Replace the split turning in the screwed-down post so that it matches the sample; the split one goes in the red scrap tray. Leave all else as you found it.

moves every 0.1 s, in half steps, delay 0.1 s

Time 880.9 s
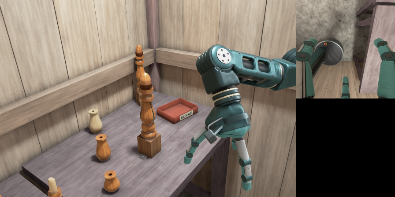C527 R538610381496600498461500592148t500416653i573542653m427542653e595566417

hold
R496496509500504500500t500506500i495497500m505497500
R489490524500510500500t500512500i490494500m510494500
R477480543500518500500t500511500i490494500m510494500
R468470561500526500500t500509500i491495500m509495500
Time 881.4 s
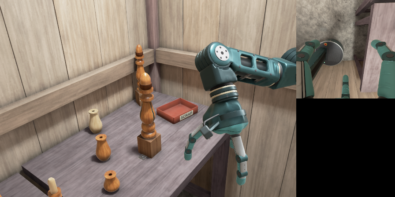C527 R537609384496600498466500594134t500425653i565538653m435538653e595566418

R466466569499532498500t500506500i491495500m509495500
R466468569499536498500t500505500i491495500m509495500
R468470565500538500500t500505500i491495500m509495500
R469470560500538500500t500507500i491495500m509495500
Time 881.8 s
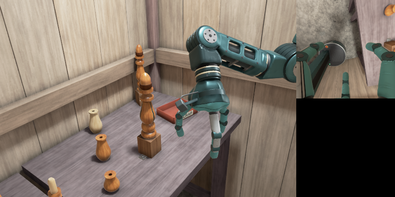C527 R528601401497600499494501600109t500434653i553531653m447531653e591564426

R470472557500536500500t500508500i490494500m510494500
R470474557502536499500t500508500i490494500m510494500
R472474556502536499500t500508500i490494500m510494500
R472474553500536500500t500508500i495497500m505497500
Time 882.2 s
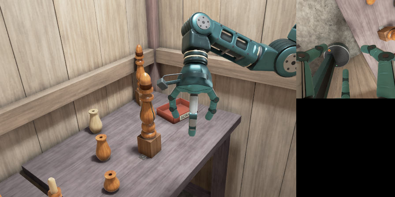C527 R522595413497600500521501598084t500444653i541524653m459524653e588562431

R474476552500536500500t500508500i495497500m505497500
R474474552500538500500t500509500
R474476552500538500500t500501499i497498499m503498499
R475476549500536500500t500511498i484491496m516491496
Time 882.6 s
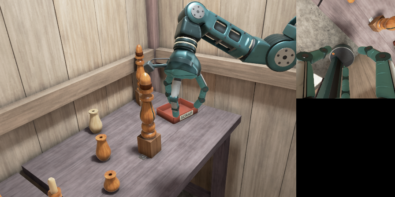C527 R516590424498600500548501588071t500453653i537521653m463521653e586560436

R475476549500536500500t500503500i499499500m501499500
R474476552500536500500t500504501
R474478552500536500500t500500501
R474480552500536500500t500501500
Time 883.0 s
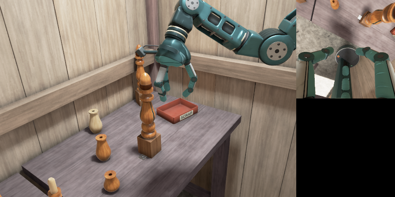C527 R511585434498600500567501574063t500458653i534519652m466519652e583557439

R473482555500536500500
R472482556500538500500
R470482557501538497500
R469484560501536497500
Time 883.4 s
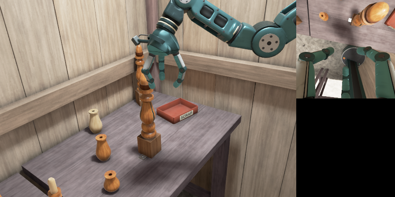C527 R504581447500600500587500549065t500459653i535520653m465520653e578551445

R467486564500536500500
R466488566501536502500
R464490570501536502500
R462492574500534500500
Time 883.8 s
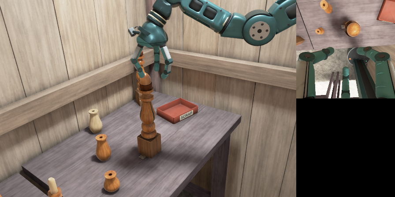C527 R498579460500600500596500527065t500459653i535520653m465520653e575545449

R468494565500528500500
R476496548501518502500
R487500527501510502500
hold
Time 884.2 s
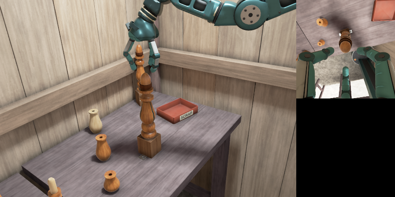C527 R491578473500600500600500509065t500459653i535520653m465520653e570534455

hold
hold
hold
R501500502 B501500501
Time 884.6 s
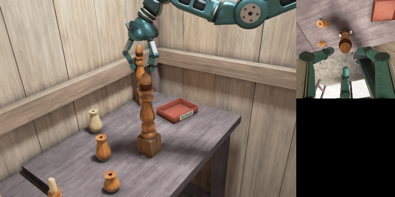C527 R491578473500600500600500509065t500459653i535520653m465520653e570534455

R504500502 B502500503
R507500500 B504500506
R510500501500502500500 B505500509
R513502501 B507500511
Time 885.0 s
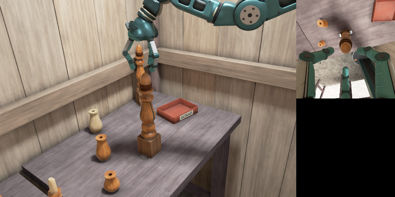C527 R491578472500600500600500510065t500459653i535520653m465520653e570535455

R515500505500504500500 B509500512
R520500509 B510500514
R520500513499504498500 B510500515
R522502512499506498500 B510500515
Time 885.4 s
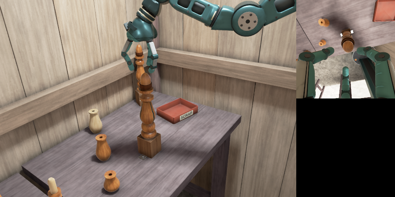C527 R490578470500600500599500511065t500459653i535520653m465520653e569540455

R523500514500506500500 B509500514
R522500517500504500500 B509500513
R521500518500504500500 B508500511
R516498518500506500500 B506500509
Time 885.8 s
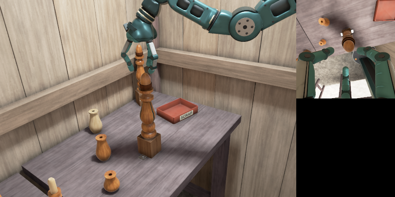C527 R490578469500600500599500511065t500459653i535520653m465520653e567544456

R514500517 B504500507
R511500514502504499500 B503500505
R508498512
R503498512500502500500
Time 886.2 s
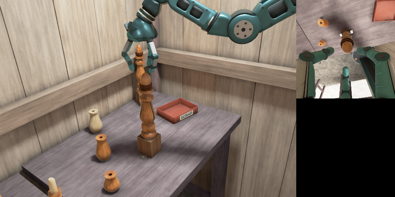C527 R490578471500600500600500510065t500459653i535520653m465520653e567546457

R503500512
R503500508500502500500
hold
R500500500
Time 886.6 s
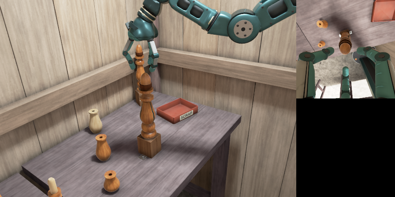C527 R491578473500600500600500509065t500459653i535520653m465520653e567546458

hold
hold
hold
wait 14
R500512500500504500500t500503500i497498500m503498500
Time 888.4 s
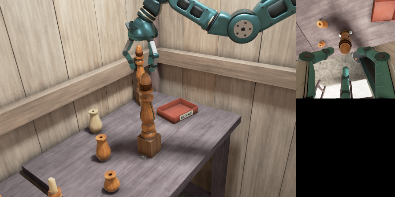C527 R491578473500600500600500509065t500459653i535520653m465520653e567546458

R499528498500508500500t500505500i495497500m505497500
R499546498500514500500t500505500
R497556499500520500500t500503499i496498499m504498499
R500556500500518500500t500511497i487492496m513492496
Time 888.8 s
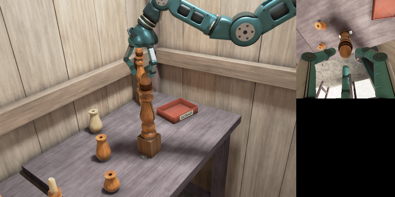C527 R491585473500600500600500501055t500463652i531518653m469518653e568548457

R500550500500512500500t500502499i497498499m503498499
R500540500500506500500t500499501i503502501m497502501
R500526500
R500514500
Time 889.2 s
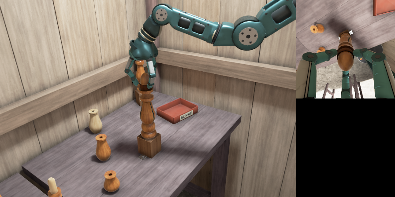C527 R491595473500600500600500493051t500466652i529517652m471517652e570551455

R500504500
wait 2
Rt500505500i496498500m504498500
hold
Rt500505500i496498500m504498500
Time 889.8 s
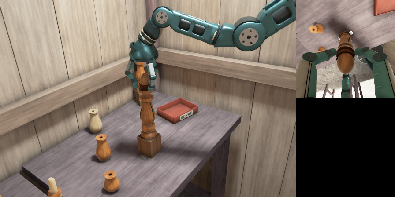C527 R491596473500600500600500493049t500468652i529517652m471517652e571551455

Rt500505500i496498500m504498500
Rt500499500i496498500m504498500
Rt500499500i499500500m504498500
Rt500506498i493496498m506496498
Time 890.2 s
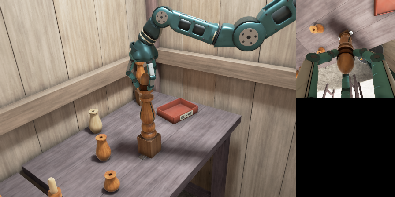C527 R491596473500600500600500493043t500469653i526515653m475514653e571551455

Rt500518494i480489491m519489491
Rt500527488i469482481m530483481
Rt500529486i466481478m533481478
R500500500500498500500
R500500500500492500500m532482479
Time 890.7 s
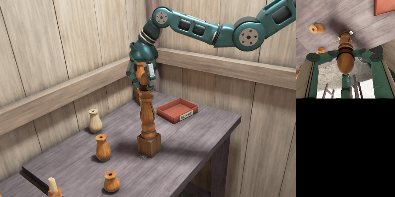C527 R490596473500600500600500493038t500473652i524514652m477513652e571551455

R500500500500468500500
R500500500500434500500
R500500500500410500500
R500498500500402500500
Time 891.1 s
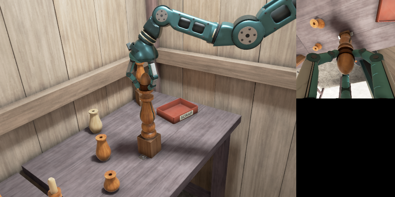C527 R491596473500600500598500518038t500473652i524514652m477513651e570550458

R500498500500410500500
R500498500500426500500
R500498500500438500500
R500500500500446500500
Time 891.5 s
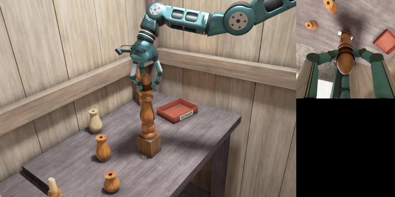C527 R491596473500600500563500578038t500473652i524514652m477513651e563536464

R500498500500466500500
hold
hold
hold
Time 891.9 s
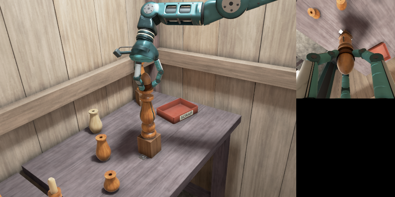C527 R491596473500600500546500589038t500473652i524514652m477513652e560528466

Ri467482479m532483480
hold
Ri467482479m532483480
Ri467482479m532483480
Ri467482479m532483480
Ri467483479m532483480
Ri466483479m532483480
Rt500521491i474486486m525487487
Rt500507498i490495497m509495497
R499498498500502500500t500499500i501500500m499500500
R499498498500504500500t500499500
R499500498500512500500t500499499i501501499m499501499
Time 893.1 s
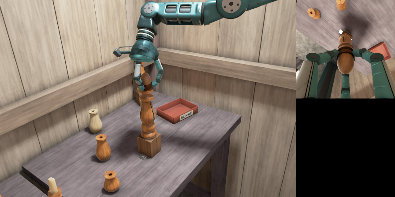C527 R490596473500600500547500588042t500471652i526515653m475515652e560529466

R500500500500534500500t500498499i501501499m499501499
R502500499500558500500t500495500i504503500m496502500
R502500499500574500500t500490500i508504500m492505500
R502500499500586500500t500492501
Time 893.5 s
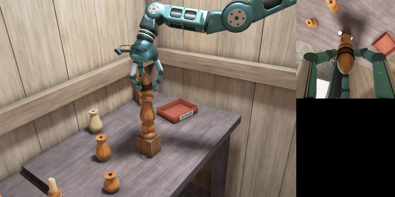C527 R490596473500600500572500570049t500467652i528516652m472516652e564538464

R502500499498582504500m495503500
R503500501496552512500
R506500501494522520500i501500501
R508498502494512528500
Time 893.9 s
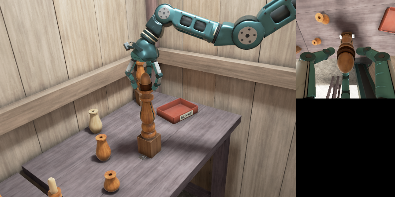C527 R491595473494600499595506529062t500460653i534520652m466520652e572551459

R510498501493512530500
R510498501493512530500
R508498502492512529500
R508500502493512526500
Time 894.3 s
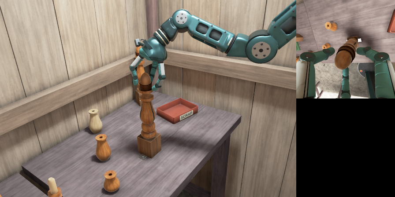C527 R492595473469595495593531518062t500460653i534520653m466520652e585564457

R510500496494508520500
R516500485498504511500
R523500481
R527502483
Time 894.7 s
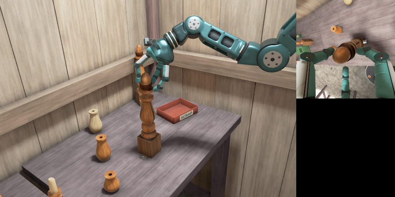C527 R494594471460591494590541514063t500460653i534520653m466520652e592569455

R527500487
R526500493t500504499
R526500500
R524500508t500505499
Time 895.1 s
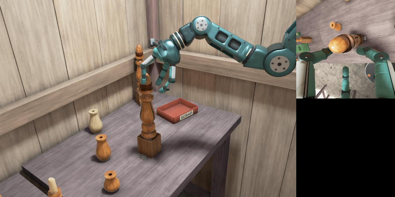C527 R500595468460591494590541514064t500458653i534520653m466520652e596572453

R519500514t500505499
R516500521t500505499
R511500529
R505500535
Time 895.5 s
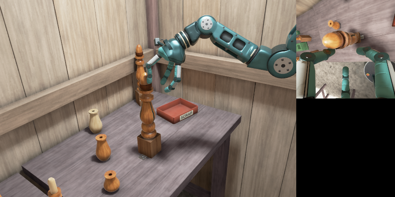C527 R504594470460591493590541515060t500464652i534520653m466520652e600573453

R499502539
R489504538t500496501
R483502532t500494502
R481500522t500492502
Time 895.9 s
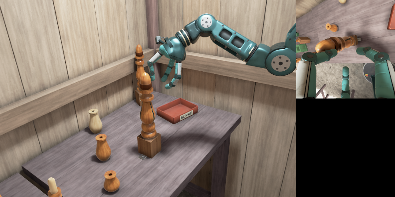C527 R504595477460591494590541514057t500468651i534520653m466520652e599573456

R476498515t500490502
R474498507t500489502
R471498499t500488503
R473498491t500489502
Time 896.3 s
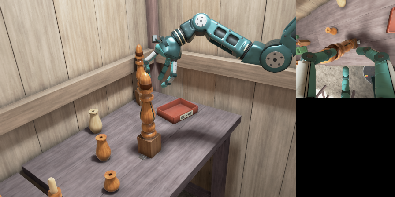C527 R500595480460591494591540513060t500463652i534520653m466520652e595570458

R477498482t500490502
R481498474
R487498473t500497500
R493498471t500501500
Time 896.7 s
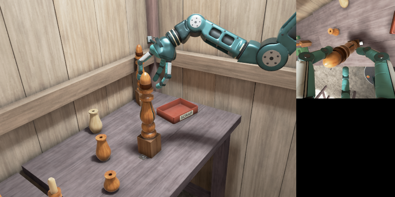C527 R496594477460591494591540513068t500453654i534520653m466520652e593569457

R499498472t500504499
R505500471t500506499
R512500474t500507499
R517500478t500508499
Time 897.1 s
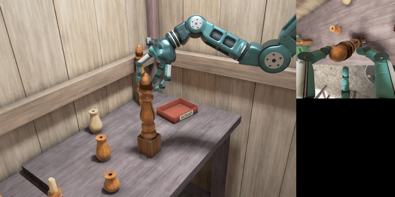C527 R496594472460591494590541514067t500454653i534520653m466520652e593570455

R520500483t500509499
R522500490t500509498
R523500499t500509498
R523500507
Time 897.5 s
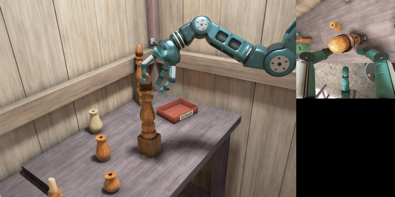C527 R500594468460591494590541514063t500460652i534520653m466520652e597572453

R516500511t500506499
R509500511
hold
Rt500501500
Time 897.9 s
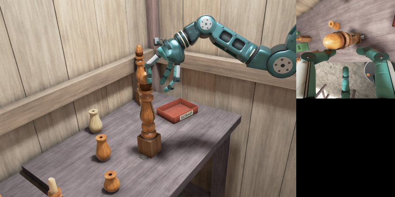C527 R503594469460591494590541514060t500464652i534520653m466520652e599573453

Rt500500501
R501500509t500499500
R505502516t500498500
R507502526
R505500535t500498500
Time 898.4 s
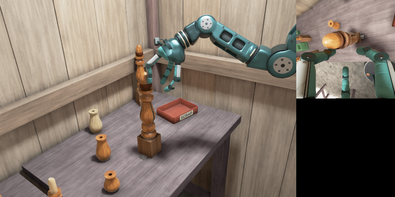C527 R504594469460591493590541515061t500463652i534520653m466520652e599573453

R498500542t500497501
R490502540t500494502
R483502532t500492502
R478500521t500491502
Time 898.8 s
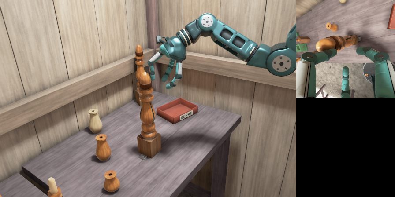C527 R505594476460591494590541514058t500467651i534520653m466520652e599573456

R474500514t500489502
R474500507t500488503
R472500497t500488503
R472498489t500490502
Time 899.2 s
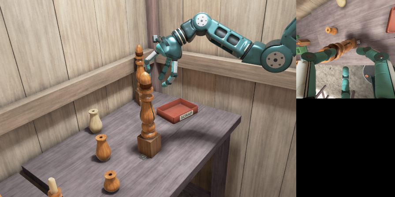C527 R501594481460591494590540513061t500462652i534520653m466520652e595570458

R475498483t500492501
R478498476t500495500
R478498473t500498500
R479498471t500502499
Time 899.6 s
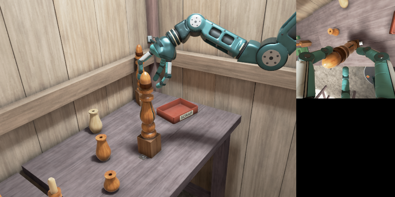C527 R496594478460591494591540513067t500454654i534520653m466520652e592569458

R481498477501502497500t500505499
R485498488500508488500t500506499
R491500496500512478500
R492502498501514471500t500503500
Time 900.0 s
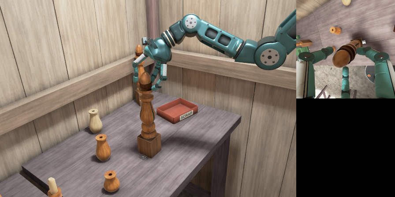C527 R492594473464593495592537511064t500458653i534520653m466520652e588567456

R492502498501516468500
R492502498502516470500t500501500
R492502498502516470500
R493500500502514473500
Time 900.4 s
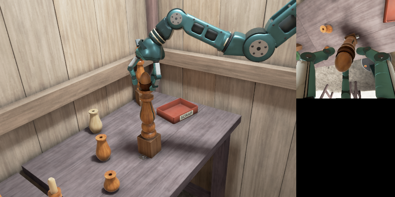C527 R491595473487599499599513499062t500461653i534520653m466520652e575556455

R494500499500512478500
hold
hold
hold
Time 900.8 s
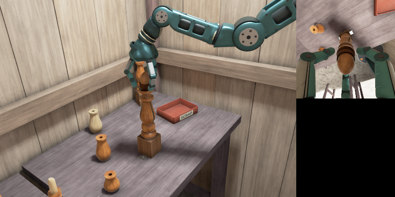C527 R490595473500600500600500492062t500461653i534520653m466520652e571551455

hold
hold
hold
hold
hold
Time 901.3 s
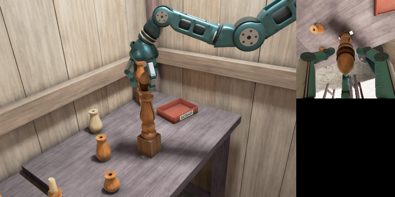C527 R490595473500600500600500492062t500461653i534520653m466520652e571551455

R501500502t500505500i495497500m503498501
R501500502500498500500t500511500i491495500m508495501
Rt500513500i489494500m510494501
R500500500500498500500t500506500i495497500m510494500
Rt500501500i495497500m506497500
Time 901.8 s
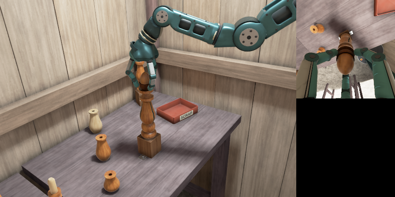C527 R490595473500600500600500493043t500471653i526515653m474515653e571551455

R500500500500498500500t500505498i494497498m505497498
R500500500500496500500t500512495i487492494m511494494
R500500500500496500500t500515494i483490491m516491492
R500500500500494500500
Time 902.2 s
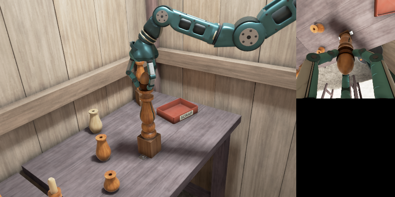C527 R490595473500600500600500495039t500472652i524514653m476514652e571551456

R500498500500486500500
R500498500500454500500i484490493
R500498500500422500500
R500496500500406500500
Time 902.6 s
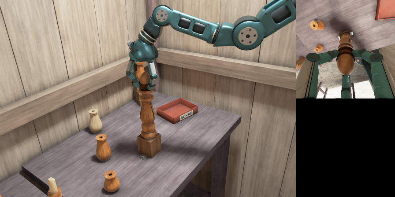C527 R490595473500600500598500520038t500472652i524514652m476514652e570549459

R500496500500404500500t500515495i483489492m516490493
R500496500500416500500t500517494i480488490m518489491
R500496500500432500500t500518493i478487489m521488490
R500496500500442500500t500519492i477486488m522487489
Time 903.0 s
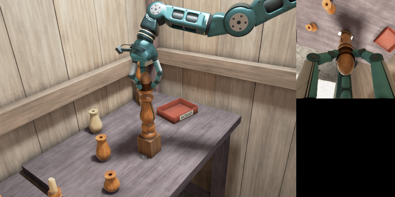C527 R490595473500600500571500571038t500473652i524514652m476514652e565540463

R500494500500458500500i477486488
Ri477486488
R500494500500496500500
hold
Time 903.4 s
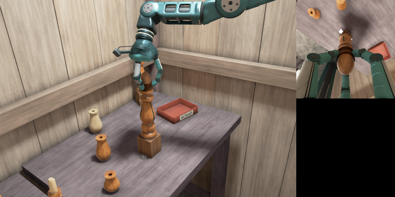C527 R490595473501600500546500589038t500473652i524514652m476514652e560528466

hold
R502498499
hold
hold
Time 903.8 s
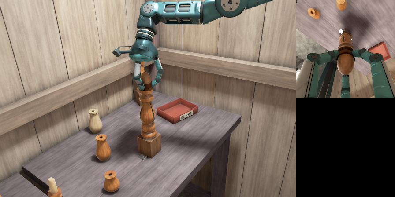C527 R490595473500600500546500589038t500473652i524514652m476514652e560528466

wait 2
Rt500511496i487492494m512493494
R500498500500502500500t500501500i499499500m501499500
R500498500500504500500t500499500i501500500m499500500
R500500500500510500500t500498500i501501500m499501500
R500500500500534500500t500498499i501501499m499501499
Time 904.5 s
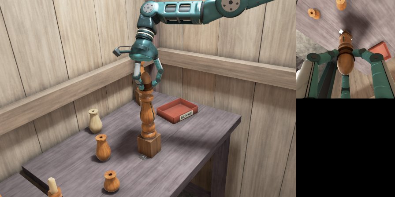C527 R490595473500600500547500588041t500471653i525514653m475515653e560528466

R500500500500558500500t500498500i502501500m498501500
R502502499500574500500t500496500i504502500m496502500
R502500499500586500500m497502500
R502500499500596500500
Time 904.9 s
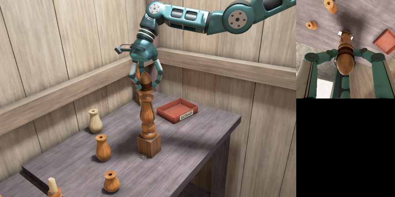C527 R490595473500600500582500558048t500468652i528516652m472516653e568545461

R502500499500600500500
R501500497500590500500
R499500498501552502500
hold
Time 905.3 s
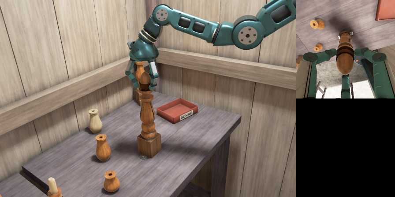C527 R491595473500600499600500500051t500466652i529517652m470517652e571551456

hold
hold
R500500500
Rt500501500i499499500m501500500
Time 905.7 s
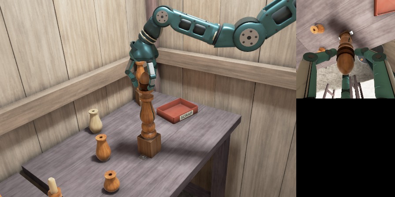C527 R490595473499600500600501493051t500466652i529517652m470517652e571551455

Rt500505500i496497500m504498500
hold
R500500500499496498500t500505500i496497500m504498500
R500500500499492498500t500505500i496497500m504498500
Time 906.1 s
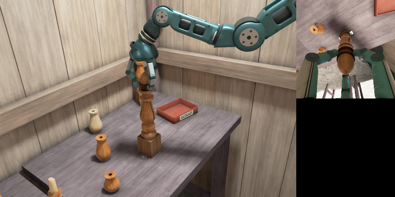C527 R490595473500600500600500493043t500471652i526515653m474515652e571551455

R501500502500464500500t500499500i499500500m504498500
R503500501500426500500t500504498i494496497m505497498
R501498502500406500500t500511496i486492494m512493495
R498498501500400500500t500519493i479488490m519489491
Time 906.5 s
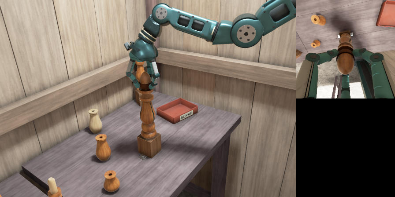C527 R491595473500600500595500530040t500471652i525514652m476514652e570549458

R500496500500412500500t500520492i477487488m521488489
R500496500498430501500
R500496500498440501500
R500494500501448502500
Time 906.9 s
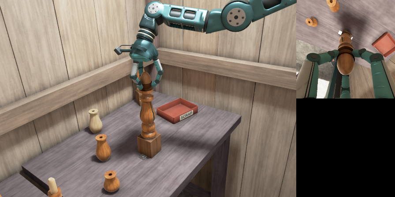C527 R491595473500600500561500579038t500473652i524514652m477513652e564538464

R500494500501470502500i478487489
hold
hold
R500496500500502500500t500517493i480488490m519489490
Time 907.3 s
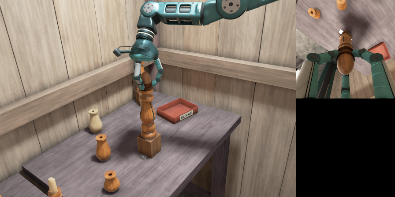C527 R491595473500600500546500589038t500473652i524514652m477513652e560529466

R500498500t500508497i491494496m509495496
R500498500500504500500t500499500i500500501m500500501
R500500500500512500500t500499500i501500500m499500500
R500500500500536500500t500499500i501501500m499501500
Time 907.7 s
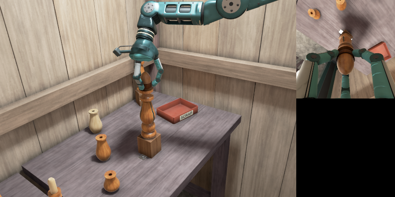C527 R490595473500600500550500587041t500471653i525514653m475514653e561530466

R500502500500558500500t500498499i502501499m499501499
R502502499500572500500t500496499i503502499m498501499
R502502499500586500500t500496500i503502500m497502500
R502502499500596500500t500498500m498501500
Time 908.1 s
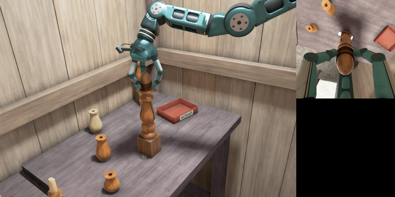C527 R490595473500600500581500558046t500468652i527516652m473515652e566542463

R501500497500602500500m498501500
R499498498500590500500
R499500498500552500500
hold
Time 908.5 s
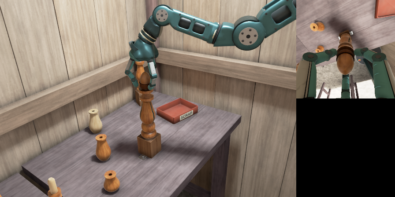C527 R490595473500600500600500495050t500467652i529516652m471517652e571551456

hold
hold
hold
hold
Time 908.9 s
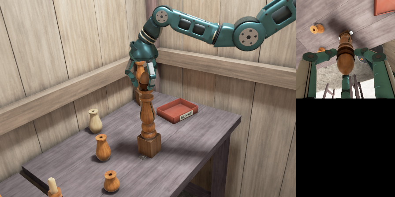C527 R491595473500600500600500493050t500467652i529516652m471517652e571551455

hold
R502500499
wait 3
Rt500503500i497498500m503499500
R500500500500498500500t500508500i496498500m504498500
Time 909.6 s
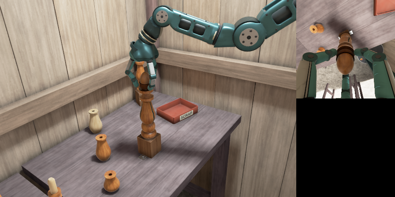C527 R491595473500600500600500493050t500467652i529516652m471517652e571551455

R500500500500496500500t500504500i496498500
R500498500500486500500t500499500i496498500m503498500
R503498501500452500500i501500500m503498500
R501498502500420500500m503498500
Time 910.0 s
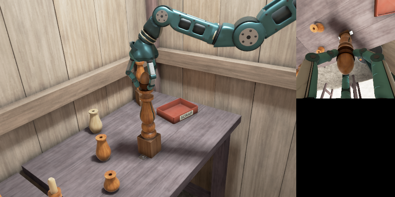C527 R491595473500600500600500502043t500469652i525515653m475514652e571550457

R500498500500404500500t500503499i495497498m503498499
R498498501500402500500t500511497i486492495m511494495
R498498501498414501500t500517494i478487490m519489491
R497496499498428501500t500518493i476486488m521488489
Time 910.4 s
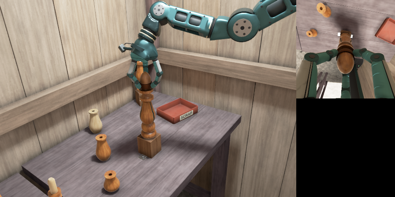C527 R491595473501600501581499559040t500470652i525514652m477513651e567544462

R497496499500438500500
R499496498501458502500
hold
R499496498500496500500
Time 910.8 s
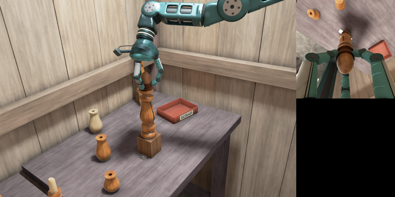C527 R491595473500600500546500589038t500471652i524514652m478513651e561530466

hold
hold
R499496498500502500500t500514495i480489491m517490492
R499498498500504500500t500506498i491495497m507496497
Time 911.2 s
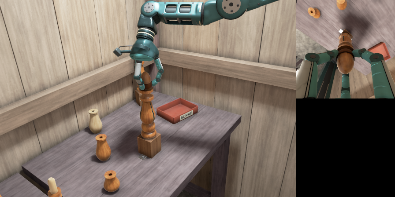C527 R491595473500600500545500589038t500471652i524514652m478513651e560529466

R499498498500506500500t500499500i500500501m499500500
R499500498501512502500t500499500i501500500
R499500498500536500500t500498500i501501500m499501500
R499502498500562500500t500498500i502501499m499501500
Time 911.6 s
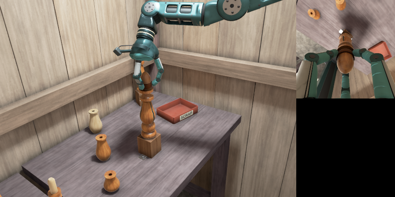C527 R491595473500600500549500587041t500470652i525515653m476514652e561531466

R499502498500578500500t500497500i502501500m498501500
R500500500500588500500t500499500i502501500
R500500500502598499500
R502500499500602500500t500499500i502501500m497502500
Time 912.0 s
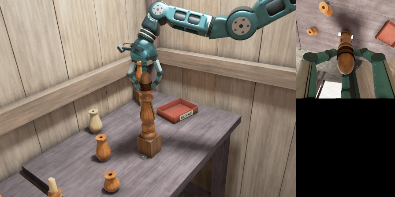C527 R491595473500600500587500549046t500467652i527516653m474515652e568545461

R501500497501584502500i502501500
R499500498501546502500
R499500498500514500500m498501501
Rt500499501
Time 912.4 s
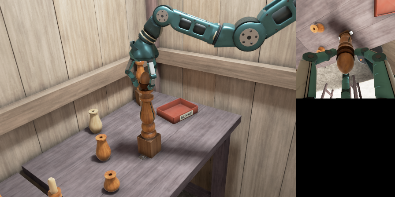C527 R491595473499600500600501492051t500466652i530517653m471516652e571551455

hold
Rt500503500i496498500m504498500
R500500500t500505500i495497500m505497500
R500500500500498500500t500505500m505497500
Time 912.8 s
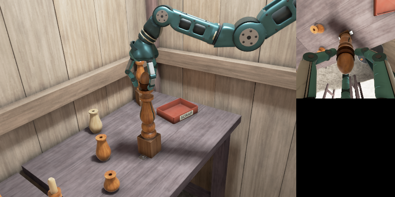C527 R491595473500600500600500492051t500466653i529517653m471517653e571551455

R500500500500494500500t500505500i495497500m505497500
R501500502500476500500t500505500i499500500
R501500502499442498500t500506498i492495497m507496497
R501500502499412498500t500512495i484491492m515491492
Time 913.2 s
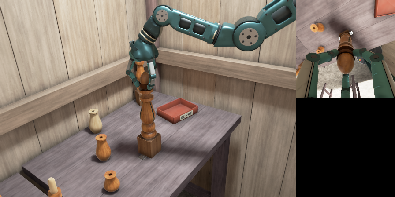C527 R491595473500600500600500500041t500471653i525515653m476514653e571551456

R501498502500400500500t500518492i477487488m522487488
R500496500500406500500t500518492i477487488m522487488
R500496500498420501500
R500494500498432501500
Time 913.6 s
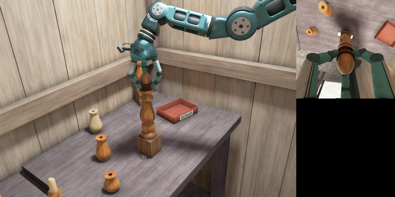C527 R491595473501600501578499563038t500472652i524514652m477513652e566542462

R500494500500442500500
R500494500500466500500
hold
hold
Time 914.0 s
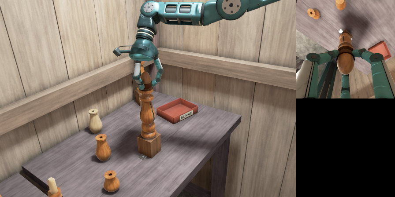C527 R491595473500600500546500589038t500473652i524514652m477513652e560529466

Rt500517493i479487489m521488489
R500496500t500508497i489494496m510494496
Rt500499500i500500501m500500501
R500498500501504502500i501500500m499500500
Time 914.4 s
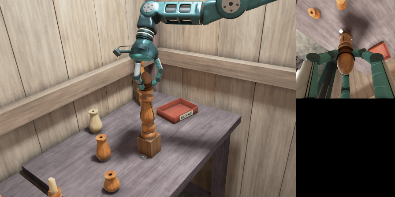C527 R491595473500600500546500589040t500471652i525514653m476514653e560528466

R500500500500512500500t500499500i501501500m499501500
R502502499500536500500t500498500i502501499m499501499
R502502499500560500500t500497499i503501499m498501499
R502504499500576500500t500496500m498501499
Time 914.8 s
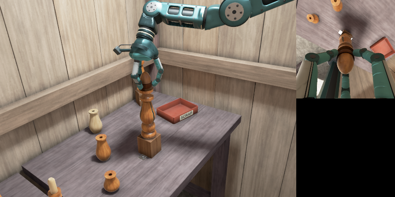C527 R491595473500600500567500574045t500469652i527515652m474515652e565539464

R502502499500588500500t500498500
R502502499500598500500m498501500
R502500499500602500500i501501500m498501500
R499500498500584500500
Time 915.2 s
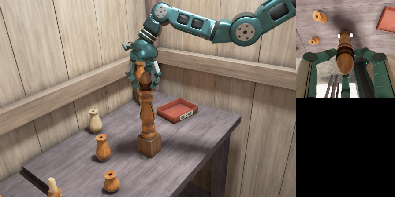C527 R491595473500600500599500513049t500467652i528516652m472516652e570550457

R499500498500546500500t500499500
R499500498500514500500
R500500500500502500500
hold
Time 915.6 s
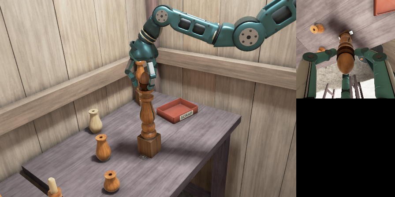C527 R490595473500600500600500492051t500466652i529517652m471517652e571551455

hold
Rt500504500i497498500m503498500
R500500500500498500500t500509500i492496500
R500500500500494500500t500504500i497498500m503498500
R500500500500486500500i497498500m503498500
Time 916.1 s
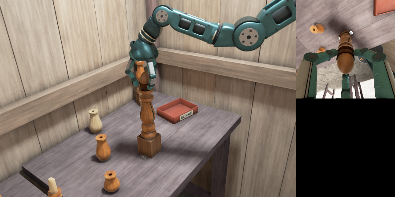C527 R490595473500600500600500493043t500471652i526515652m473515652e571551455

R502500499500454500500t500499500i501501500m503498500
R502500499500418500500t500499500m503498500
R501498502500402500500t500501500i499500500m499500500
R499496503500402500500t500509497i490494496m507496497
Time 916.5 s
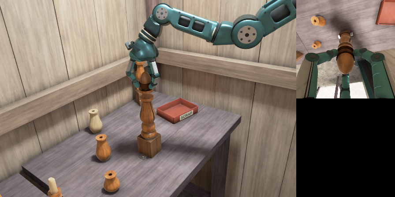C527 R491595472500600500593500536043t500469653i527516652m476514652e569547460

R498496501500416500500t500515494i481489492m516491492
R498498501498430501500t500519493i477487489m522487489
R500496500500438500500t500518493
R500496500500458500500t500517493
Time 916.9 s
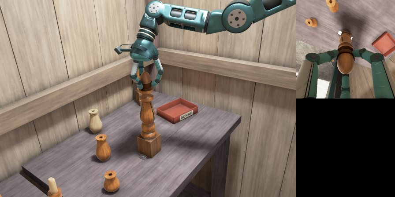C527 R491595473500600500557500582038t500472652i524514652m477513651e562533465

R499496498500482500500
hold
hold
Rt500510496i486492494m513493494
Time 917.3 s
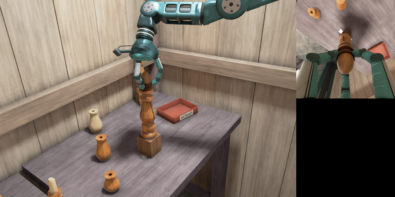C527 R491595473500600500546500589038t500472652i524514652m477513651e560529466

R499498498500502500500t500502499i498499499m502499499
R499500498500506500500t500499500i501500500m499500500
R500502500500512500500t500499500i501501500m499501500
R500502500500536500500t500498500i501501500m499501500
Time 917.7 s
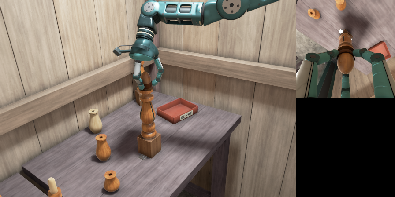C527 R491595473500600500548500587041t500471652i526515652m476514652e560529466

R500502500500560500500t500497500i502501500m499501500
R502502499500576500500t500497500i502501500m498501500
R502500499500588500500i502501500
R502500499500598500500m498501500
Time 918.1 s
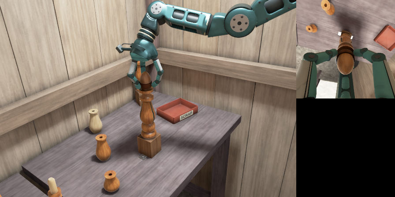C527 R491595473500600500587500549047t500467652i528516652m473515652e568545461

R502500499500602500500t500499500i501501500m498501500
R499500498500586500500i501501500m498501500
R499500498501548502500
Rt500499500
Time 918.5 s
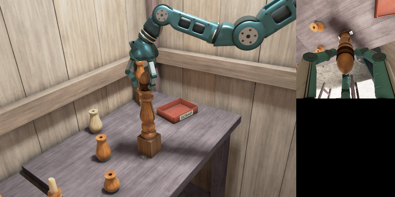C527 R490595473500600500600500494050t500466652i529517652m471516652e570550456

R500502500
hold
Rm499500500
Rt500504500i497498500m503498500
Rt500509500i496498500
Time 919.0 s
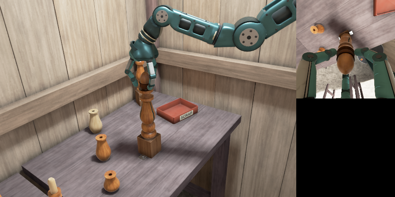C527 R490595473500600500600500492051t500466652i529517652m471517652e571551455

R500500500500496500500t500504500
R501500502500494500500t500504500i496498500m503498500
R503500501499478498500t500498500i496498500
R503500501499442498500i501500500m503498500
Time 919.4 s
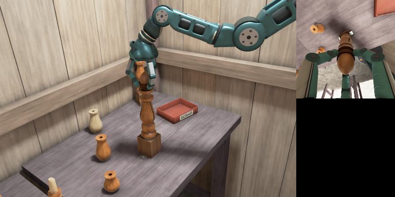C527 R490595473500600500600500495043t500471652i526515652m474515652e571551455

R500500500500412500500t500499500m503498501
R498498501500402500500t500504499i497498499m502499500
R498496501500406500500t500511496i486492495m510494495
R498496501498418501500t500517494i478487490m519489490
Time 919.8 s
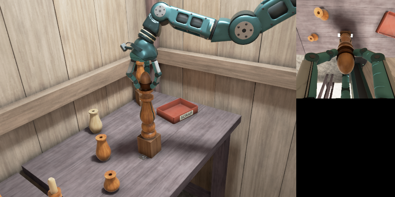C527 R491595473501600501583499556041t500470652i526515652m476514653e566542462

R500496500498430501500t500518493i476486488m522487488
R500496500500442500500
R499496498500466500500m521488489
hold
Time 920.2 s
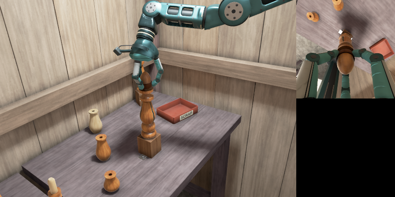C527 R491595473500600500547499588038t500472652i524514652m477513652e560529466

hold
Ri478488489m520488489
Rt500508497i489494496m510494496
R500498500500502500500t500499500i500500501m500500501
R500498500500504500500i501500500m499500500
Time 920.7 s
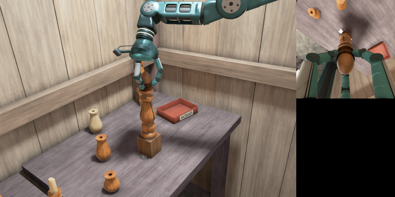C527 R491595473500600500546500589039t500472652i524514652m477513652e560529466

R500500500500512500500t500499500i501501500m499501500
R500502500500536500500t500498500i501501499m499501499
R502504499500560500500t500497500i502501499m498501499
R502502499500576500500t500497500m498501499
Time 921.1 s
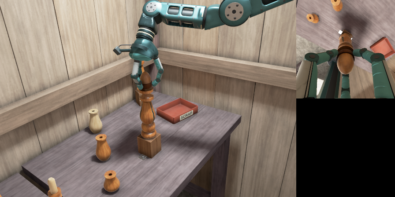C527 R490595473500600500562500578044t500469652i526515652m474515652e562534465

R502500499500590500500t500499500i502501500
R502500499500598500500t500499500i502501500m498501500
R501502497500600500500
R499500498500586500500m498501500
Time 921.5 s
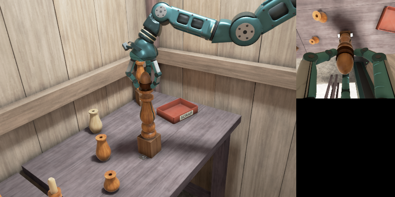C527 R491595473500600500597500522049t500467652i528516652m472516652e569548459

R497500499501548502500m499501500
hold
Rm499500501
hold
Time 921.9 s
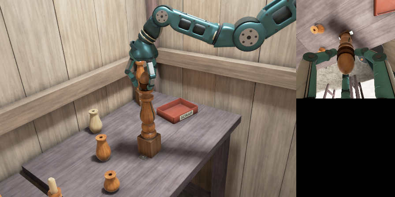C527 R490595473500600500600500492050t500467652i529517652m471517652e571551455

Rt500504500i497498500m503498500
R502500499m504498500
R502500499499496498500t500504500m504497500
R500500500499494498500t500504500i497498500m504498500
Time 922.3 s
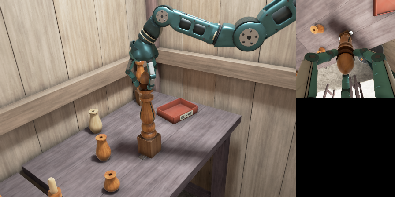C527 R491595473500600500600500493044t500470652i527515652m474515652e571551455

R500500500500478500500t500499500i497498500m504498500
R503500501500442500500t500501500i499499500m502499500
R503498501500412500500t500509497i490494496m510494496
R498496501500402500500t500517494i482490492m517490492
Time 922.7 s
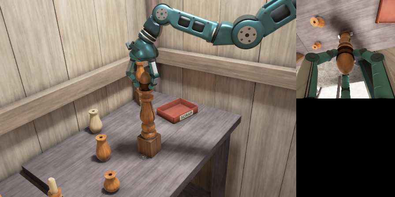C527 R491595473501600500595499531040t500470653i525514652m477513652e569548459

R498496501498406501500t500520492i478487489m521488489
R500496500498418501500
R500496500500430500500
R500498500500442500500
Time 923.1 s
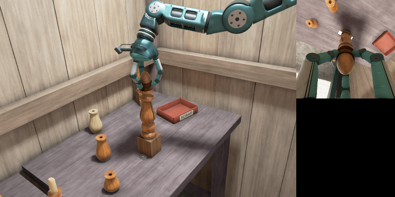C527 R491595473500600500559499581038t500472652i524514652m478513652e563535465

R500498500498468501500
R500498500500490500500
hold
R500500500500500500500
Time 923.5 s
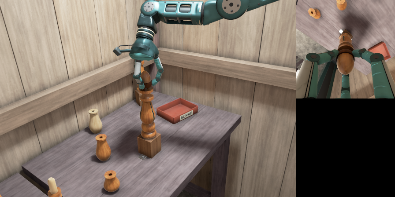C527 R491594473500600500546500589038t500472652i524514652m478513652e560529466

Ri480487490
hold
Ri480487490
Ri480487490
Ri480487490
R497498499i481487490
Ri481487490m519488490
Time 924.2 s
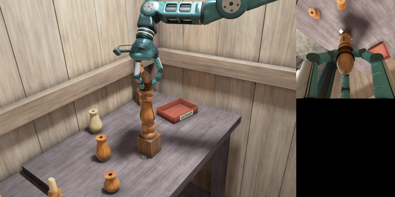C527 R491594473500600500546500589038t500472652i524514652m478513652e560529466

Ri481487490m519488490
R500500500i481487490m519488490
Ri481486490m519488490
R499494498i481486490m519488490
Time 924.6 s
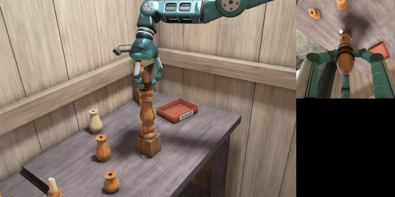C527 R491594473500600500546500589038t500472652i524514652m478513652e560528466

R499482498i481486490m519487490
R499472498i481486490m519487490
R499464498500504500500i481486490m519487490
R502462492500508500500i481486490m519487490
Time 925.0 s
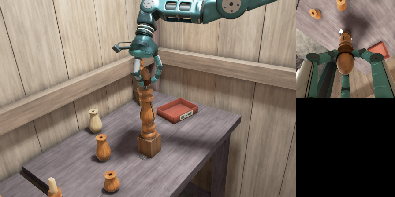C527 R490591473500600500546500589038t500472652i524514652m478513652e560529466

R504460481500514500500i481486490m519487490
R509480466500518500500t500519492i481486490m519487490
R511510450500520500500i481486490m519487490
R512538438500524500500i481486490m519487490
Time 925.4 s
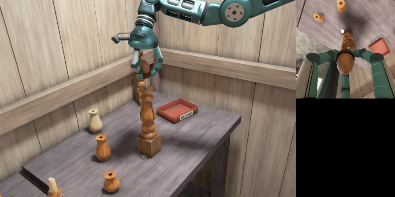C527 R491584469500600500554500584038t500472652i524514652m478513652e563536463

R511556429500526500500i481486490m519487490
R514566425500526500500i482485490m519487490
R514568425500526500500i482485490m519487490
R513568428500526500500i482485490m519487490
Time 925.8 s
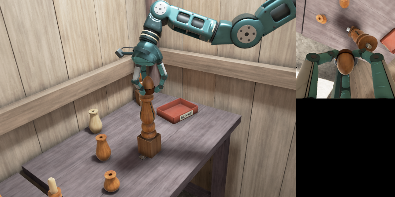C527 R494595454500600500569500572038t500472652i524514652m478513652e569550453

R514572432500526500500i482485490m519487490
R512576445500524500500i482485490m519487490
R507578462500520500500i482485490m519487490
R503568479500514500500i482485490m519487490
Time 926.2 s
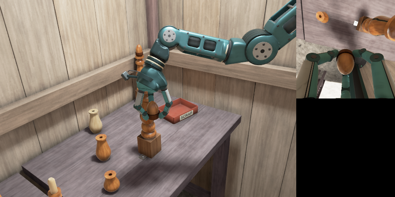C527 R497610440500600500582500558038t500472652i524514652m478513652e576559444

R502548492501510502500i482485490m519487490
R502526499i482485490m519487490
R502510499i482485490m519487490
R500500500498500501500i482484490m519487490
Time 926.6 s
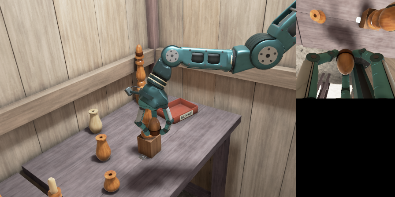C527 R497622437500600501586500551038t500472652i524514652m478513652e578561442

Ri482484490m519487490
R500500500i482484490m519487490
R500504500i482484490m519487490
R500512500i482484490m519487490e498510501
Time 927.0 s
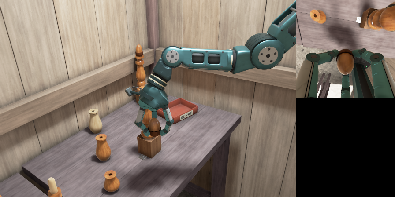C527 R497622437500600500586500551038t500472652i524514652m478513652e578561442

R500522500i483484490m519487490e498524501
R500534500i483484490m518487490e500536500
R500542500i483484490m518487490e498540501
R500548500i483484490m518487490e498540501
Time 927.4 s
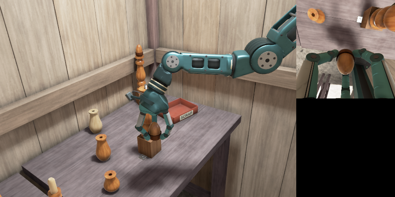C527 R497627437500600500586500551038t500472652i524514652m478513652e578565442

R500544500i483484490m518487490e498538501
R500540500i483484490m518487490e498538501
R500540500i483484490m518487490e498538501
R500538500i483484490m518487490e500538500
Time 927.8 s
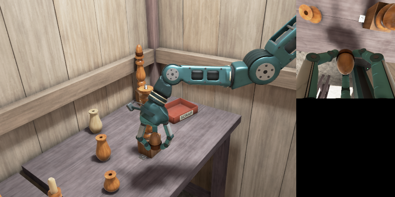C527 R497638437500600500586500551038t500472652i524514651m478513652e578576442

R500534500t500519491i483484490m518487490e500538500
R501534502i483484490m518487490e500540500
R501538502i483484490m518487490e500540500
R500538500t500518492i483484490m518487490e500540500
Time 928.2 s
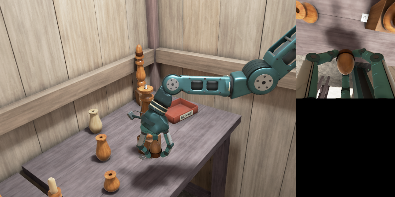C527 R497645437500600500586500551038t500472652i524514651m478513652e578582442

R500538500i483483490m518487490e500540500
R500540500t500519492i483483490m518487490e500540500
R500540500i483483490m518487490e500540500
R500540500i483483490m517487490e500540500
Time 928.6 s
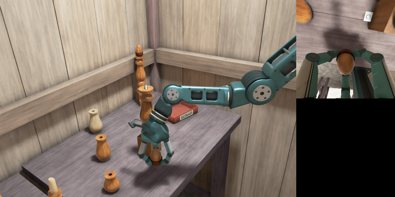C527 R497654437500600500586500551038t500472652i524514651m478513652e578591442

R500538500i483483490m517487490e500540500
R500538500i483483490m517487491e500540500
R500538500i483483490m517487491e500540500
R500534500i483483490m517487491e500540500
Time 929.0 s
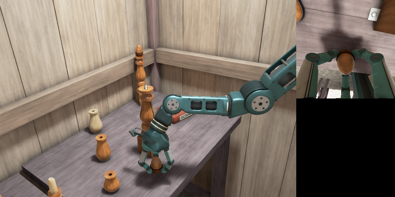C527 R497663437500600500586500551038t500472652i524514651m478513651e578602442

R500524500i483483490m517487491e500538500
R502512499i483483490m517487491e500524500
Ri483483490m517487491
R500500500i483483490m517487491
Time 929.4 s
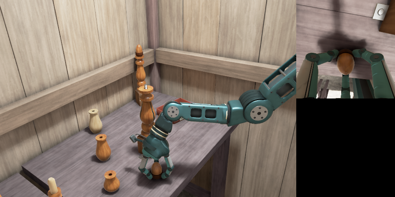C527 R497668437500600500586500551038t500472652i524514651m478513651e578607442

Ri483483490m517487491
Ri483483490m517487491
Rt500518493i483485491m516488492
Rt500509497i492492496m508494497
R500500500500498500500t500499500i500500501m500500501
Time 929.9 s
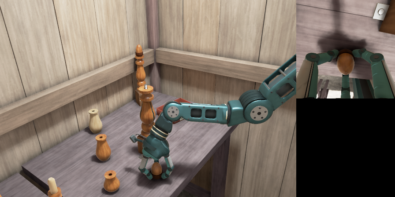C527 R497668437500600500586500551038t500472652i524514652m477513652e578607442

Ri501500500m499500500
Rt500499500i501501500m499501500
R503490501t500499499i501501499m499501499
R503474501500502500500t500497500i502501500m498501500
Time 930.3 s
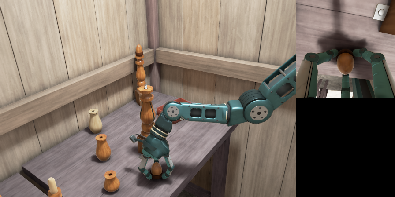C527 R497667437500600500586500552042t500469652i526515652m476514652e578607442

R500454500t500490500i508505500m491505500
R499438498t500487500i511506500m487507500
R500426500499500503500t500491500i510506500m489506500
R502420503496502509500
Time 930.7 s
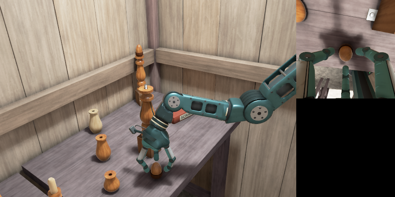C527 R497656437499600500586501551063t500458652i534520652m466519652e578607442

R506412513492506517500
R510404522490508525500
R513404532488510529500
R516410540487510532500
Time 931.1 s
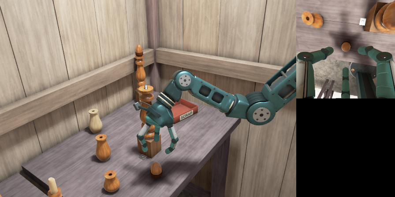C527 R498634441480598493587520545070t500457652i538522652m462522652e583611445

R517418541487510532500
R516422540487510532500
R513424539487510532500
R513428539487510532500
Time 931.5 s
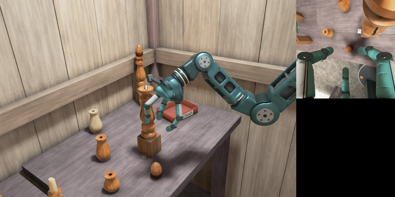C527 R501618448459591487583542537070t500457652i538522652m462522652e588614449

R515432542488510534500
R518436548488510534500
R519442556487510532500
R522448564487510532500
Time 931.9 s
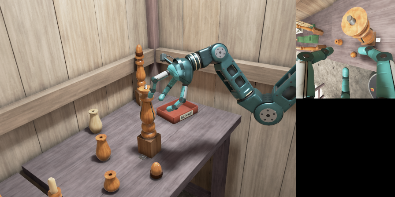C527 R504601460435574483570567525070t500457652i538522652m462522652e596617455

R518460569488512534500
R510472567488512534500
R487490551489510531500
R460510530489508528500
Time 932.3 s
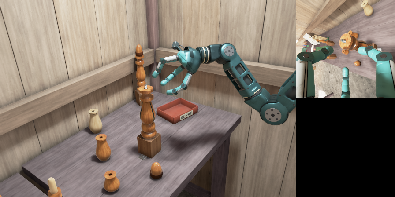C527 R506594472419557483555582514070t500457652i538522652m462522652e603620458

R444528509493506519500
R440532495
R449526490
R461520491
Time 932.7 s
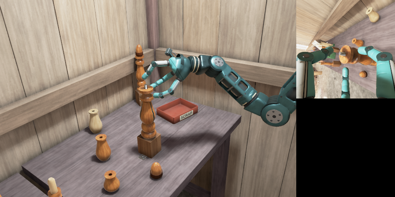C527 R493600473413547483546588509070t500457652i538522652m462522652e602620457

R479512497
R493504497
hold
hold
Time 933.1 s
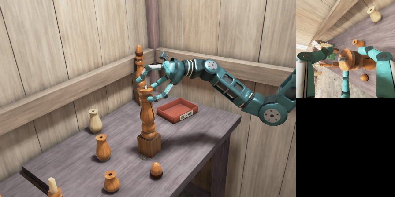C527 R490602473413547484546588509070t500457652i538522652m462522652e601619456

Rt500499501i499499501m501500501
Ri491495502m510494502
Ri490494502
Ri489494501m511493501
Ri488493500m513493499
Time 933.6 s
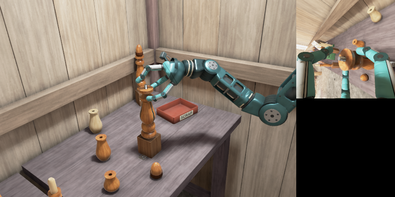C527 R490602473413547484546588509061t500456653i532518654m469518654e601619456

Ri488493498m511494498
hold
Ri487493496m511494497
Rm513493496
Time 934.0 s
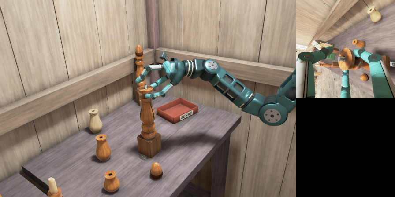C527 R490602473413547484546588509049t500456653i524514654m477513654e601619456

hold
hold
R498482501
R498462501
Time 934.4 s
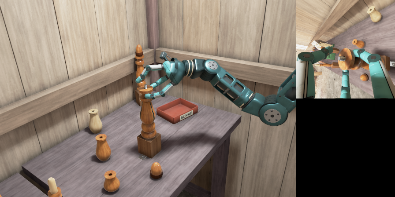C527 R491601473413547484546588509048t500456653i523513655m478513655e600619457

R498444501
R500432500
R503426501
R509430499498502501500
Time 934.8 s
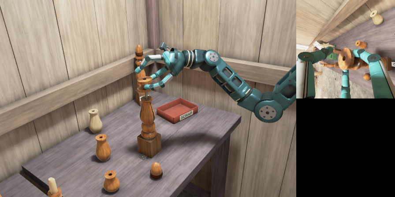C527 R490589473413547484546588509047t500456653i523513655m478513655e595615460

R528452499498504501500
R548482498501504502500
R565522499501504502500
R575552499500504500500
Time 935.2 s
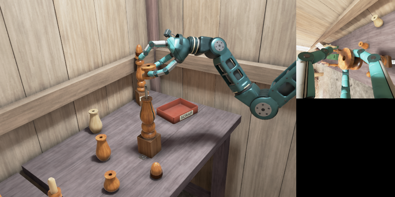C527 R496581473413546486546589507047t500456653i523513655m478513655e596616460

R571574504500506500500
R559588510500506500500
R544600517498506501500
R531604523498506501500
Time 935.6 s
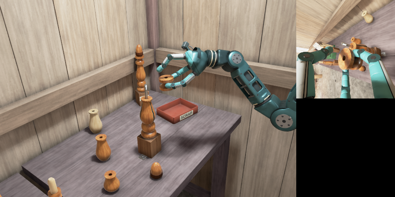C527 R511595474412546489546589506047t500456653i523513655m478513655e613625453

R525606524500504500500
R525604524500504500500
R525604524500506500500
R522604524500506500500
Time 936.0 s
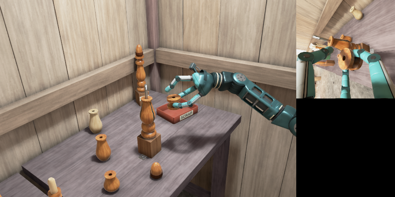C527 R518621480411545492545589503047t500456653i523513655m478513655e628628444

R521606522502506499500
R520606520502506499500
R515604516500504500500
R511600510500504500500
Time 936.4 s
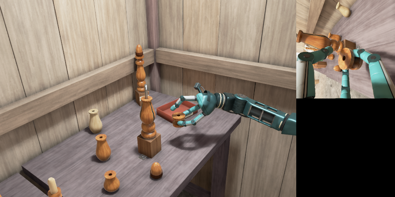C527 R522641484411545496545589501047t500456653i523513655m478513655e630628443

R506580506
R501560502
R498540501
R499528498
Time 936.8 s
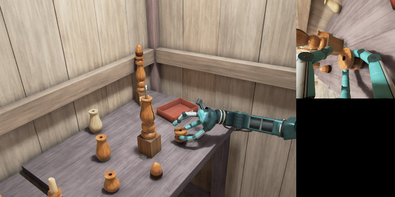C527 R523660485411545497545589500047t500456653i523513655m478513655e628628445

R500514500
R500504500
R500500500
hold
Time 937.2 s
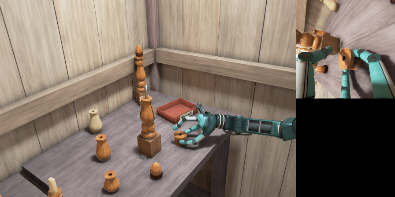C527 R523663485411545498545589500047t500456653i523513655m478513655e628628445

Rt500486499i508505500m492504500
Rt500480500i512507500m488507500
Ri512507500
Rt500489501i512507499m488507499
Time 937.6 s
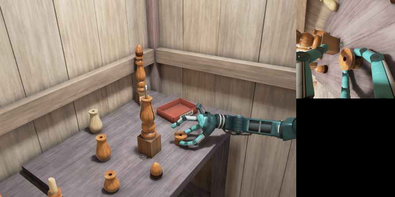C527 R523663485411545497545589500074t500438653i532519655m469518655e628628445

Rt500492501i507504499m491505499
Rt500492501i503502499m495503499
Rt500492500i501500499m499501499
Rt500491499
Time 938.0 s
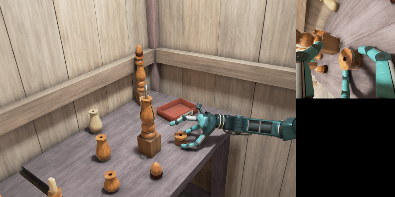C527 R523663485411545497545589500090t500429654i539522654m461522654e628628445

Rt500491499i500500499m500500499
Rt500491498
Rt500494499
hold
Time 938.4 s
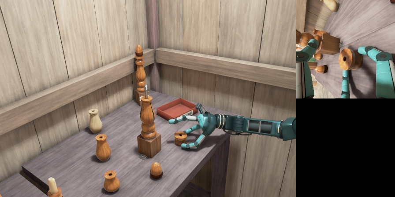C527 R523663485411545497545589500097t500418652i538522653m462522653e628628445

hold
R514492500
R533482500
R550472501504498500500
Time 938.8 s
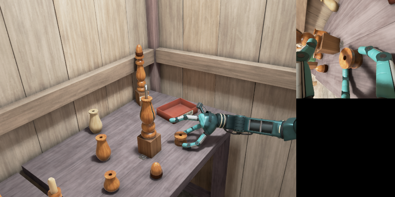C527 R525661485411545497545589501099t500416652i538522653m461522653e629628445

R555464501513494499500
R547460499522490498500
R530460495530486495500
R510460494532484494500
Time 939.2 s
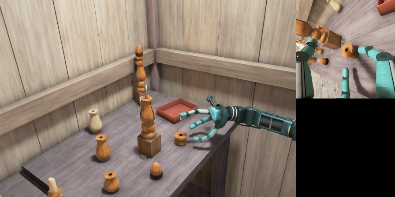C527 R537653485412547499547587518099t500416652i538522653m461522653e635628438

R496458493532484494500
R485458491535484495500
R476460489535484495500
R471460488532484494500
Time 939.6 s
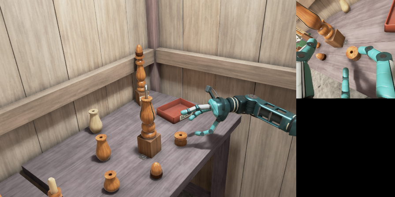C527 R535645483414551501547578541099t500416652i538522653m461522653e635628439

R469460489532484494500
R469460489533484496500
R469460489533484496500
R469460489532484494500
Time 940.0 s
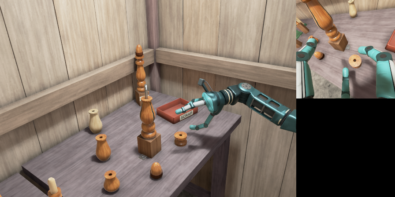C527 R527635481416554504543561567099t500416652i538522653m461522653e629628444

R469460489533484493500
R469462489535484495500
R471462488533484496500
R471460488532484494500
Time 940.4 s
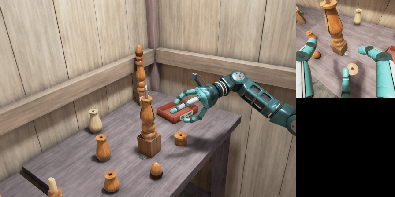C527 R521627478418556509536540584099t500416652i538522653m461522653e622627449

R469460489532486494500
R466464488532486494500
R463468490533484493500
R461478494533484493500
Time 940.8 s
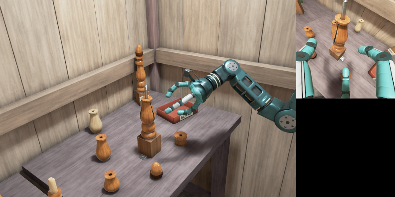C527 R514619476419557514527516595099t500416652i538522653m461522653e612624454

R456490497533484496500
R449506502533484496500
R442520506530486495500
R442530509518490495500
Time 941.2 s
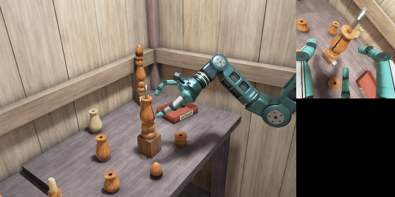C527 R504619476420557518518494598099t500416652i538522653m461522653e604621456

R446536513
R458530512
R472520508
R486510504
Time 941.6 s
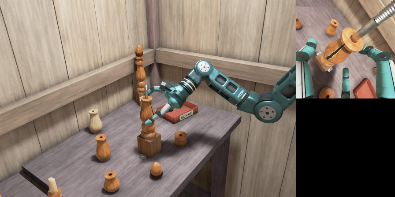C527 R493626479420557518515489598099t500416652i538522653m461522653e596617458

R496502500
hold
hold
Rt500509501i490494500m508495500
Rt500514502i492495503m508495503
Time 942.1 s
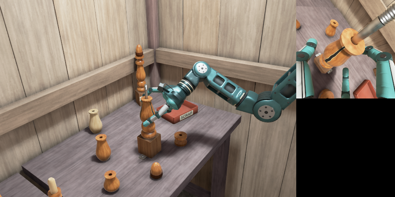C527 R492627479420557518515489598098t500416652i538522653m462522653e596617458

Rt500515502i492495503m508495503
Rt500515500i492495502m508495502
Rt500513499i491495501m509495501
Rt500511498i489494500m510494500
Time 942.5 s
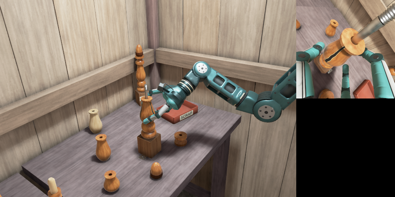C527 R493627479420557518515489598065t500438654i526515656m473515656e596617458

Rt500510498i488493499m511494500
Rt500513497i487493498m512493498
Rt500515497i488493497m513492497
Rt500516498i486492495m514492496
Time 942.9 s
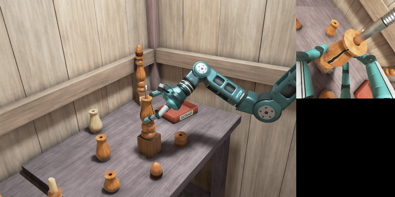C527 R492627478420557518514489598048t500442651i516509656m483510656e596617458

Rt500518499i486492494m514492495
Rt500520501
R502494503t500521502i487492494m512492494
R500480504t500520502
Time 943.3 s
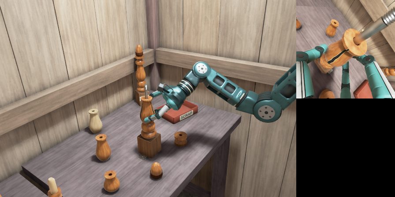C527 R493627478420557518514489598046t500442653i515509656m484509657e596617458

R500462504t500523501i488492495m512492495
R500442504
R500432504
R499424506
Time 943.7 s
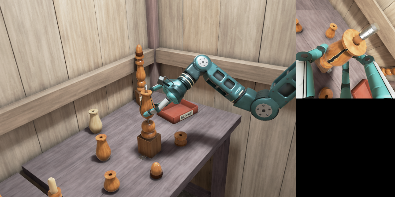C527 R493619478420557518514489598046t500443655i515509657m483510657e594615459

R499424506
R499424506
R499422506
R500422504
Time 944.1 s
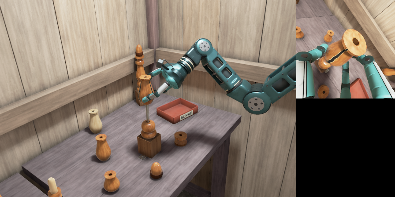C527 R493603478420557518514489598046t500443655i515509657m483510657e588611462

R500424504501502502500
R499422506
R500424507501502502500
R506432517501504502500
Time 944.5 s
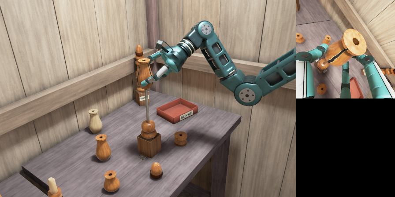C527 R493588478420557518515489598046t500443655i515509657m483510657e581604466

R512450530500506500500
R520484549500508500500
R527520565501510502500
R531546575501510502500
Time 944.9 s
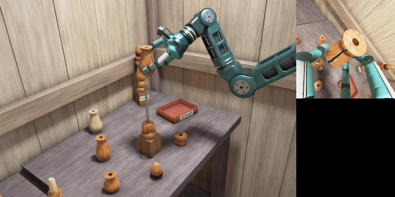C527 R496581487421557523520489597046t500443655i516509657m483510657e578598471

R532558579500510500500
R532564579500510500500
R531566578500512500500
R531568575500512500500
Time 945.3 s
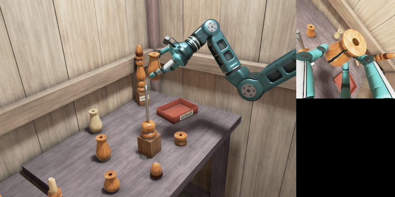C527 R502594504423557529527489596046t500443655i516509657m483510657e588604475

R531570575500512500500
R531570575500512500500
R529570576500512500500
R531570575500512500500
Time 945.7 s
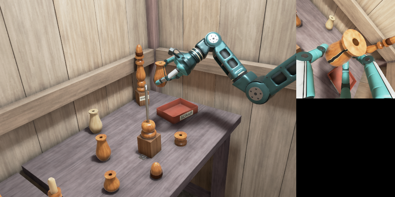C527 R509609521425557535535489593046t500443655i516509657m483510657e596609477

R531570575500512500500
R531568575500510500500
R531568575500510500500
R530570573500510500500
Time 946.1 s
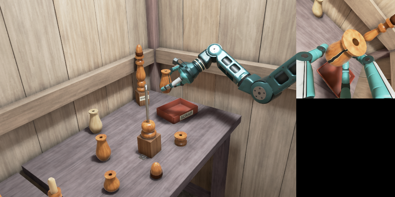C527 R516626539429557541543489590046t500443655i516509657m483510657e603610481

R527576568502510499500
R522580553502510499500
R514578534500508500500
R508562516500506500500
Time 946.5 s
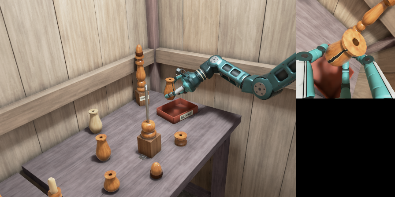C527 R521644551432556546549489586046t500443655i516509657m483510657e605609485

R503542505
R500520500
hold
R500498500
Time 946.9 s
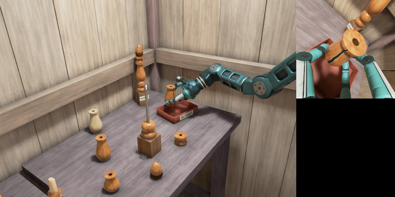C527 R521649552432556547550488586046t500443655i516509657m483510657e605608485

hold
R499502498
R501514497496500498500
R501528497
R502542499496500498500
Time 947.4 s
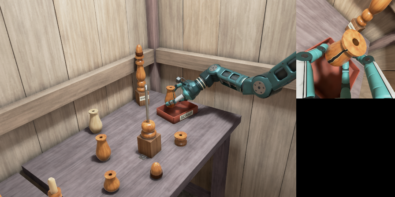C527 R521653552433558546550489586046t500443655i516509657m483510657e604608486

R502546499
R502538499500500500500
R502528499
R500512500
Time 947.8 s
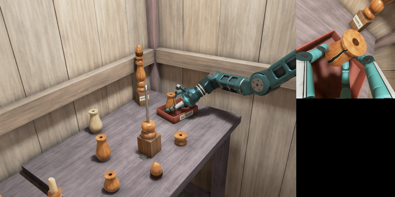C527 R522661552433559546550490586046t500443655i516509657m483510657e603606487

hold
R500500500
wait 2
Rt500489498i505503500m498501500
Rt500474495i508505500m496503500
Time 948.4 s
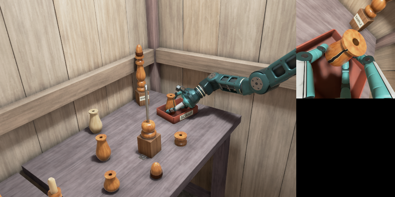C527 R521661552433558546550490586046t500443655i516509657m483510657e603605488

Rt500471493i510506500m494503500
Rt500483496i505503500m496502500
Rt500506501i500500499m499501499
Rt500516504i497498499m501499499
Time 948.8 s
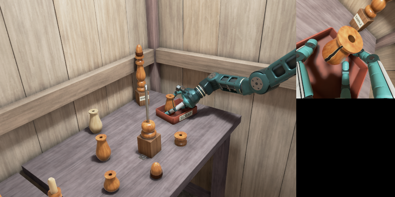C527 R522661552433558546550490586074t500416649i524514657m479512657e603605488

Rt500515503i497499498m500500498
Rt500509501i499499498m499500498
Rt500505500i500500498m499501498
Rt500504499m499501498
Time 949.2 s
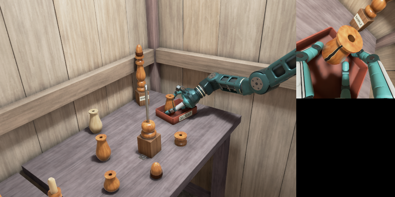C527 R521661552433559546550490586060t500433653i521512654m479512655e603605488

Rt500502500
hold
hold
R500484500
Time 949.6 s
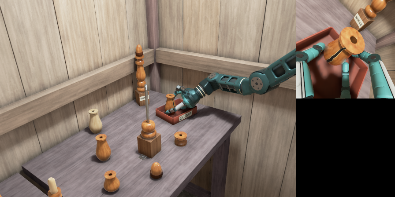C527 R521662552433559546550490586059t500435653i521512654m479512653e603605488

R502466499
R503448498
R503436498i500500499
R503430498t500501500
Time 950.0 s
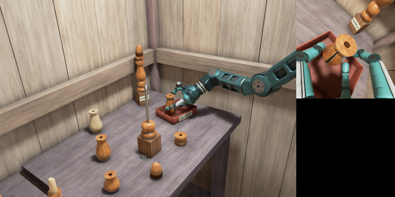C527 R522653552433559546550490586059t500436653i521512654m478512653e605608485

R502428496
R498422489
R489416479500502500500i501500500
R473420461500504500500
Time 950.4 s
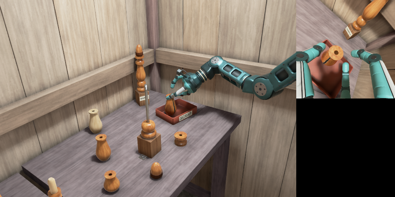C527 R522639550433559546550490586059t500436653i521512653m478512653e605609484

R458430441501504502500
R449442428501504502500
R446450423
R443452422500504500500
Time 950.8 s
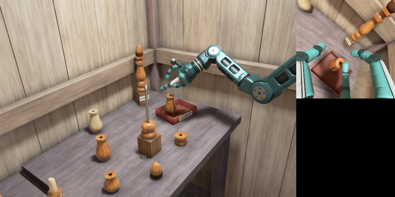C527 R513622537435558548553489584059t500436653i522513653m478512653e600611477

R443452422500504500500
R443452422501504502500
R443452422501504502500
R443452422500504500500
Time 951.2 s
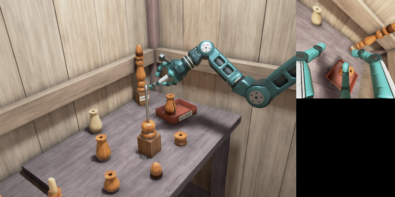C527 R501612520436558551556489582059t500436653i522513653m478512653e592610470

R443452422500504500500
R443452422500504500500
R443452422501504502500
R445452421501504502500
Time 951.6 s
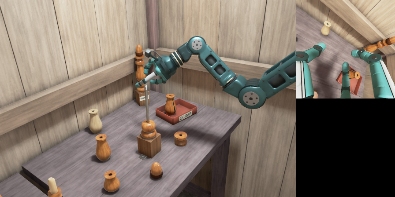C527 R489601503438558553558489580059t500436653i522513653m478512653e581605463

R445452421500504500500
R443452422500504500500
R443454422500504500500
R444462420500504500500
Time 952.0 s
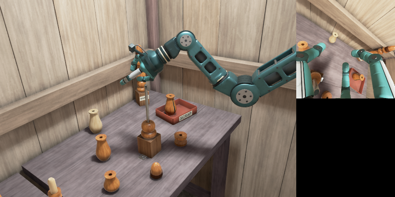C527 R478592488440558555561489579059t500436653i522513653m478512653e573599456

R443472418501506502500
R441494419501506502500
R443518422501506502500
R456554438501506502500
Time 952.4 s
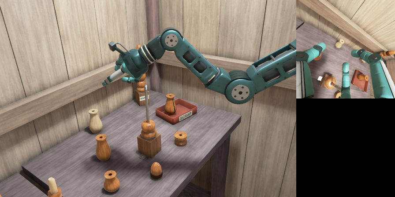C527 R464587468442557558565489575059t500436653i522513653m478512653e563589443

R468580454500504500500
R481594474500504500500
R491588489
R500568496
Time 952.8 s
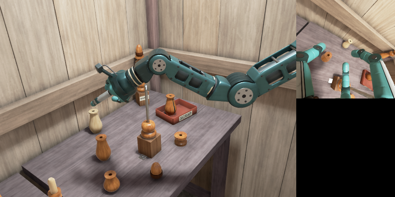C527 R458604460445557561568488572059t500436653i522513653m478512653e564592438

R502544499
R500522500500500500500
hold
hold
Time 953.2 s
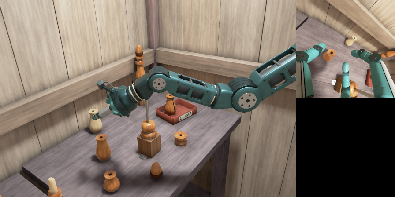C527 R458613459445557561568488572059t500436653i522513653m478512653e566593438

hold
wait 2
R501506502e500508500
R500518500e500520500
R500530500e500532500
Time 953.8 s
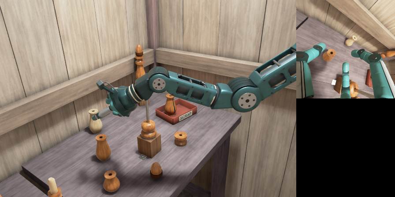C527 R458614460445557561568488572059t500436653i522513653m478512653e566595438

R500540500e500540500
R500548500e502546499
R500556500e503548501
R500552500e502546499
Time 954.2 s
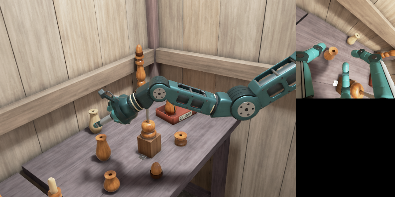C527 R458622460445557561568488572059t500436653i522513653m478512653e566602438

R500544500e502544499
R500542500e500544500
R500542500e500544500
R500544500e502544499
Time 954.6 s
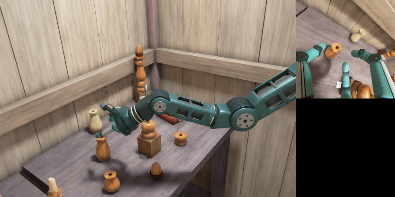C527 R458634459445557561568488572059t500436653i522513653m478512653e566614438

R500542500e502544499
R500544500e500544500
R500542500e500544500
R501542502e500544500
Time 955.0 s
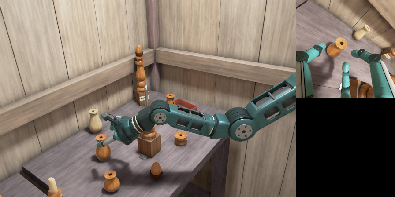C527 R458643459445557561568488572059t500436653i522513653m478512653e566624438

R501540502e500544500
R500540500e500544500
R500534500e499542498
R500522500e499530498
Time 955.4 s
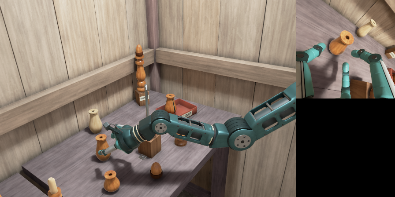C527 R458652460445557561568488572059t500436653i522513653m478512653e566633438

hold
R500500500
hold
hold
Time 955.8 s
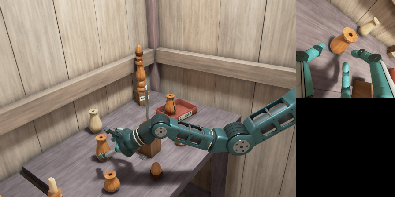C527 R458654460445557561568489572059t500436653i522513653m478512653e566635438

Rt500492500i502501500m498501500
hold
hold
hold
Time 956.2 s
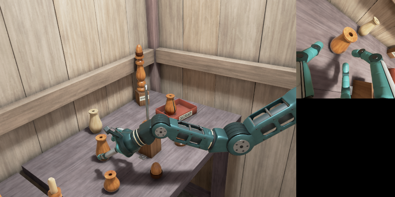C527 R458654460445557561568488572066t500429653i523513653m477513653e566635438

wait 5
R490510511
R480520525
R472530534
R469532537
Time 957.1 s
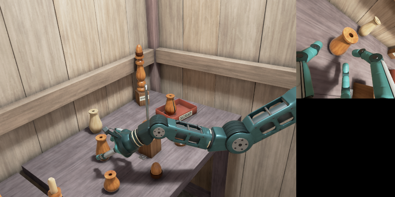C527 R455657463445557561568488572067t500428653i524514653m477514653e563631440

R474528531
R482518521
R492510510
R498502504
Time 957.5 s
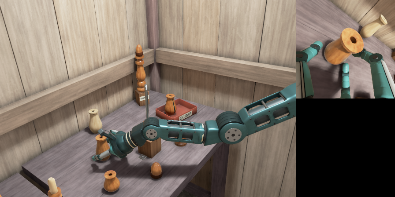C527 R450662468445557561568488572067t500428653i524514653m477514653e560626442

hold
hold
Rt500512500i492495500m508495500
Rt500516499i492495501m508495501
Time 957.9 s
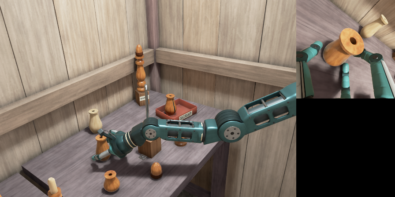C527 R450662469445557561568488572063t500431653i522513653m478513653e560625443

Ri492495501m508495501
Rt500509499i491495500m510494499
Rt500510500i491495500m510494499
Rt500513500i491495499m510494498
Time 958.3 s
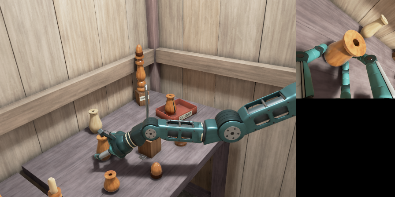C527 R450662469445557561568488572047t500441652i516509656m484509656e560625443

Rt500516500i488493497m512493497
Rt500519500
Rt500521500
R500502500t500523499m512493495
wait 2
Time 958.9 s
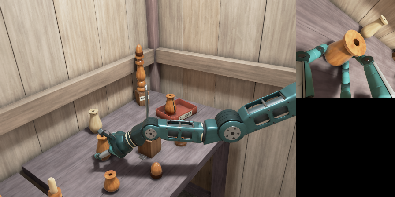C527 R450662469445557561568489572046t500442653i516509658m484509658e560625443

R500500500
R500490500e500490500
R500476500e500476500
R500460500e500464500
R500450500e500458500
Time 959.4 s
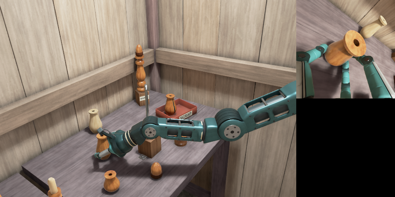C527 R450660469445557561568488572046t500442653i516509658m484509658e560623443

R500446500e500460500
R500450500e500462500
R500458500e502462499
R500462500e502462499
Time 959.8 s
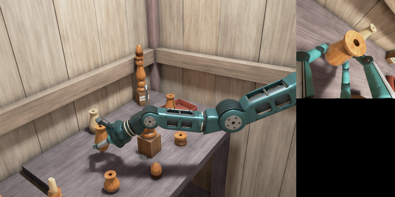C527 R450649469445557561568488572046t500442653i516509658m484509658e560614443

R500464500e502462499
R500460500e502462499
R500460500e502462499
R502460499e502464499
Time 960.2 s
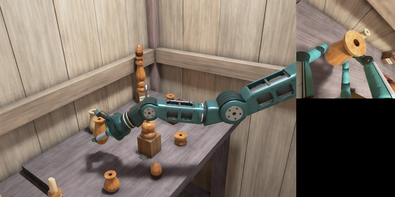C527 R450640469445557561568488572046t500442653i516509658m484509658e559604443

R502460499e502462499
R500460500e502460499
R501462502e500460500
R501458502e500460500
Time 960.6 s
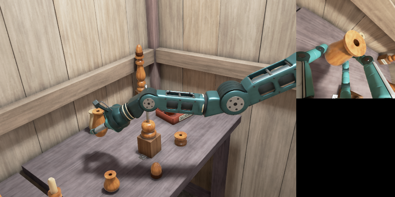C527 R450633469445557561568488572046t500442653i516509658m484509658e560597443

R500458500e502460499
R500460500e500462500
R502466499e502464499
R502476499e502462499
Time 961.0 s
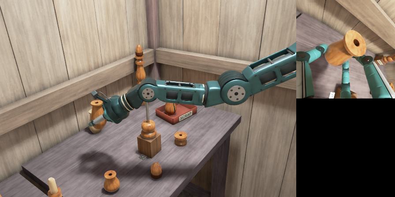C527 R450624469445557561568488572046t500442653i516509658m484509658e560589443

R500490500
R500498500
hold
R500496500
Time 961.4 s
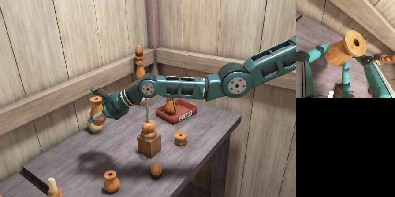C527 R450621469445557561568488572046t500442653i516509658m484509658e560583443

hold
R502494499
R502480499
R501462502
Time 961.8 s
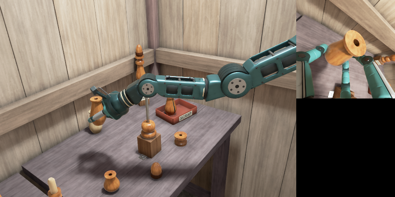C527 R450621469445557561568488572046t500442653i516509658m484509658e560584443

R507434503500492500500
R518410505500486500500
R534398509502480499500
R549398514502476499500
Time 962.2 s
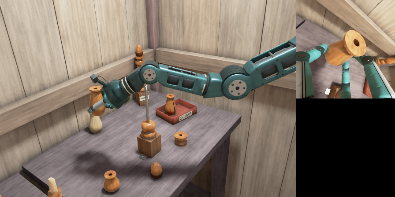C527 R452605469441557557562488577046t500442653i516509658m484509658e562587445

R565408516502472499500
R578420519502472499500
R591432523502472499500
R596442524502472499500
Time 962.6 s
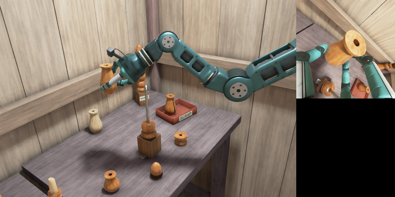C527 R464588472431556546548487587046t500442653i516509658m484509658e565591451

R599450525502472499500
R595458522502472496500
R577486520502474496500
R557516516501478497500
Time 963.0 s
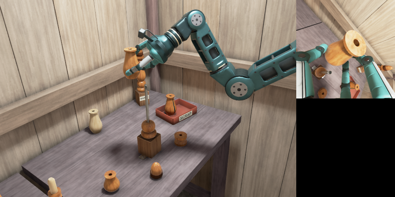C527 R485577476424556531528485595046t500442653i516509658m484509658e571595462

R534534509499484498500
R515536505499490498500
R503524501
R500510500
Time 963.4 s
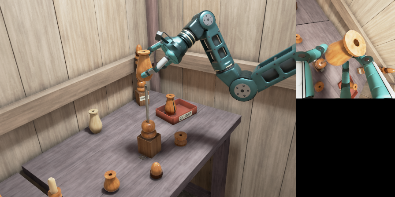C527 R493582478421557522515484598046t500442653i516509658m484509658e577600466

hold
hold
R500504500
R500510500
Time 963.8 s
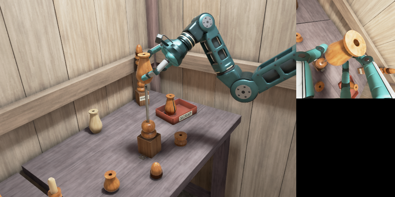C527 R493584478421557521515484598046t500442653i516509658m484509658e578600466

R500514500
R500514500
R502514499
R502512499
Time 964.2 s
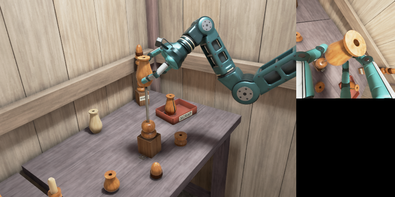C527 R493587478421558521515485598046t500442653i516509658m484509658e579602465

hold
hold
hold
R500514500
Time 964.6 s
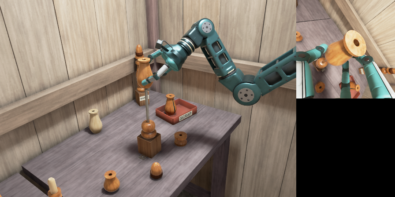C527 R493588478421557521515484598046t500442653i516509658m484509658e580603465

R500530500
R501548502
R501556502
R502560499
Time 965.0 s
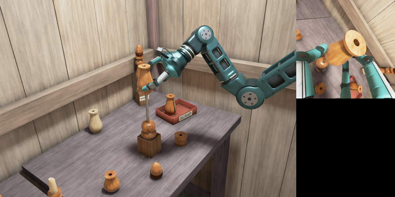C527 R493596478421558521515485598046t500442653i516509658m484509658e582606464

R502560499
R500562500
R500560500
R503560501
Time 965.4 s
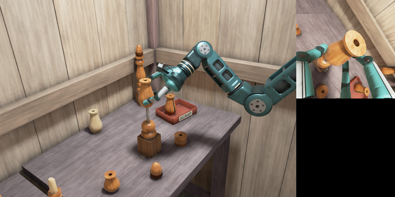C527 R493611478421557521515485598046t500442653i515509658m484509658e590613460

R503560501
R500554500
R500546500
R500534500
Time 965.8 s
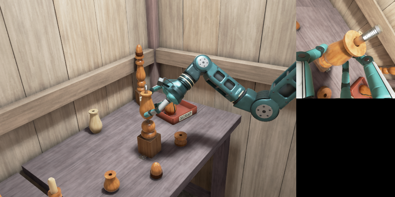C527 R493623478421557521515484598046t500442653i516509658m484509658e595616458

R500522500
R502512499
hold
hold
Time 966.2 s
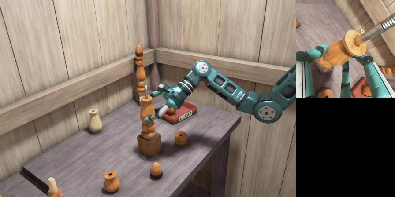C527 R493626478421557521515485598046t500442653i516509658m484509658e596617457

hold
Rt500489500i508505501m493504501
Rt500482498i508505499m492505499
Rt500477496i508505499m492505499
Rt500484497i508505498m492505498
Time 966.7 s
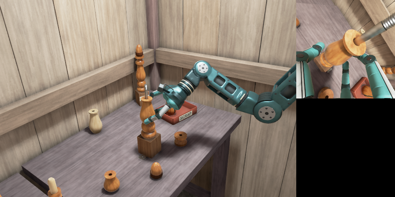C527 R493626478421557521515485598063t500429652i521512657m479512657e596617457

Rt500498500i508505498m492505498
Rt500507502i508505498m492505498
Rt500508502i508505497m492505497
Rt500505501i510506498m490506498
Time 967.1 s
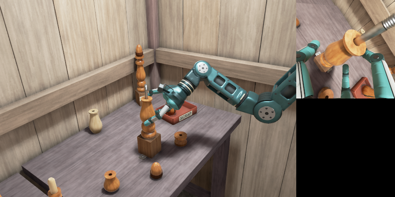C527 R493626478421557521515485598080t500425652i530517655m470517655e596617457

hold
Rm495503499
hold
hold
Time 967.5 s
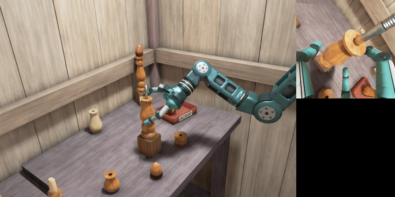C527 R493626478421557521515485598091t500428652i538522653m462522653e596617457

R513490499
R527480494
R543470489
R551464487498502501500
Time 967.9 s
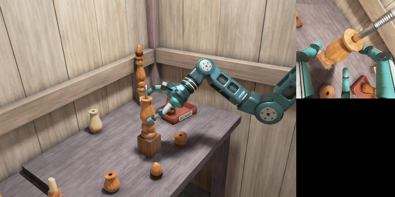C527 R498622477421557521515485598091t500428652i539522653m461522652e599618456

R554464487491504501500
R552470488483508504500
R545480493476512503500
R538492497470514505500
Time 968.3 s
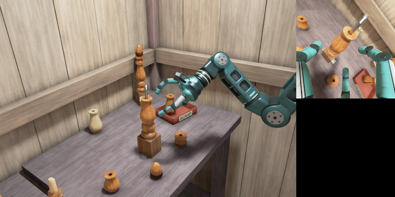C527 R510616475421558519521496598091t500428652i539522653m461522652e605621455

R532502501468514506500
R528510503468516506500
R525518506470516505500
R521524508470514505500
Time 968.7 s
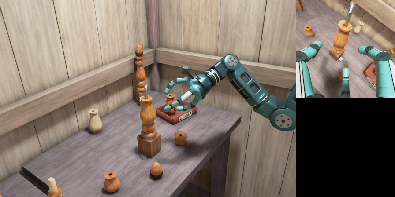C527 R516617475420559515532520593091t500428652i539522653m461522652e613624453

R519530511468516506500
R519534511468516506500
R518536510468516506500
R516536511468516506500
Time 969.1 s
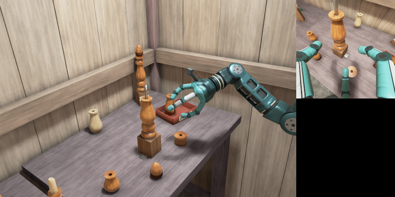C527 R520623477420559510539540583091t500428652i539522653m461522652e619626451

R516534511469516508500
R516534511471514507500
R518534510470514505500
R516536511468516506500
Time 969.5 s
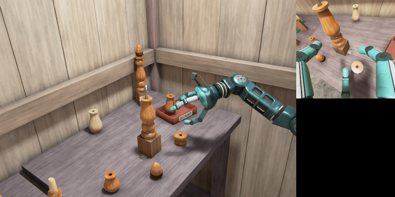C527 R524632479418557505546562564091t500428652i539522653m461522652e627628446

R516536511468516506500
R519536511470516505500
R518538510470516505500
R518538510468516506500
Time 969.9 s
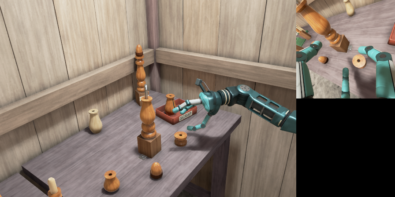C527 R527639481416554502550575544091t500428652i539522653m461522652e631628443

R519540511468516506500
R520542513470514505500
R523546514470514505500
R523546514471516507500
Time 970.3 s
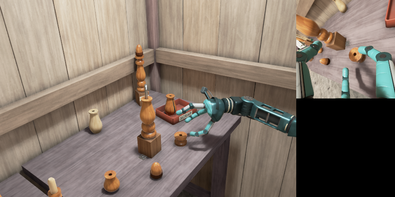C527 R531647484414551499550584520091t500428652i539522653m461522652e634629440

R519542511474514504500
R515532509482508502500
R509518506491504501500
hold
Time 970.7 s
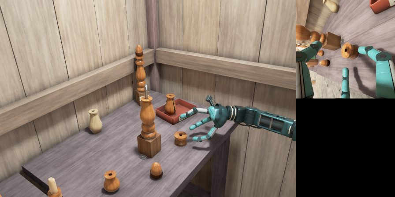C527 R535656486412548498548588501091t500428652i539522653m461522652e635629438

hold
hold
hold
R485508498
R469516496
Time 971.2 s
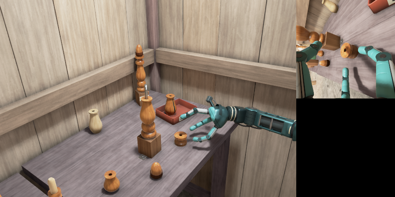C527 R535656486412548498548588501091t500428652i539522653m461522652e635629438

R457522499
R452526500
R460522500
R471514499
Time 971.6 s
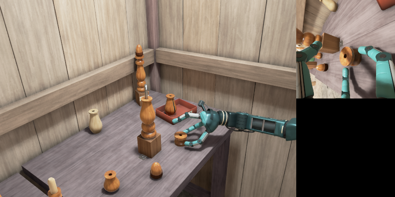C527 R525661486412548498548588501091t500428652i539522653m461522652e629628444

R486506500
hold
hold
hold
hold
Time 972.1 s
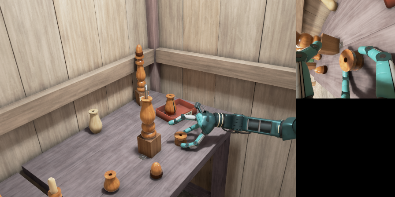C527 R523662485412548498548588501091t500428652i539522653m461522652e628628445

Rt500498500i487493500m511493501
Ri489493501m510494502
Ri489493500m511494501
Ri488493499m512493499
Ri489494499m512493499
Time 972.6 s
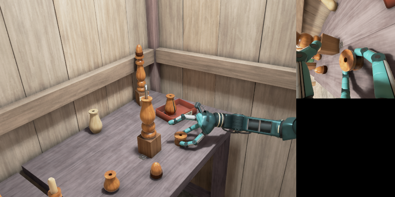C527 R523662486412548498548588501075t500426652i527516654m472516654e628628445

Ri489494498m511494498
Ri487493497m513492497
R500500500i486492496m514492496
hold
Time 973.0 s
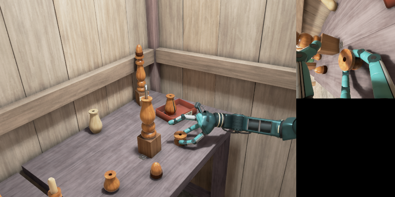C527 R523662486412548498548588501068t500426652i522513654m477513655e628628445

Rm514492495
hold
hold
R500482500
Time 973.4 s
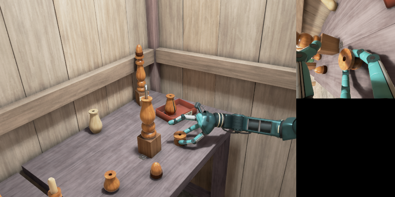C527 R523662486412548498548588501067t500426652i522513655m477513655e628628445

R500462500
R499438498500498500500
R497416495
R491402489501496502500
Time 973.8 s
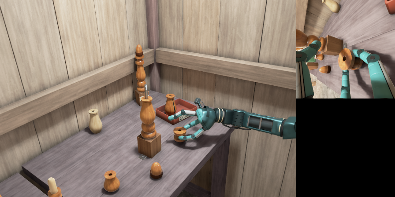C527 R523655485412548498548588501067t500426652i522513655m477513655e629628444

R485398484499496503500
R481396481498496501500
R480396480498494501500
R479396478499494503500
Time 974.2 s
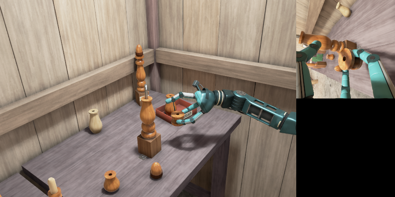C527 R520633482412548495548588502067t500426652i522513655m477513655e629628443

R479398475498494501500
R479398478498494501500
R479398478498494501500
R474398478499494503500
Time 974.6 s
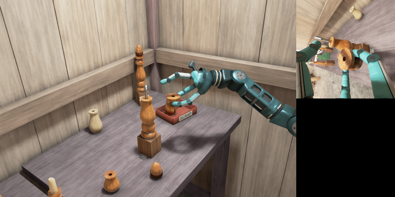C527 R515611477412547492547588504067t500426652i522513655m477513655e622627448

R468400480499494503500
R455408486498494501500
R442416492498494501500
R432430498498494501500
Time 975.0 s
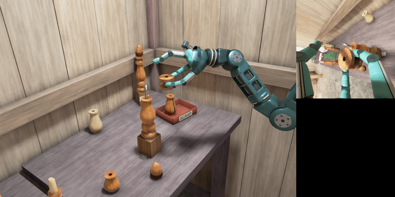C527 R508589473412546488546589506067t500426652i522513655m477513655e608623455

R430450502500496500500
R442484502500496500500
R458514501499496503500
R477530501
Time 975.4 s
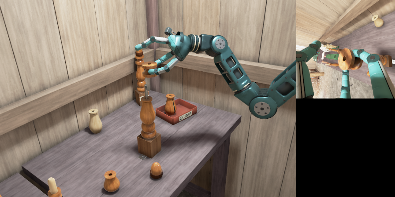C527 R493580473413546484546589507067t500426652i522513655m477513655e593614461

R493532500
R500522500500500500500
hold
hold
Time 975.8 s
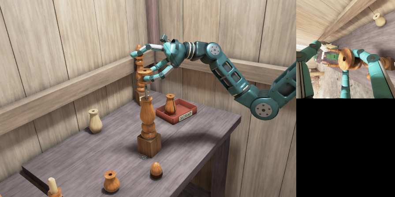C527 R491585473413545483545589507067t500426652i522513655m477513655e595616460

hold
R501506502
R501512502
R500514500
R500514500
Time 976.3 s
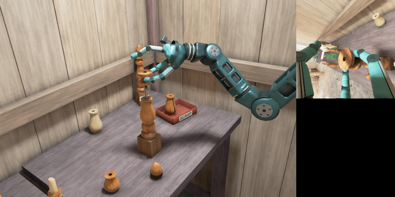C527 R491587473413545483545589507067t500426652i522513655m477513655e596616460

R500514500
R500512500
R500508500
hold
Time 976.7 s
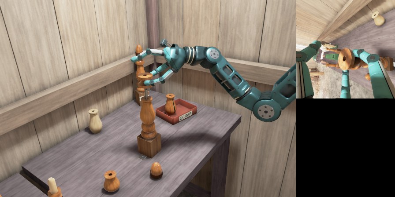C527 R491589473413545483545589507067t500426652i522513655m477513655e597617459

hold
hold
R500514500
R500530500
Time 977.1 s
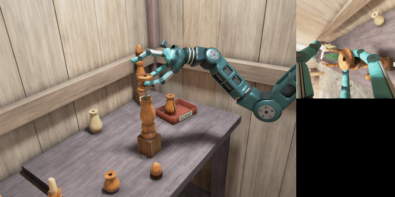C527 R491590473412545483545589507067t500426652i522513655m477513655e597617459

R502542499
R502546499
R500538500
R500526500
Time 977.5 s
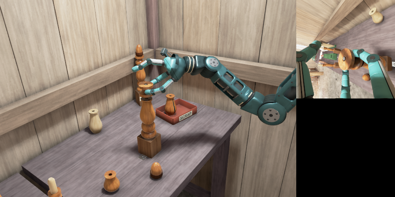C527 R491600473413545483545589507067t500426652i522513655m477513655e601619457

R500512500
hold
hold
hold
Rt500528501i513507500m487507500
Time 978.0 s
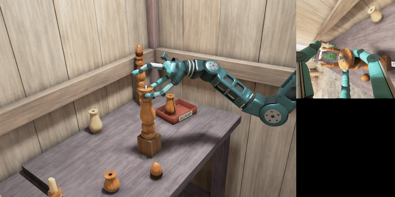C527 R491601473413545483545589507067t500426652i522513655m477513655e602620456

Ri512507500m488507500
Rt500523499i512507500m488507500
Ri512507499m488507499
Ri506504498m494504498
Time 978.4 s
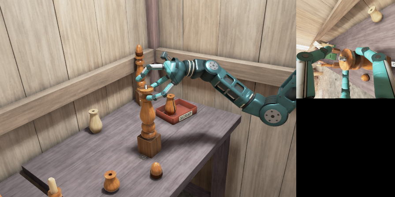C527 R491601473413545483545589507069t500454652i536521655m464521655e601620456

Ri503502498m497502498
hold
Ri500500499
Rm500500499
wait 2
R515492502t500505500i495497500m504497500
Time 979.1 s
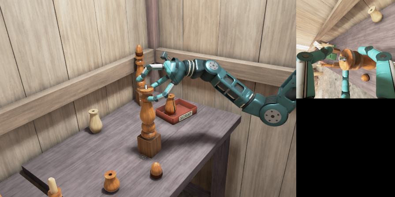C527 R491601473413545483545589507073t500455652i538522653m461522652e601620456

R532484506
R550474508502498496500t500505500
R562470508504498491500t500505500i496498500m504497500
R561480495507494481500i495497499m505497499
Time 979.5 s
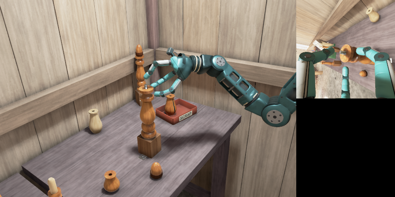C527 R499597474414547483546588509063t500460652i534520653m465520653e604621457

R553500478511490472500t500512497i484491495m516491495
R534524460512490466500t500502499i496498499m503498499
R516542447512490466500t500498501i504502501m497502501
R505552440512490466500
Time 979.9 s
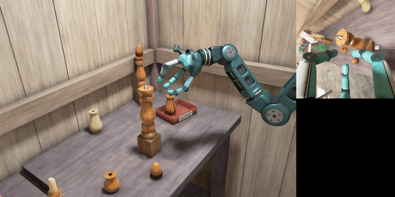C527 R509600468426565482563576518044t500468651i525514651m474515650e604621458

R498554442512490466500
R494556447512490466500
R490556452513488468500
R487556454513488468500
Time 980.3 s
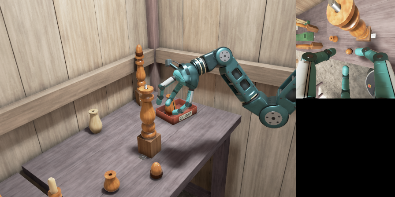C527 R509612456446583484577556530056t500464653i531518652m469518652e600620453

R485558455512490466500
R480560458512490466500
R477564460513490468500
R473568461513490468500
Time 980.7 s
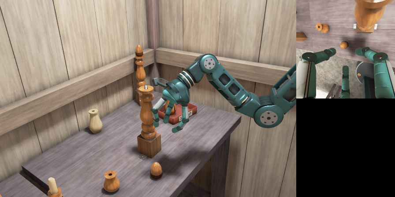C527 R506626447469595489586532540056t500464653i531518652m469518652e592616449

R469572463513490468500
R462576467512490471500
R462574470510492475500
R470558479507494481500
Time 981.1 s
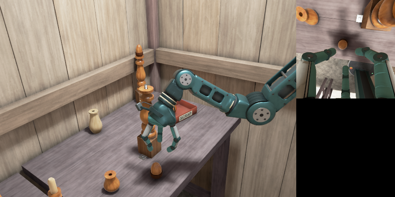C527 R500642440493600497587507549056t500464653i531518652m469518652e582610444

R478538488504496491500
R490518495
R497504499500500500500
hold
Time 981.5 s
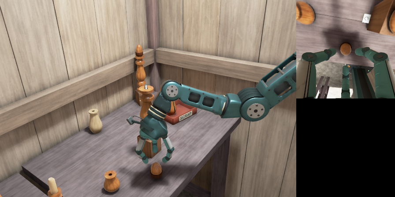C527 R496649437500600500586500551056t500464653i531518652m469518652e576605442

R500500500
R500502500
R500514500
R500528500
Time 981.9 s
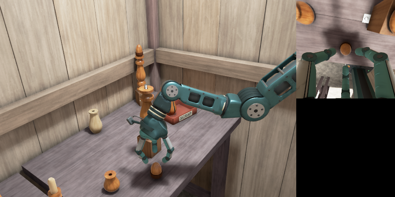C527 R496650437500600500586500551056t500464653i531518652m469518652e576605442

R502544499
R500556500
R500556500
R501548502
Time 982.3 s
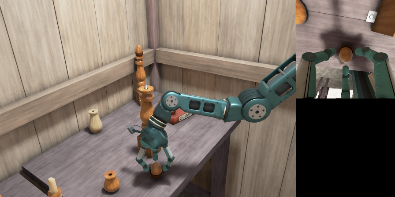C527 R496660437501600500586500551056t500464653i531518652m469518652e577606442

R501538502
R500526500
R500512500
hold
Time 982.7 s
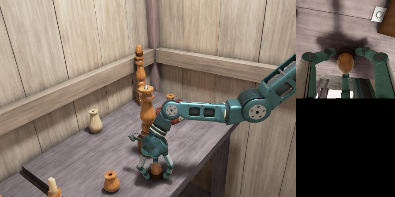C527 R496667437500600500586500551056t500464653i531518652m469518652e577606442

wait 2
Rt500505500i496498500m504498500
hold
Rt500506500i496498500
Rt500505500i496498500m504498500
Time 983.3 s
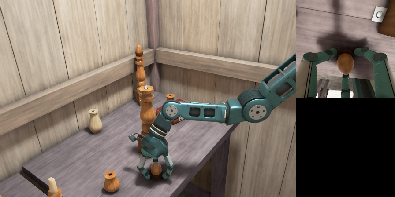C527 R496667437500600500586500551050t500467653i529517652m471517652e577606442

Rt500505500i496498500
Rt500505500i496498500m504498500
Rt500501500i496498500m499500500
Rt500504499i496498499m504498499
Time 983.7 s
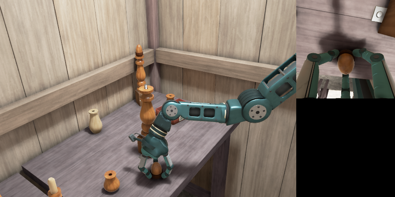C527 R496667437500600500586500551040t500473653i524514653m474515652e577606442

Rt500512495i487492494m514492494
Rt500516494i483490492m519489492
hold
Rt500514494
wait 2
R500496500
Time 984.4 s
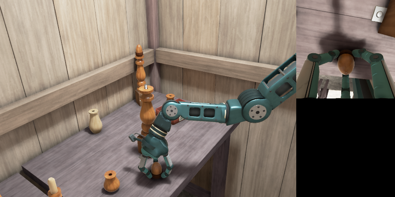C527 R496667437500600500586500551038t500474652i524514652m475514652e577606442

R500486500e500488500
R500472500e500472500
R500460500e500462500
R500450500e502460499
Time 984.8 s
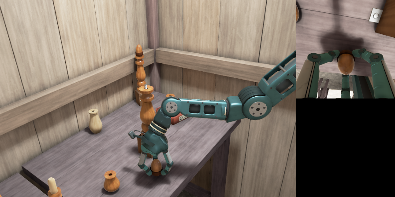C527 R496663437500600500586500551038t500474652i524514652m475514652e577603442

R500450500e502460499
R500456500e500460500
R500460500e500460500
R500462500e500460500
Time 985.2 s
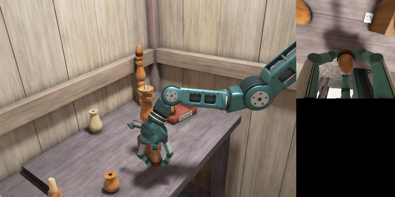C527 R496652437500600500586500551038t500474652i524514652m475514652e577595442

R500464500e502460499
R502460499e502460499
R500456500e502460499
R500462500e500460500
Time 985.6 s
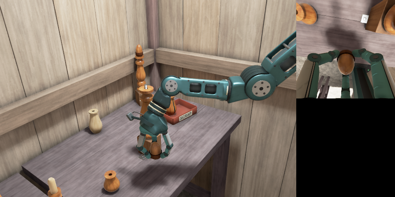C527 R496643437500600500586500551038t500474652i524514652m475514652e577584442

R500462500e500460500
R500462500e500460500
R500470500e500460500
R500484500e500472500
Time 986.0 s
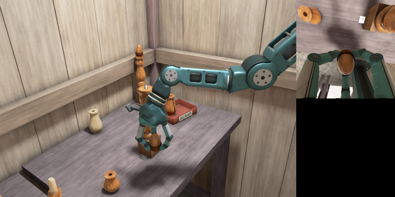C527 R496636437500600500586500551038t500474652i524514652m475514652e577577442

hold
hold
hold
hold
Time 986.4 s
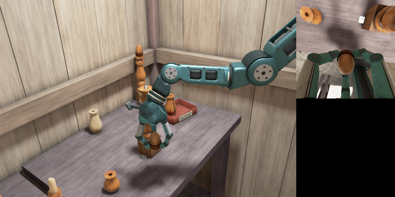C527 R496635437500600500586500551038t500474652i524514652m475514652e577574442

R500496500
R500484500
R501466502500498500500
R500442504500492500500
R499422510500486500500
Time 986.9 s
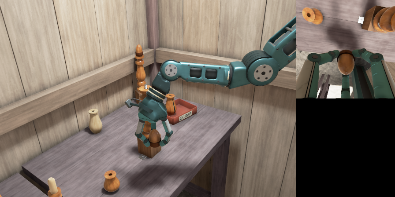C527 R496631437500600500586500551038t500474652i524514652m475514652e577574442

R496408519500480500500t500514494i482491491m518490492
R496406531500476500500t500516493i479489490m520488490
R494406539500472500500t500518492i477488489m523487489
R493410545499470498500t500519492i477488488m524486488
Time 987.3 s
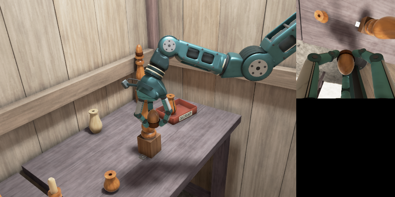C527 R496610442499600500576500565038t500474652i523514652m475514652e572568447

R491410546499470498500i477488488
R492412550502470499500t500516493i480489490m521488490
R490418559502468499500t500513495i484492493m517490493
R488428567499468498500i483492493
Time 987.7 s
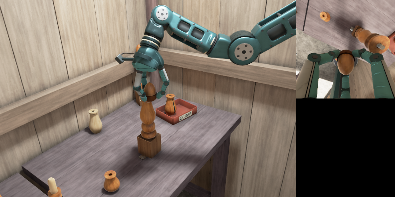C527 R494593451499600500561500579038t500474652i523513652m475514652e565559453

R488448574499470498500t500514494i482491492m518490492
R487468577500472500500t500516493i480490490m520488490
R489500561500474500500t500513495i483492493m517490493
R494526542500478500500i483492493
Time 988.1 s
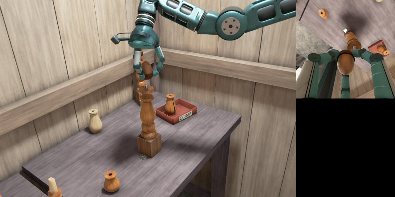C527 R491582469500600500539500592038t500474652i523514652m475514652e558538465

R497538521500484500500t500514494i482491492m518489492
R500534507t500516493i480490490m520488490
R501520502501498502500t500518492i477488488m523487488
Rt500513495i483492493m517490493
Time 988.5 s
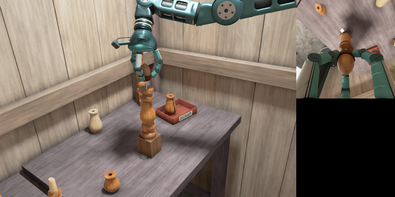C527 R490588473500600500530500595038t500474652i523514652m475514652e557534467

Ri483492493
R500498500i483492493
R500500500i483492493
R497508499499500498500i483492493
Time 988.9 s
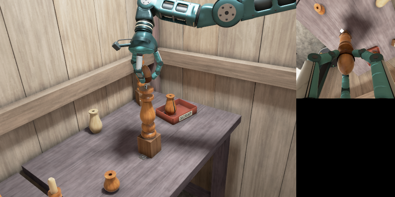C527 R490589473499600500530500595038t500474652i523514652m475514652e558535467

R497514499500500496500i483492493
R500516500i483492493
R500516500t500514494i482491492m518489492
R500518500t500513495i483492493m517490493e493476504
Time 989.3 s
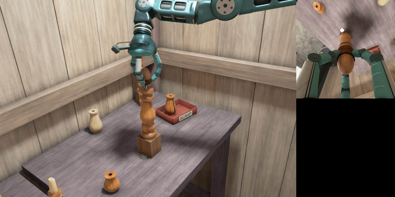C527 R490591473502600500530500595038t500474652i524514652m475514652e556530467

R500514500i483492493e493466504
R502508499i483492493e494478502
R500502500t500514495i482491492m518489492e498492501
Ri483492492m517490492
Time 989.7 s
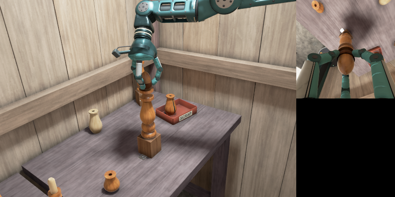C527 R490595473502600500530500595038t500474652i524514652m475514652e556525467

Rt500513495i483492493
Ri483492493
R498500501500506500500i483493493e506538498
R498500501500518500500i484493493m516490493
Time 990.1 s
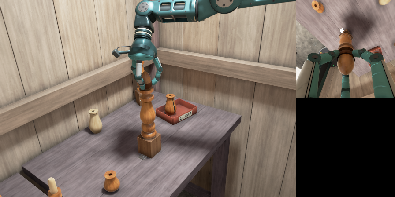C527 R490595473501600500530500595038t500474652i523514652m475514652e555525467

R500500500500538500500i483492493m518489492
R500500500500558500500t500516493i481491491m520488490
R500502500500570500500i481491491
R500500500500578500500t500514495i483492493m517489492
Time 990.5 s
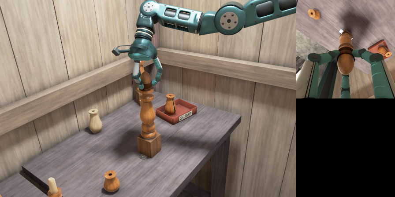C527 R490595473502600499554500584038t500474652i523514652m475514652e560543466

R500500500500582500500t500514494i482492492m518489491
R500500500500584500500t500516493i480490490m520487490
R502500499500584500500t500514494i482492492m518489491
R501500497500584500500t500516493i480490490m520487490
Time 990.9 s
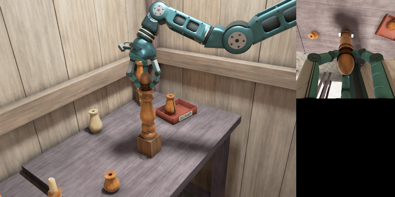C527 R490595473501600498595500531038t500474652i523513652m475514652e567558460

R499500498500564500500t500518492i477489489m522486488
R499500498500532500500i477489489m522486488
Ri477489489m522486488
R499500498500500500500i477489489m522486489
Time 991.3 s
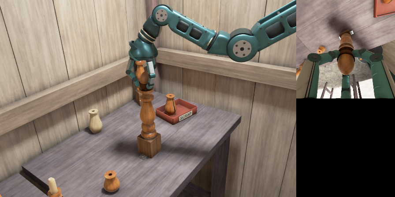C527 R490595473500600499600500494037t500474652i523514652m475514652e567560457

Ri477489489m522486489
Ri477489489
R501500497t500509496i488494495m512493495
Rt500501500i499500500m501500500
R501498497499496498500t500499500i501500500m499500500
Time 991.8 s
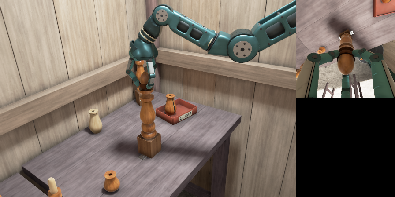C527 R490595473499600499600501494038t500474652i524514652m475514652e568560457

R503498498500494500500t500499500i501501500m499501500
R503500498500474500500t500498500i501501500m498501500
R502500499500442500500t500498500i501501500m498501500
R500498500500422500500t500495499i504502500m497502500
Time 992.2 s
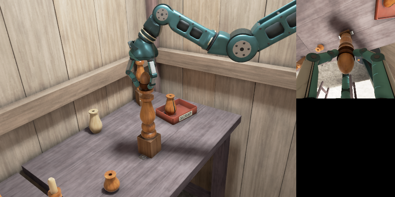C527 R490594473500600499600500509044t500471653i526515652m473516652e568560457

R501498502500414500500t500495499i504502500m498501500
R501500502499414498500t500496500
R498500501500414500500t500499500i501500500
R498498501498424501500
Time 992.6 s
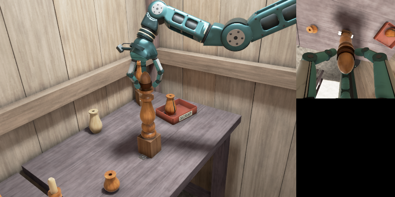C527 R491594473501600499575499566052t500465652i530517652m471517652e564553463

R500498500498440501500
R500500500500452500500
R498500501500456500500
R500498500500468500500
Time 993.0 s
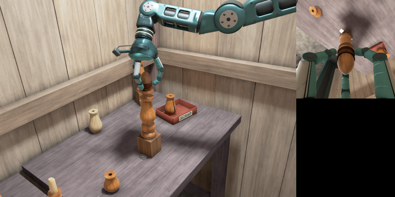C527 R490595473501600499539500592052t500466652i530517652m471517652e559540466

R503500501500486500500
hold
hold
hold
R500500500t500505500i496498500m504498500
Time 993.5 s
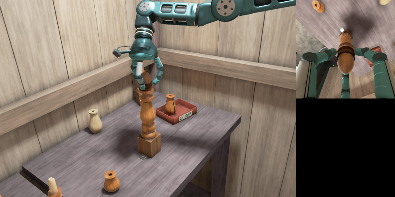C527 R491594473501600499530500595052t500466652i530517652m471517652e557531467

R500500500500502500500t500510500
R500500500500506500500t500504500i496498500m504498500
R500500500500512500500t500499500i496498500m504498500
R501500502500530500500t500501500i499499500m501500500
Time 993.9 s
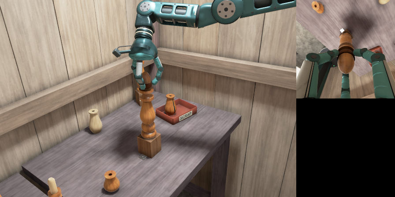C527 R490594473501600499534500594043t500470652i527515653m474515652e558534467

R500502500500548500500t500509497i490494496m509495496
R500502500500560500500t500516495i482490492m518490492
R500500500500570500500t500520492i478487489m522487489
R500498500500580500500
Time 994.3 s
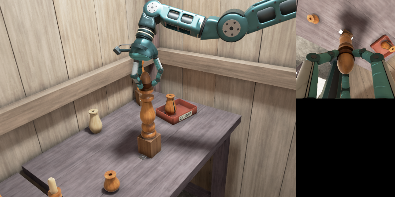C527 R490595473501600499565500576038t500473652i524514652m476514652e562546465

R500498500500586500500
R502498499500586500500
R502498499500586500500
R500498500500578500500
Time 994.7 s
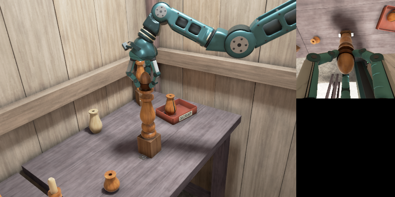C527 R490595473500600498599500515038t500473652i524514652m477514651e567559459

R500498500500546500500
R502498499500516500500
hold
hold
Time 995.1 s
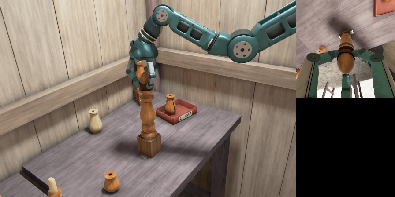C527 R490595473499600498600500494038t500473652i524514652m477514651e568561457

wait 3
R503496501
hold
hold
Rt500513495i485492494m515492494
R503496498500498500500t500504499i495497499m504498499
R503496498500494500500t500499500i501500500m499500500
R503498498501492502500t500499500
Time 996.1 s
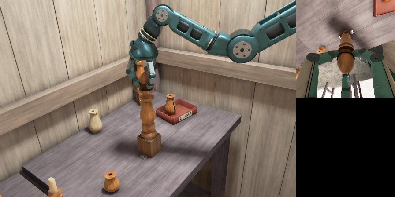C527 R490594473500600498600500495039t500472652i524514652m476514652e568561457

R504498500499492510500t500499499i501501499m499501499
R507498500498490520500t500499499i502501499m498501499
R508496502500488526500t500494500i505503500m494503500
R510498501499486529500t500490500i507504501m492505501
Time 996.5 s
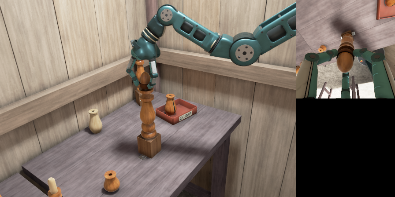C527 R491594473490599498599510502045t500468652i527515652m474515651e573567457

R510498501499486532500t500490500
R508500502498486530500t500496500i504502500
R508498502498488527500
R507498503499490524500t500502500
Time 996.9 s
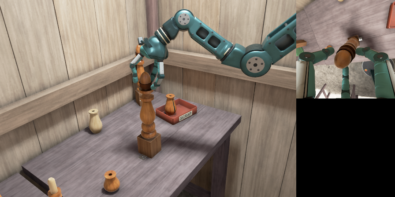C527 R492593473468595495594532512061t500459652i533519652m467519652e583576458

R510500515500494514500
R514500526
R520500528
R524502523
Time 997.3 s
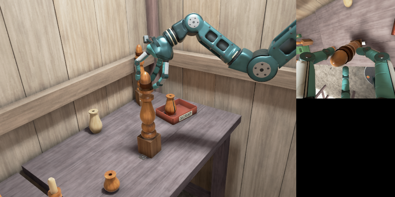C527 R494593476460591493590541516062t500459653i534519652m467519652e587578459

R525502517
R525500510t500506499
R527500502t500507499
R527502494t500508499
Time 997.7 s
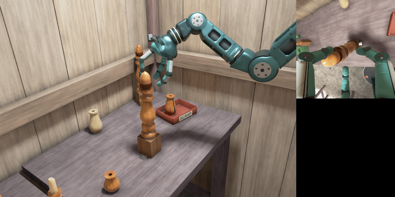C527 R499593480460591494590541515064t500457653i534519652m467519652e590580461

R524502485t500507499
R519502478t500506499
R514502470t500503499
R509504466
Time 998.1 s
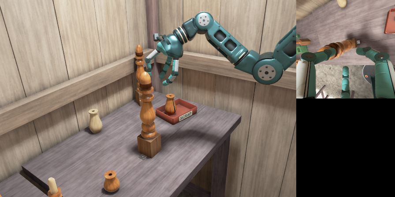C527 R504593479459591494590541514058t500466651i534519652m467519652e593582459

R504504465t500497501
R498502468t500495501
R492500472t500493502
R487502475t500491502
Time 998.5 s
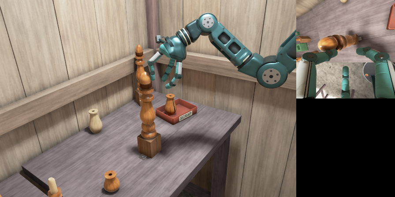C527 R505593473460591494590541515056t500468651i534519652m467519652e594584457

R481502481t500489502
R475502487t500489502
R473500496t500491502
R474500504t500492501
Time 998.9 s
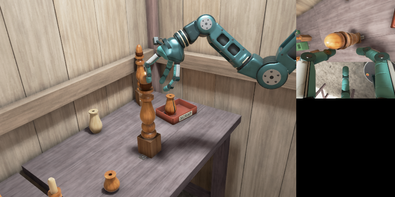C527 R501593468460591493590541516061t500461652i534519652m467519652e592583455

R477500512t500494501
R481500519
R485498524t500500501
R488500526t500503500
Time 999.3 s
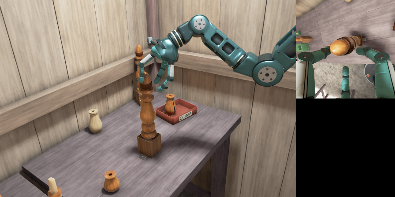C527 R497594470460591493590540516066t500454653i534519652m467519652e589581456

R495500529t500505499
R500500531t500506499
R508500531t500508499
R514500526t500509498
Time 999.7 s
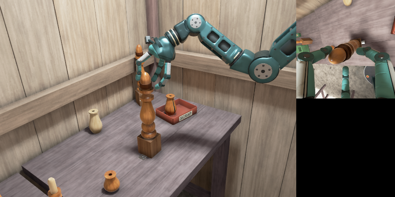C527 R495593475460591493590541516066t500454654i534519652m467519652e588579459

R521500518t500510498
R523502509t500510498
R524502501t500510498
R526502493
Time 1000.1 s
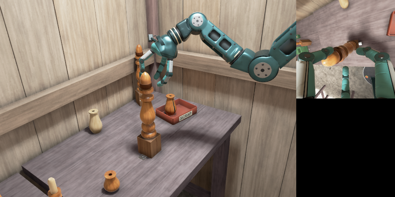C527 R499593480460591494590541515062t500459652i534519652m467519652e590580461

R524502485t500506499
R520502480
R515502471t500501500
R509502470t500498501
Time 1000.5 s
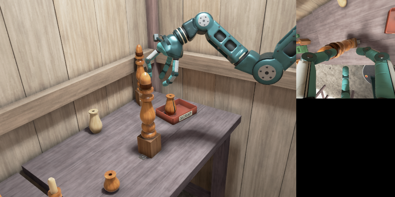C527 R503593479459591494590541515057t500467651i534519652m467519652e593582460

R503502479t500496501
Rt500494501
R498502497t500493502
Rt500492502
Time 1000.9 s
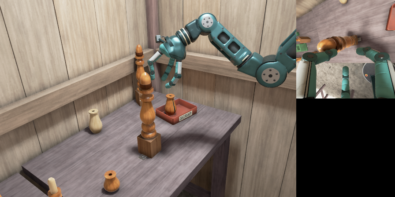C527 R505593475460591494590541515057t500467651i534519652m467519652e594583458

Rt500491502
R496502486t500490502
R494500475t500489502
R488500470t500489502
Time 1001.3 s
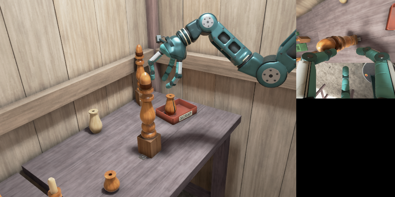C527 R505593474460591494590541515058t500466651i534519652m467519652e594584457

R482500471t500487502
R475502480t500486502
R472500489t500487502
R474500500t500491501
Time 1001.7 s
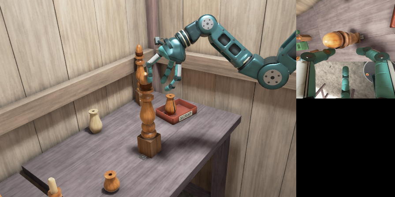C527 R503594469460591493590540516061t500460652i534519652m467519652e593584455

R477500505t500495501
R480500510t500499500
R484500515t500503500
R487498520t500505499
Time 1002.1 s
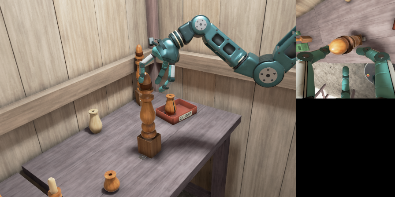C527 R498594470460591493590540516067t500452654i534519652m467519652e589581456

R491500523t500506499
R496500527t500507499
R500502531t500507499
R508502531t500508499
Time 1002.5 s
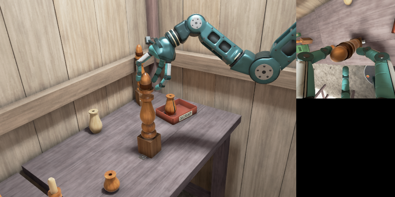C527 R495593474460591493590541516066t500454653i534519652m467519652e588579459

R516502525t500509499
R521502518t500510499
R524502511t500511498
R525502503t500511498
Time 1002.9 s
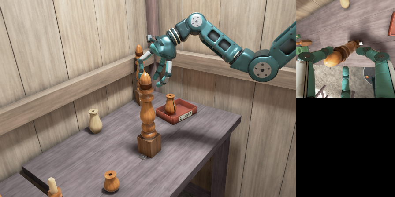C527 R498593480460591494590541515064t500457653i534519652m467519652e589580461

R526504493
R524504485t500506499
R520504480t500503500
R516504473t500501500
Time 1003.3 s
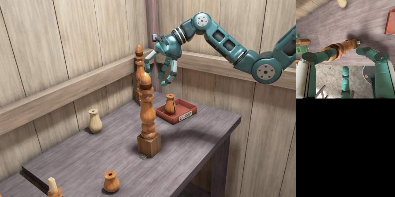C527 R502593480459591494590541515058t500466651i534519652m467519652e592581460

R510502467t500498500
R504500469t500495501
R500500469t500493501
R493502471t500492502
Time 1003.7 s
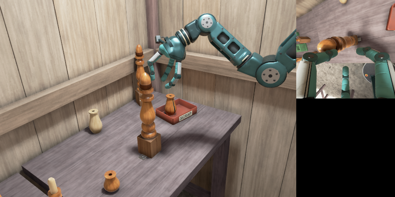C527 R505594475460591494590541515056t500469651i534519652m467519652e594583457

R487502475t500490502
R481500481t500489502
R475500487t500488502
R475500497t500490502
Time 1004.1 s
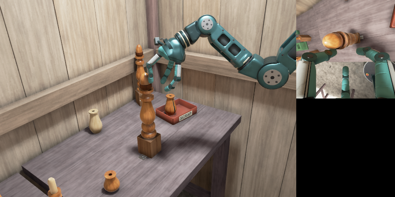C527 R502594469460591493590540516059t500464652i534519652m467519652e593583455

R477500505t500491502
R476498511
R474498514t500497500
R471500518t500501500
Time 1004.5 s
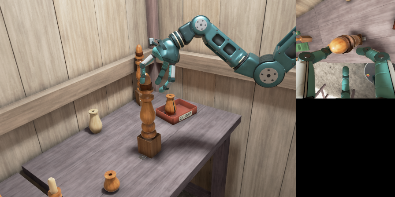C527 R498594469460592493590540516065t500455654i534519652m467519652e590581456

R472502520500498500500t500505499
R480500513505488492500t500506499
R490500504508478483500
R494500499509472480500
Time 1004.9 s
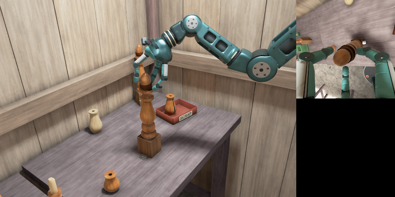C527 R492594473465593493591536522062t500459653i534519652m467519652e583575459

R494500499509470480500t500501500
R494500502509470480500
R494500499510470479500
R494502499510472479500
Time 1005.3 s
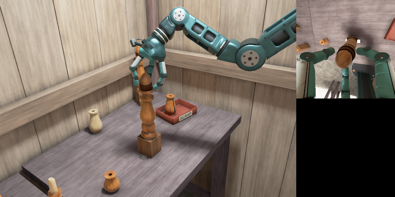C527 R492594473479597493588522541061t500460653i534519652m467519652e576568462

R494502499509472480500
R494500499509470480500
R494500499510472482500
R497500499507484488500
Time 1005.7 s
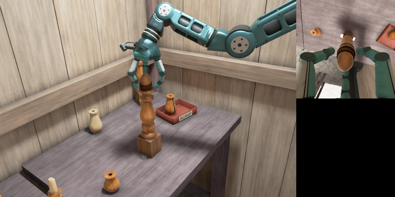C527 R491595473497600498577504563061t500460653i534519652m467519652e565554463

hold
hold
hold
hold
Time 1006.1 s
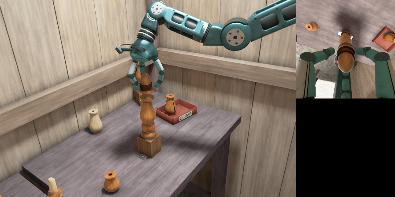C527 R491595473500600500575500567061t500460653i534519652m467519652e564553463

hold
R498502501
hold
hold
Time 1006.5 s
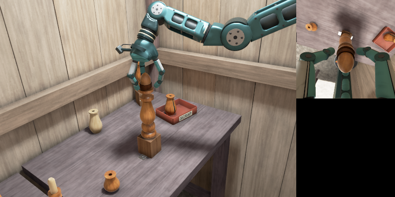C527 R491595473500600500575500566061t500460653i534519652m467519652e564553463

hold
Rt500505500i496498500m504498500
R499500498500498500500
R499500498500494500500t500501500i499500500m501500500
R500500500500488500500t500505499i494496499m506496499
R501500502500468500500t500501500i499499500m501499500
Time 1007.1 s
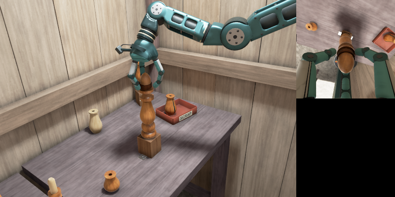C527 R490595473500600500573500568054t500465653i531518652m470518652e564552463

R501502502500446500500t500505499i495497499m505497499
R500500500500438500500t500499501i501501501m498501501
R498500501500440500500
R500498500500458500500
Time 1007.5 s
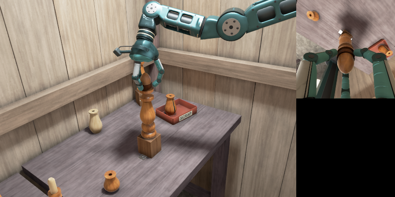C527 R490595473500600501542499591048t500467652i528516652m472516652e559539466

Rt500499500
hold
R500500500
hold
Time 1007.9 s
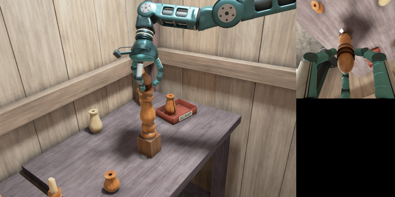C527 R491595473500600501530500596051t500466653i529517653m470517653e558535467

hold
Rt500502500i499499500m502499500
R500500500500502500500t500506500i495497500m505497500
R500500500500506500500
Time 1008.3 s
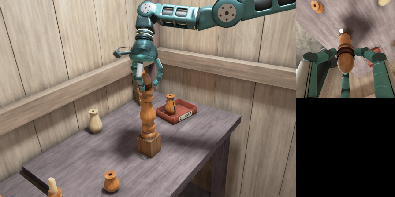C527 R490595473500600501530500595048t500468653i528516653m472516653e558535467

R500500500500512500500t500506500i495497500m505497500
R500500500500536500500t500502499i498499499m502499499
R500500500500560500500t500508497i490494496m510494496
R502500499498576501500t500514494i482490491m519489491
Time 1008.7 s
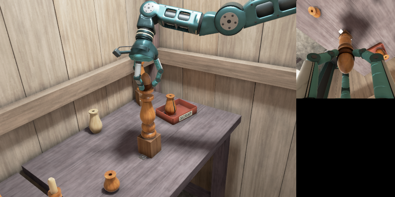C527 R490595473500600501548499588041t500471653i525514653m475515653e560541466

R500500500498582501500t500519492i477487488m523486488
R502500499500586500500
R502498499500586500500t500517493
R502498499500586500500
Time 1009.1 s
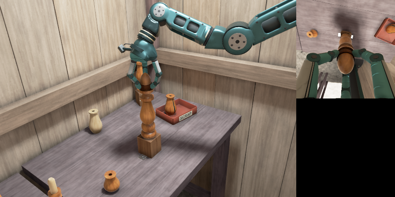C527 R490596473500600500593500537038t500473652i524514652m476514652e567558460

R500500500500476500500
hold
hold
hold
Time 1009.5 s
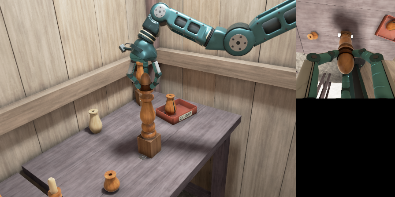C527 R490596473500600500589500546038t500473652i523514652m476514652e566556461

hold
R500498500500508500500
R500498500500520500500
R500500500500526500500
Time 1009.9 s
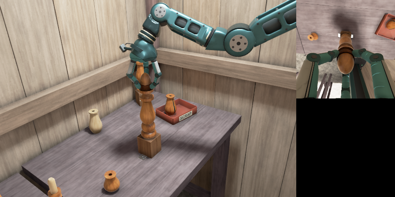C527 R490596473500600500592500539038t500473652i523514652m476514652e567557461

R500500500500526500500
R500498500500528500500
R500500500500490500500
hold
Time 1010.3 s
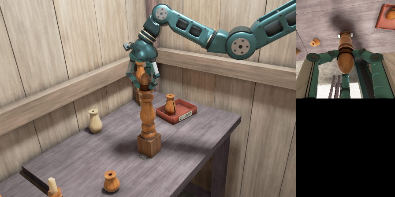C527 R490596473500600500596500527038t500473652i524514652m476514652e567559459

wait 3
Rt500509497i489493496m511493496
Rt500499500i499500500m501500500
R500498500i501500500m499500500
R500496500t500499500i501501500m499501500
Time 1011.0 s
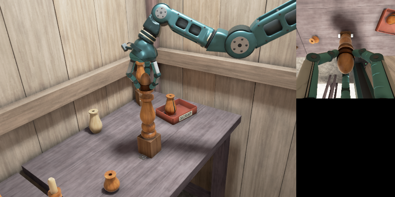C527 R490595473500600500594500535041t500471652i525514652m475514653e567558460

R500484500t500499500i501501500m499501500
R500466500t500498500i502501500m498501500
R504442500503500508500t500491500i507504500m493504500
R509428499504500514500t500486500i512507500m488507500
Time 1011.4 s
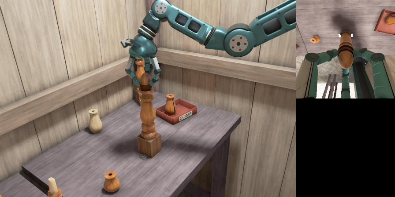C527 R490590473499600500594501535045t500469652i527515652m473515653e566557460

R518438495505500523500t500484500i514508500m486508500
R528452492506500532500
R540470491508500535500
R548480490510500534500
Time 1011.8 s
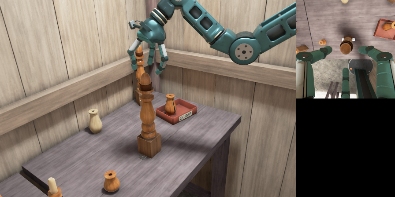C527 R495577472476597506591521535078t500452652i541524652m459524653e574567459

R558488487507500533500
R563492484506500532500
R555494486506500525500
R540494491505500516500
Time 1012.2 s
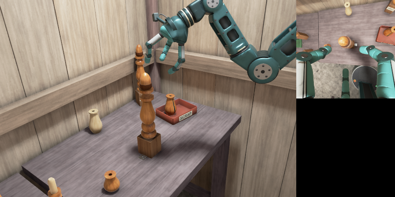C527 R507575469454588511584539537079t500452652i541524652m458524653e589581455

R520498494
hold
hold
R498500501
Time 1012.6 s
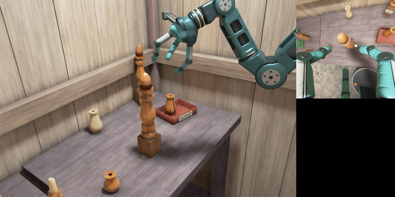C527 R510574468452587512583541537079t500452652i541524652m458524653e592583454

hold
hold
hold
hold
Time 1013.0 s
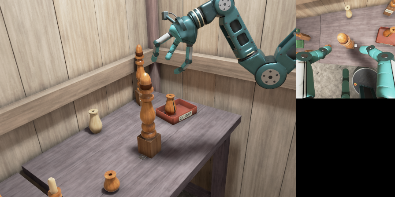C527 R510574468452587512583541537079t500452652i541524652m458524653e591583454

hold
hold
hold
hold
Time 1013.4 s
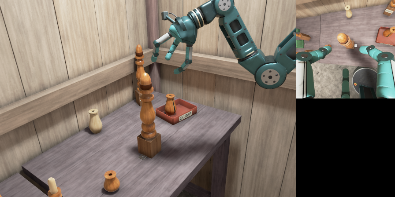C527 R510574468452587512583541537079t500452652i541524652m458524653e591583454

hold
hold
hold
hold
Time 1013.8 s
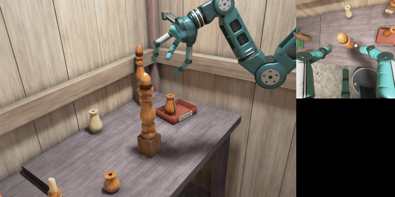C527 R510574468452587512583541537079t500452652i541524652m458524653e591583454

done
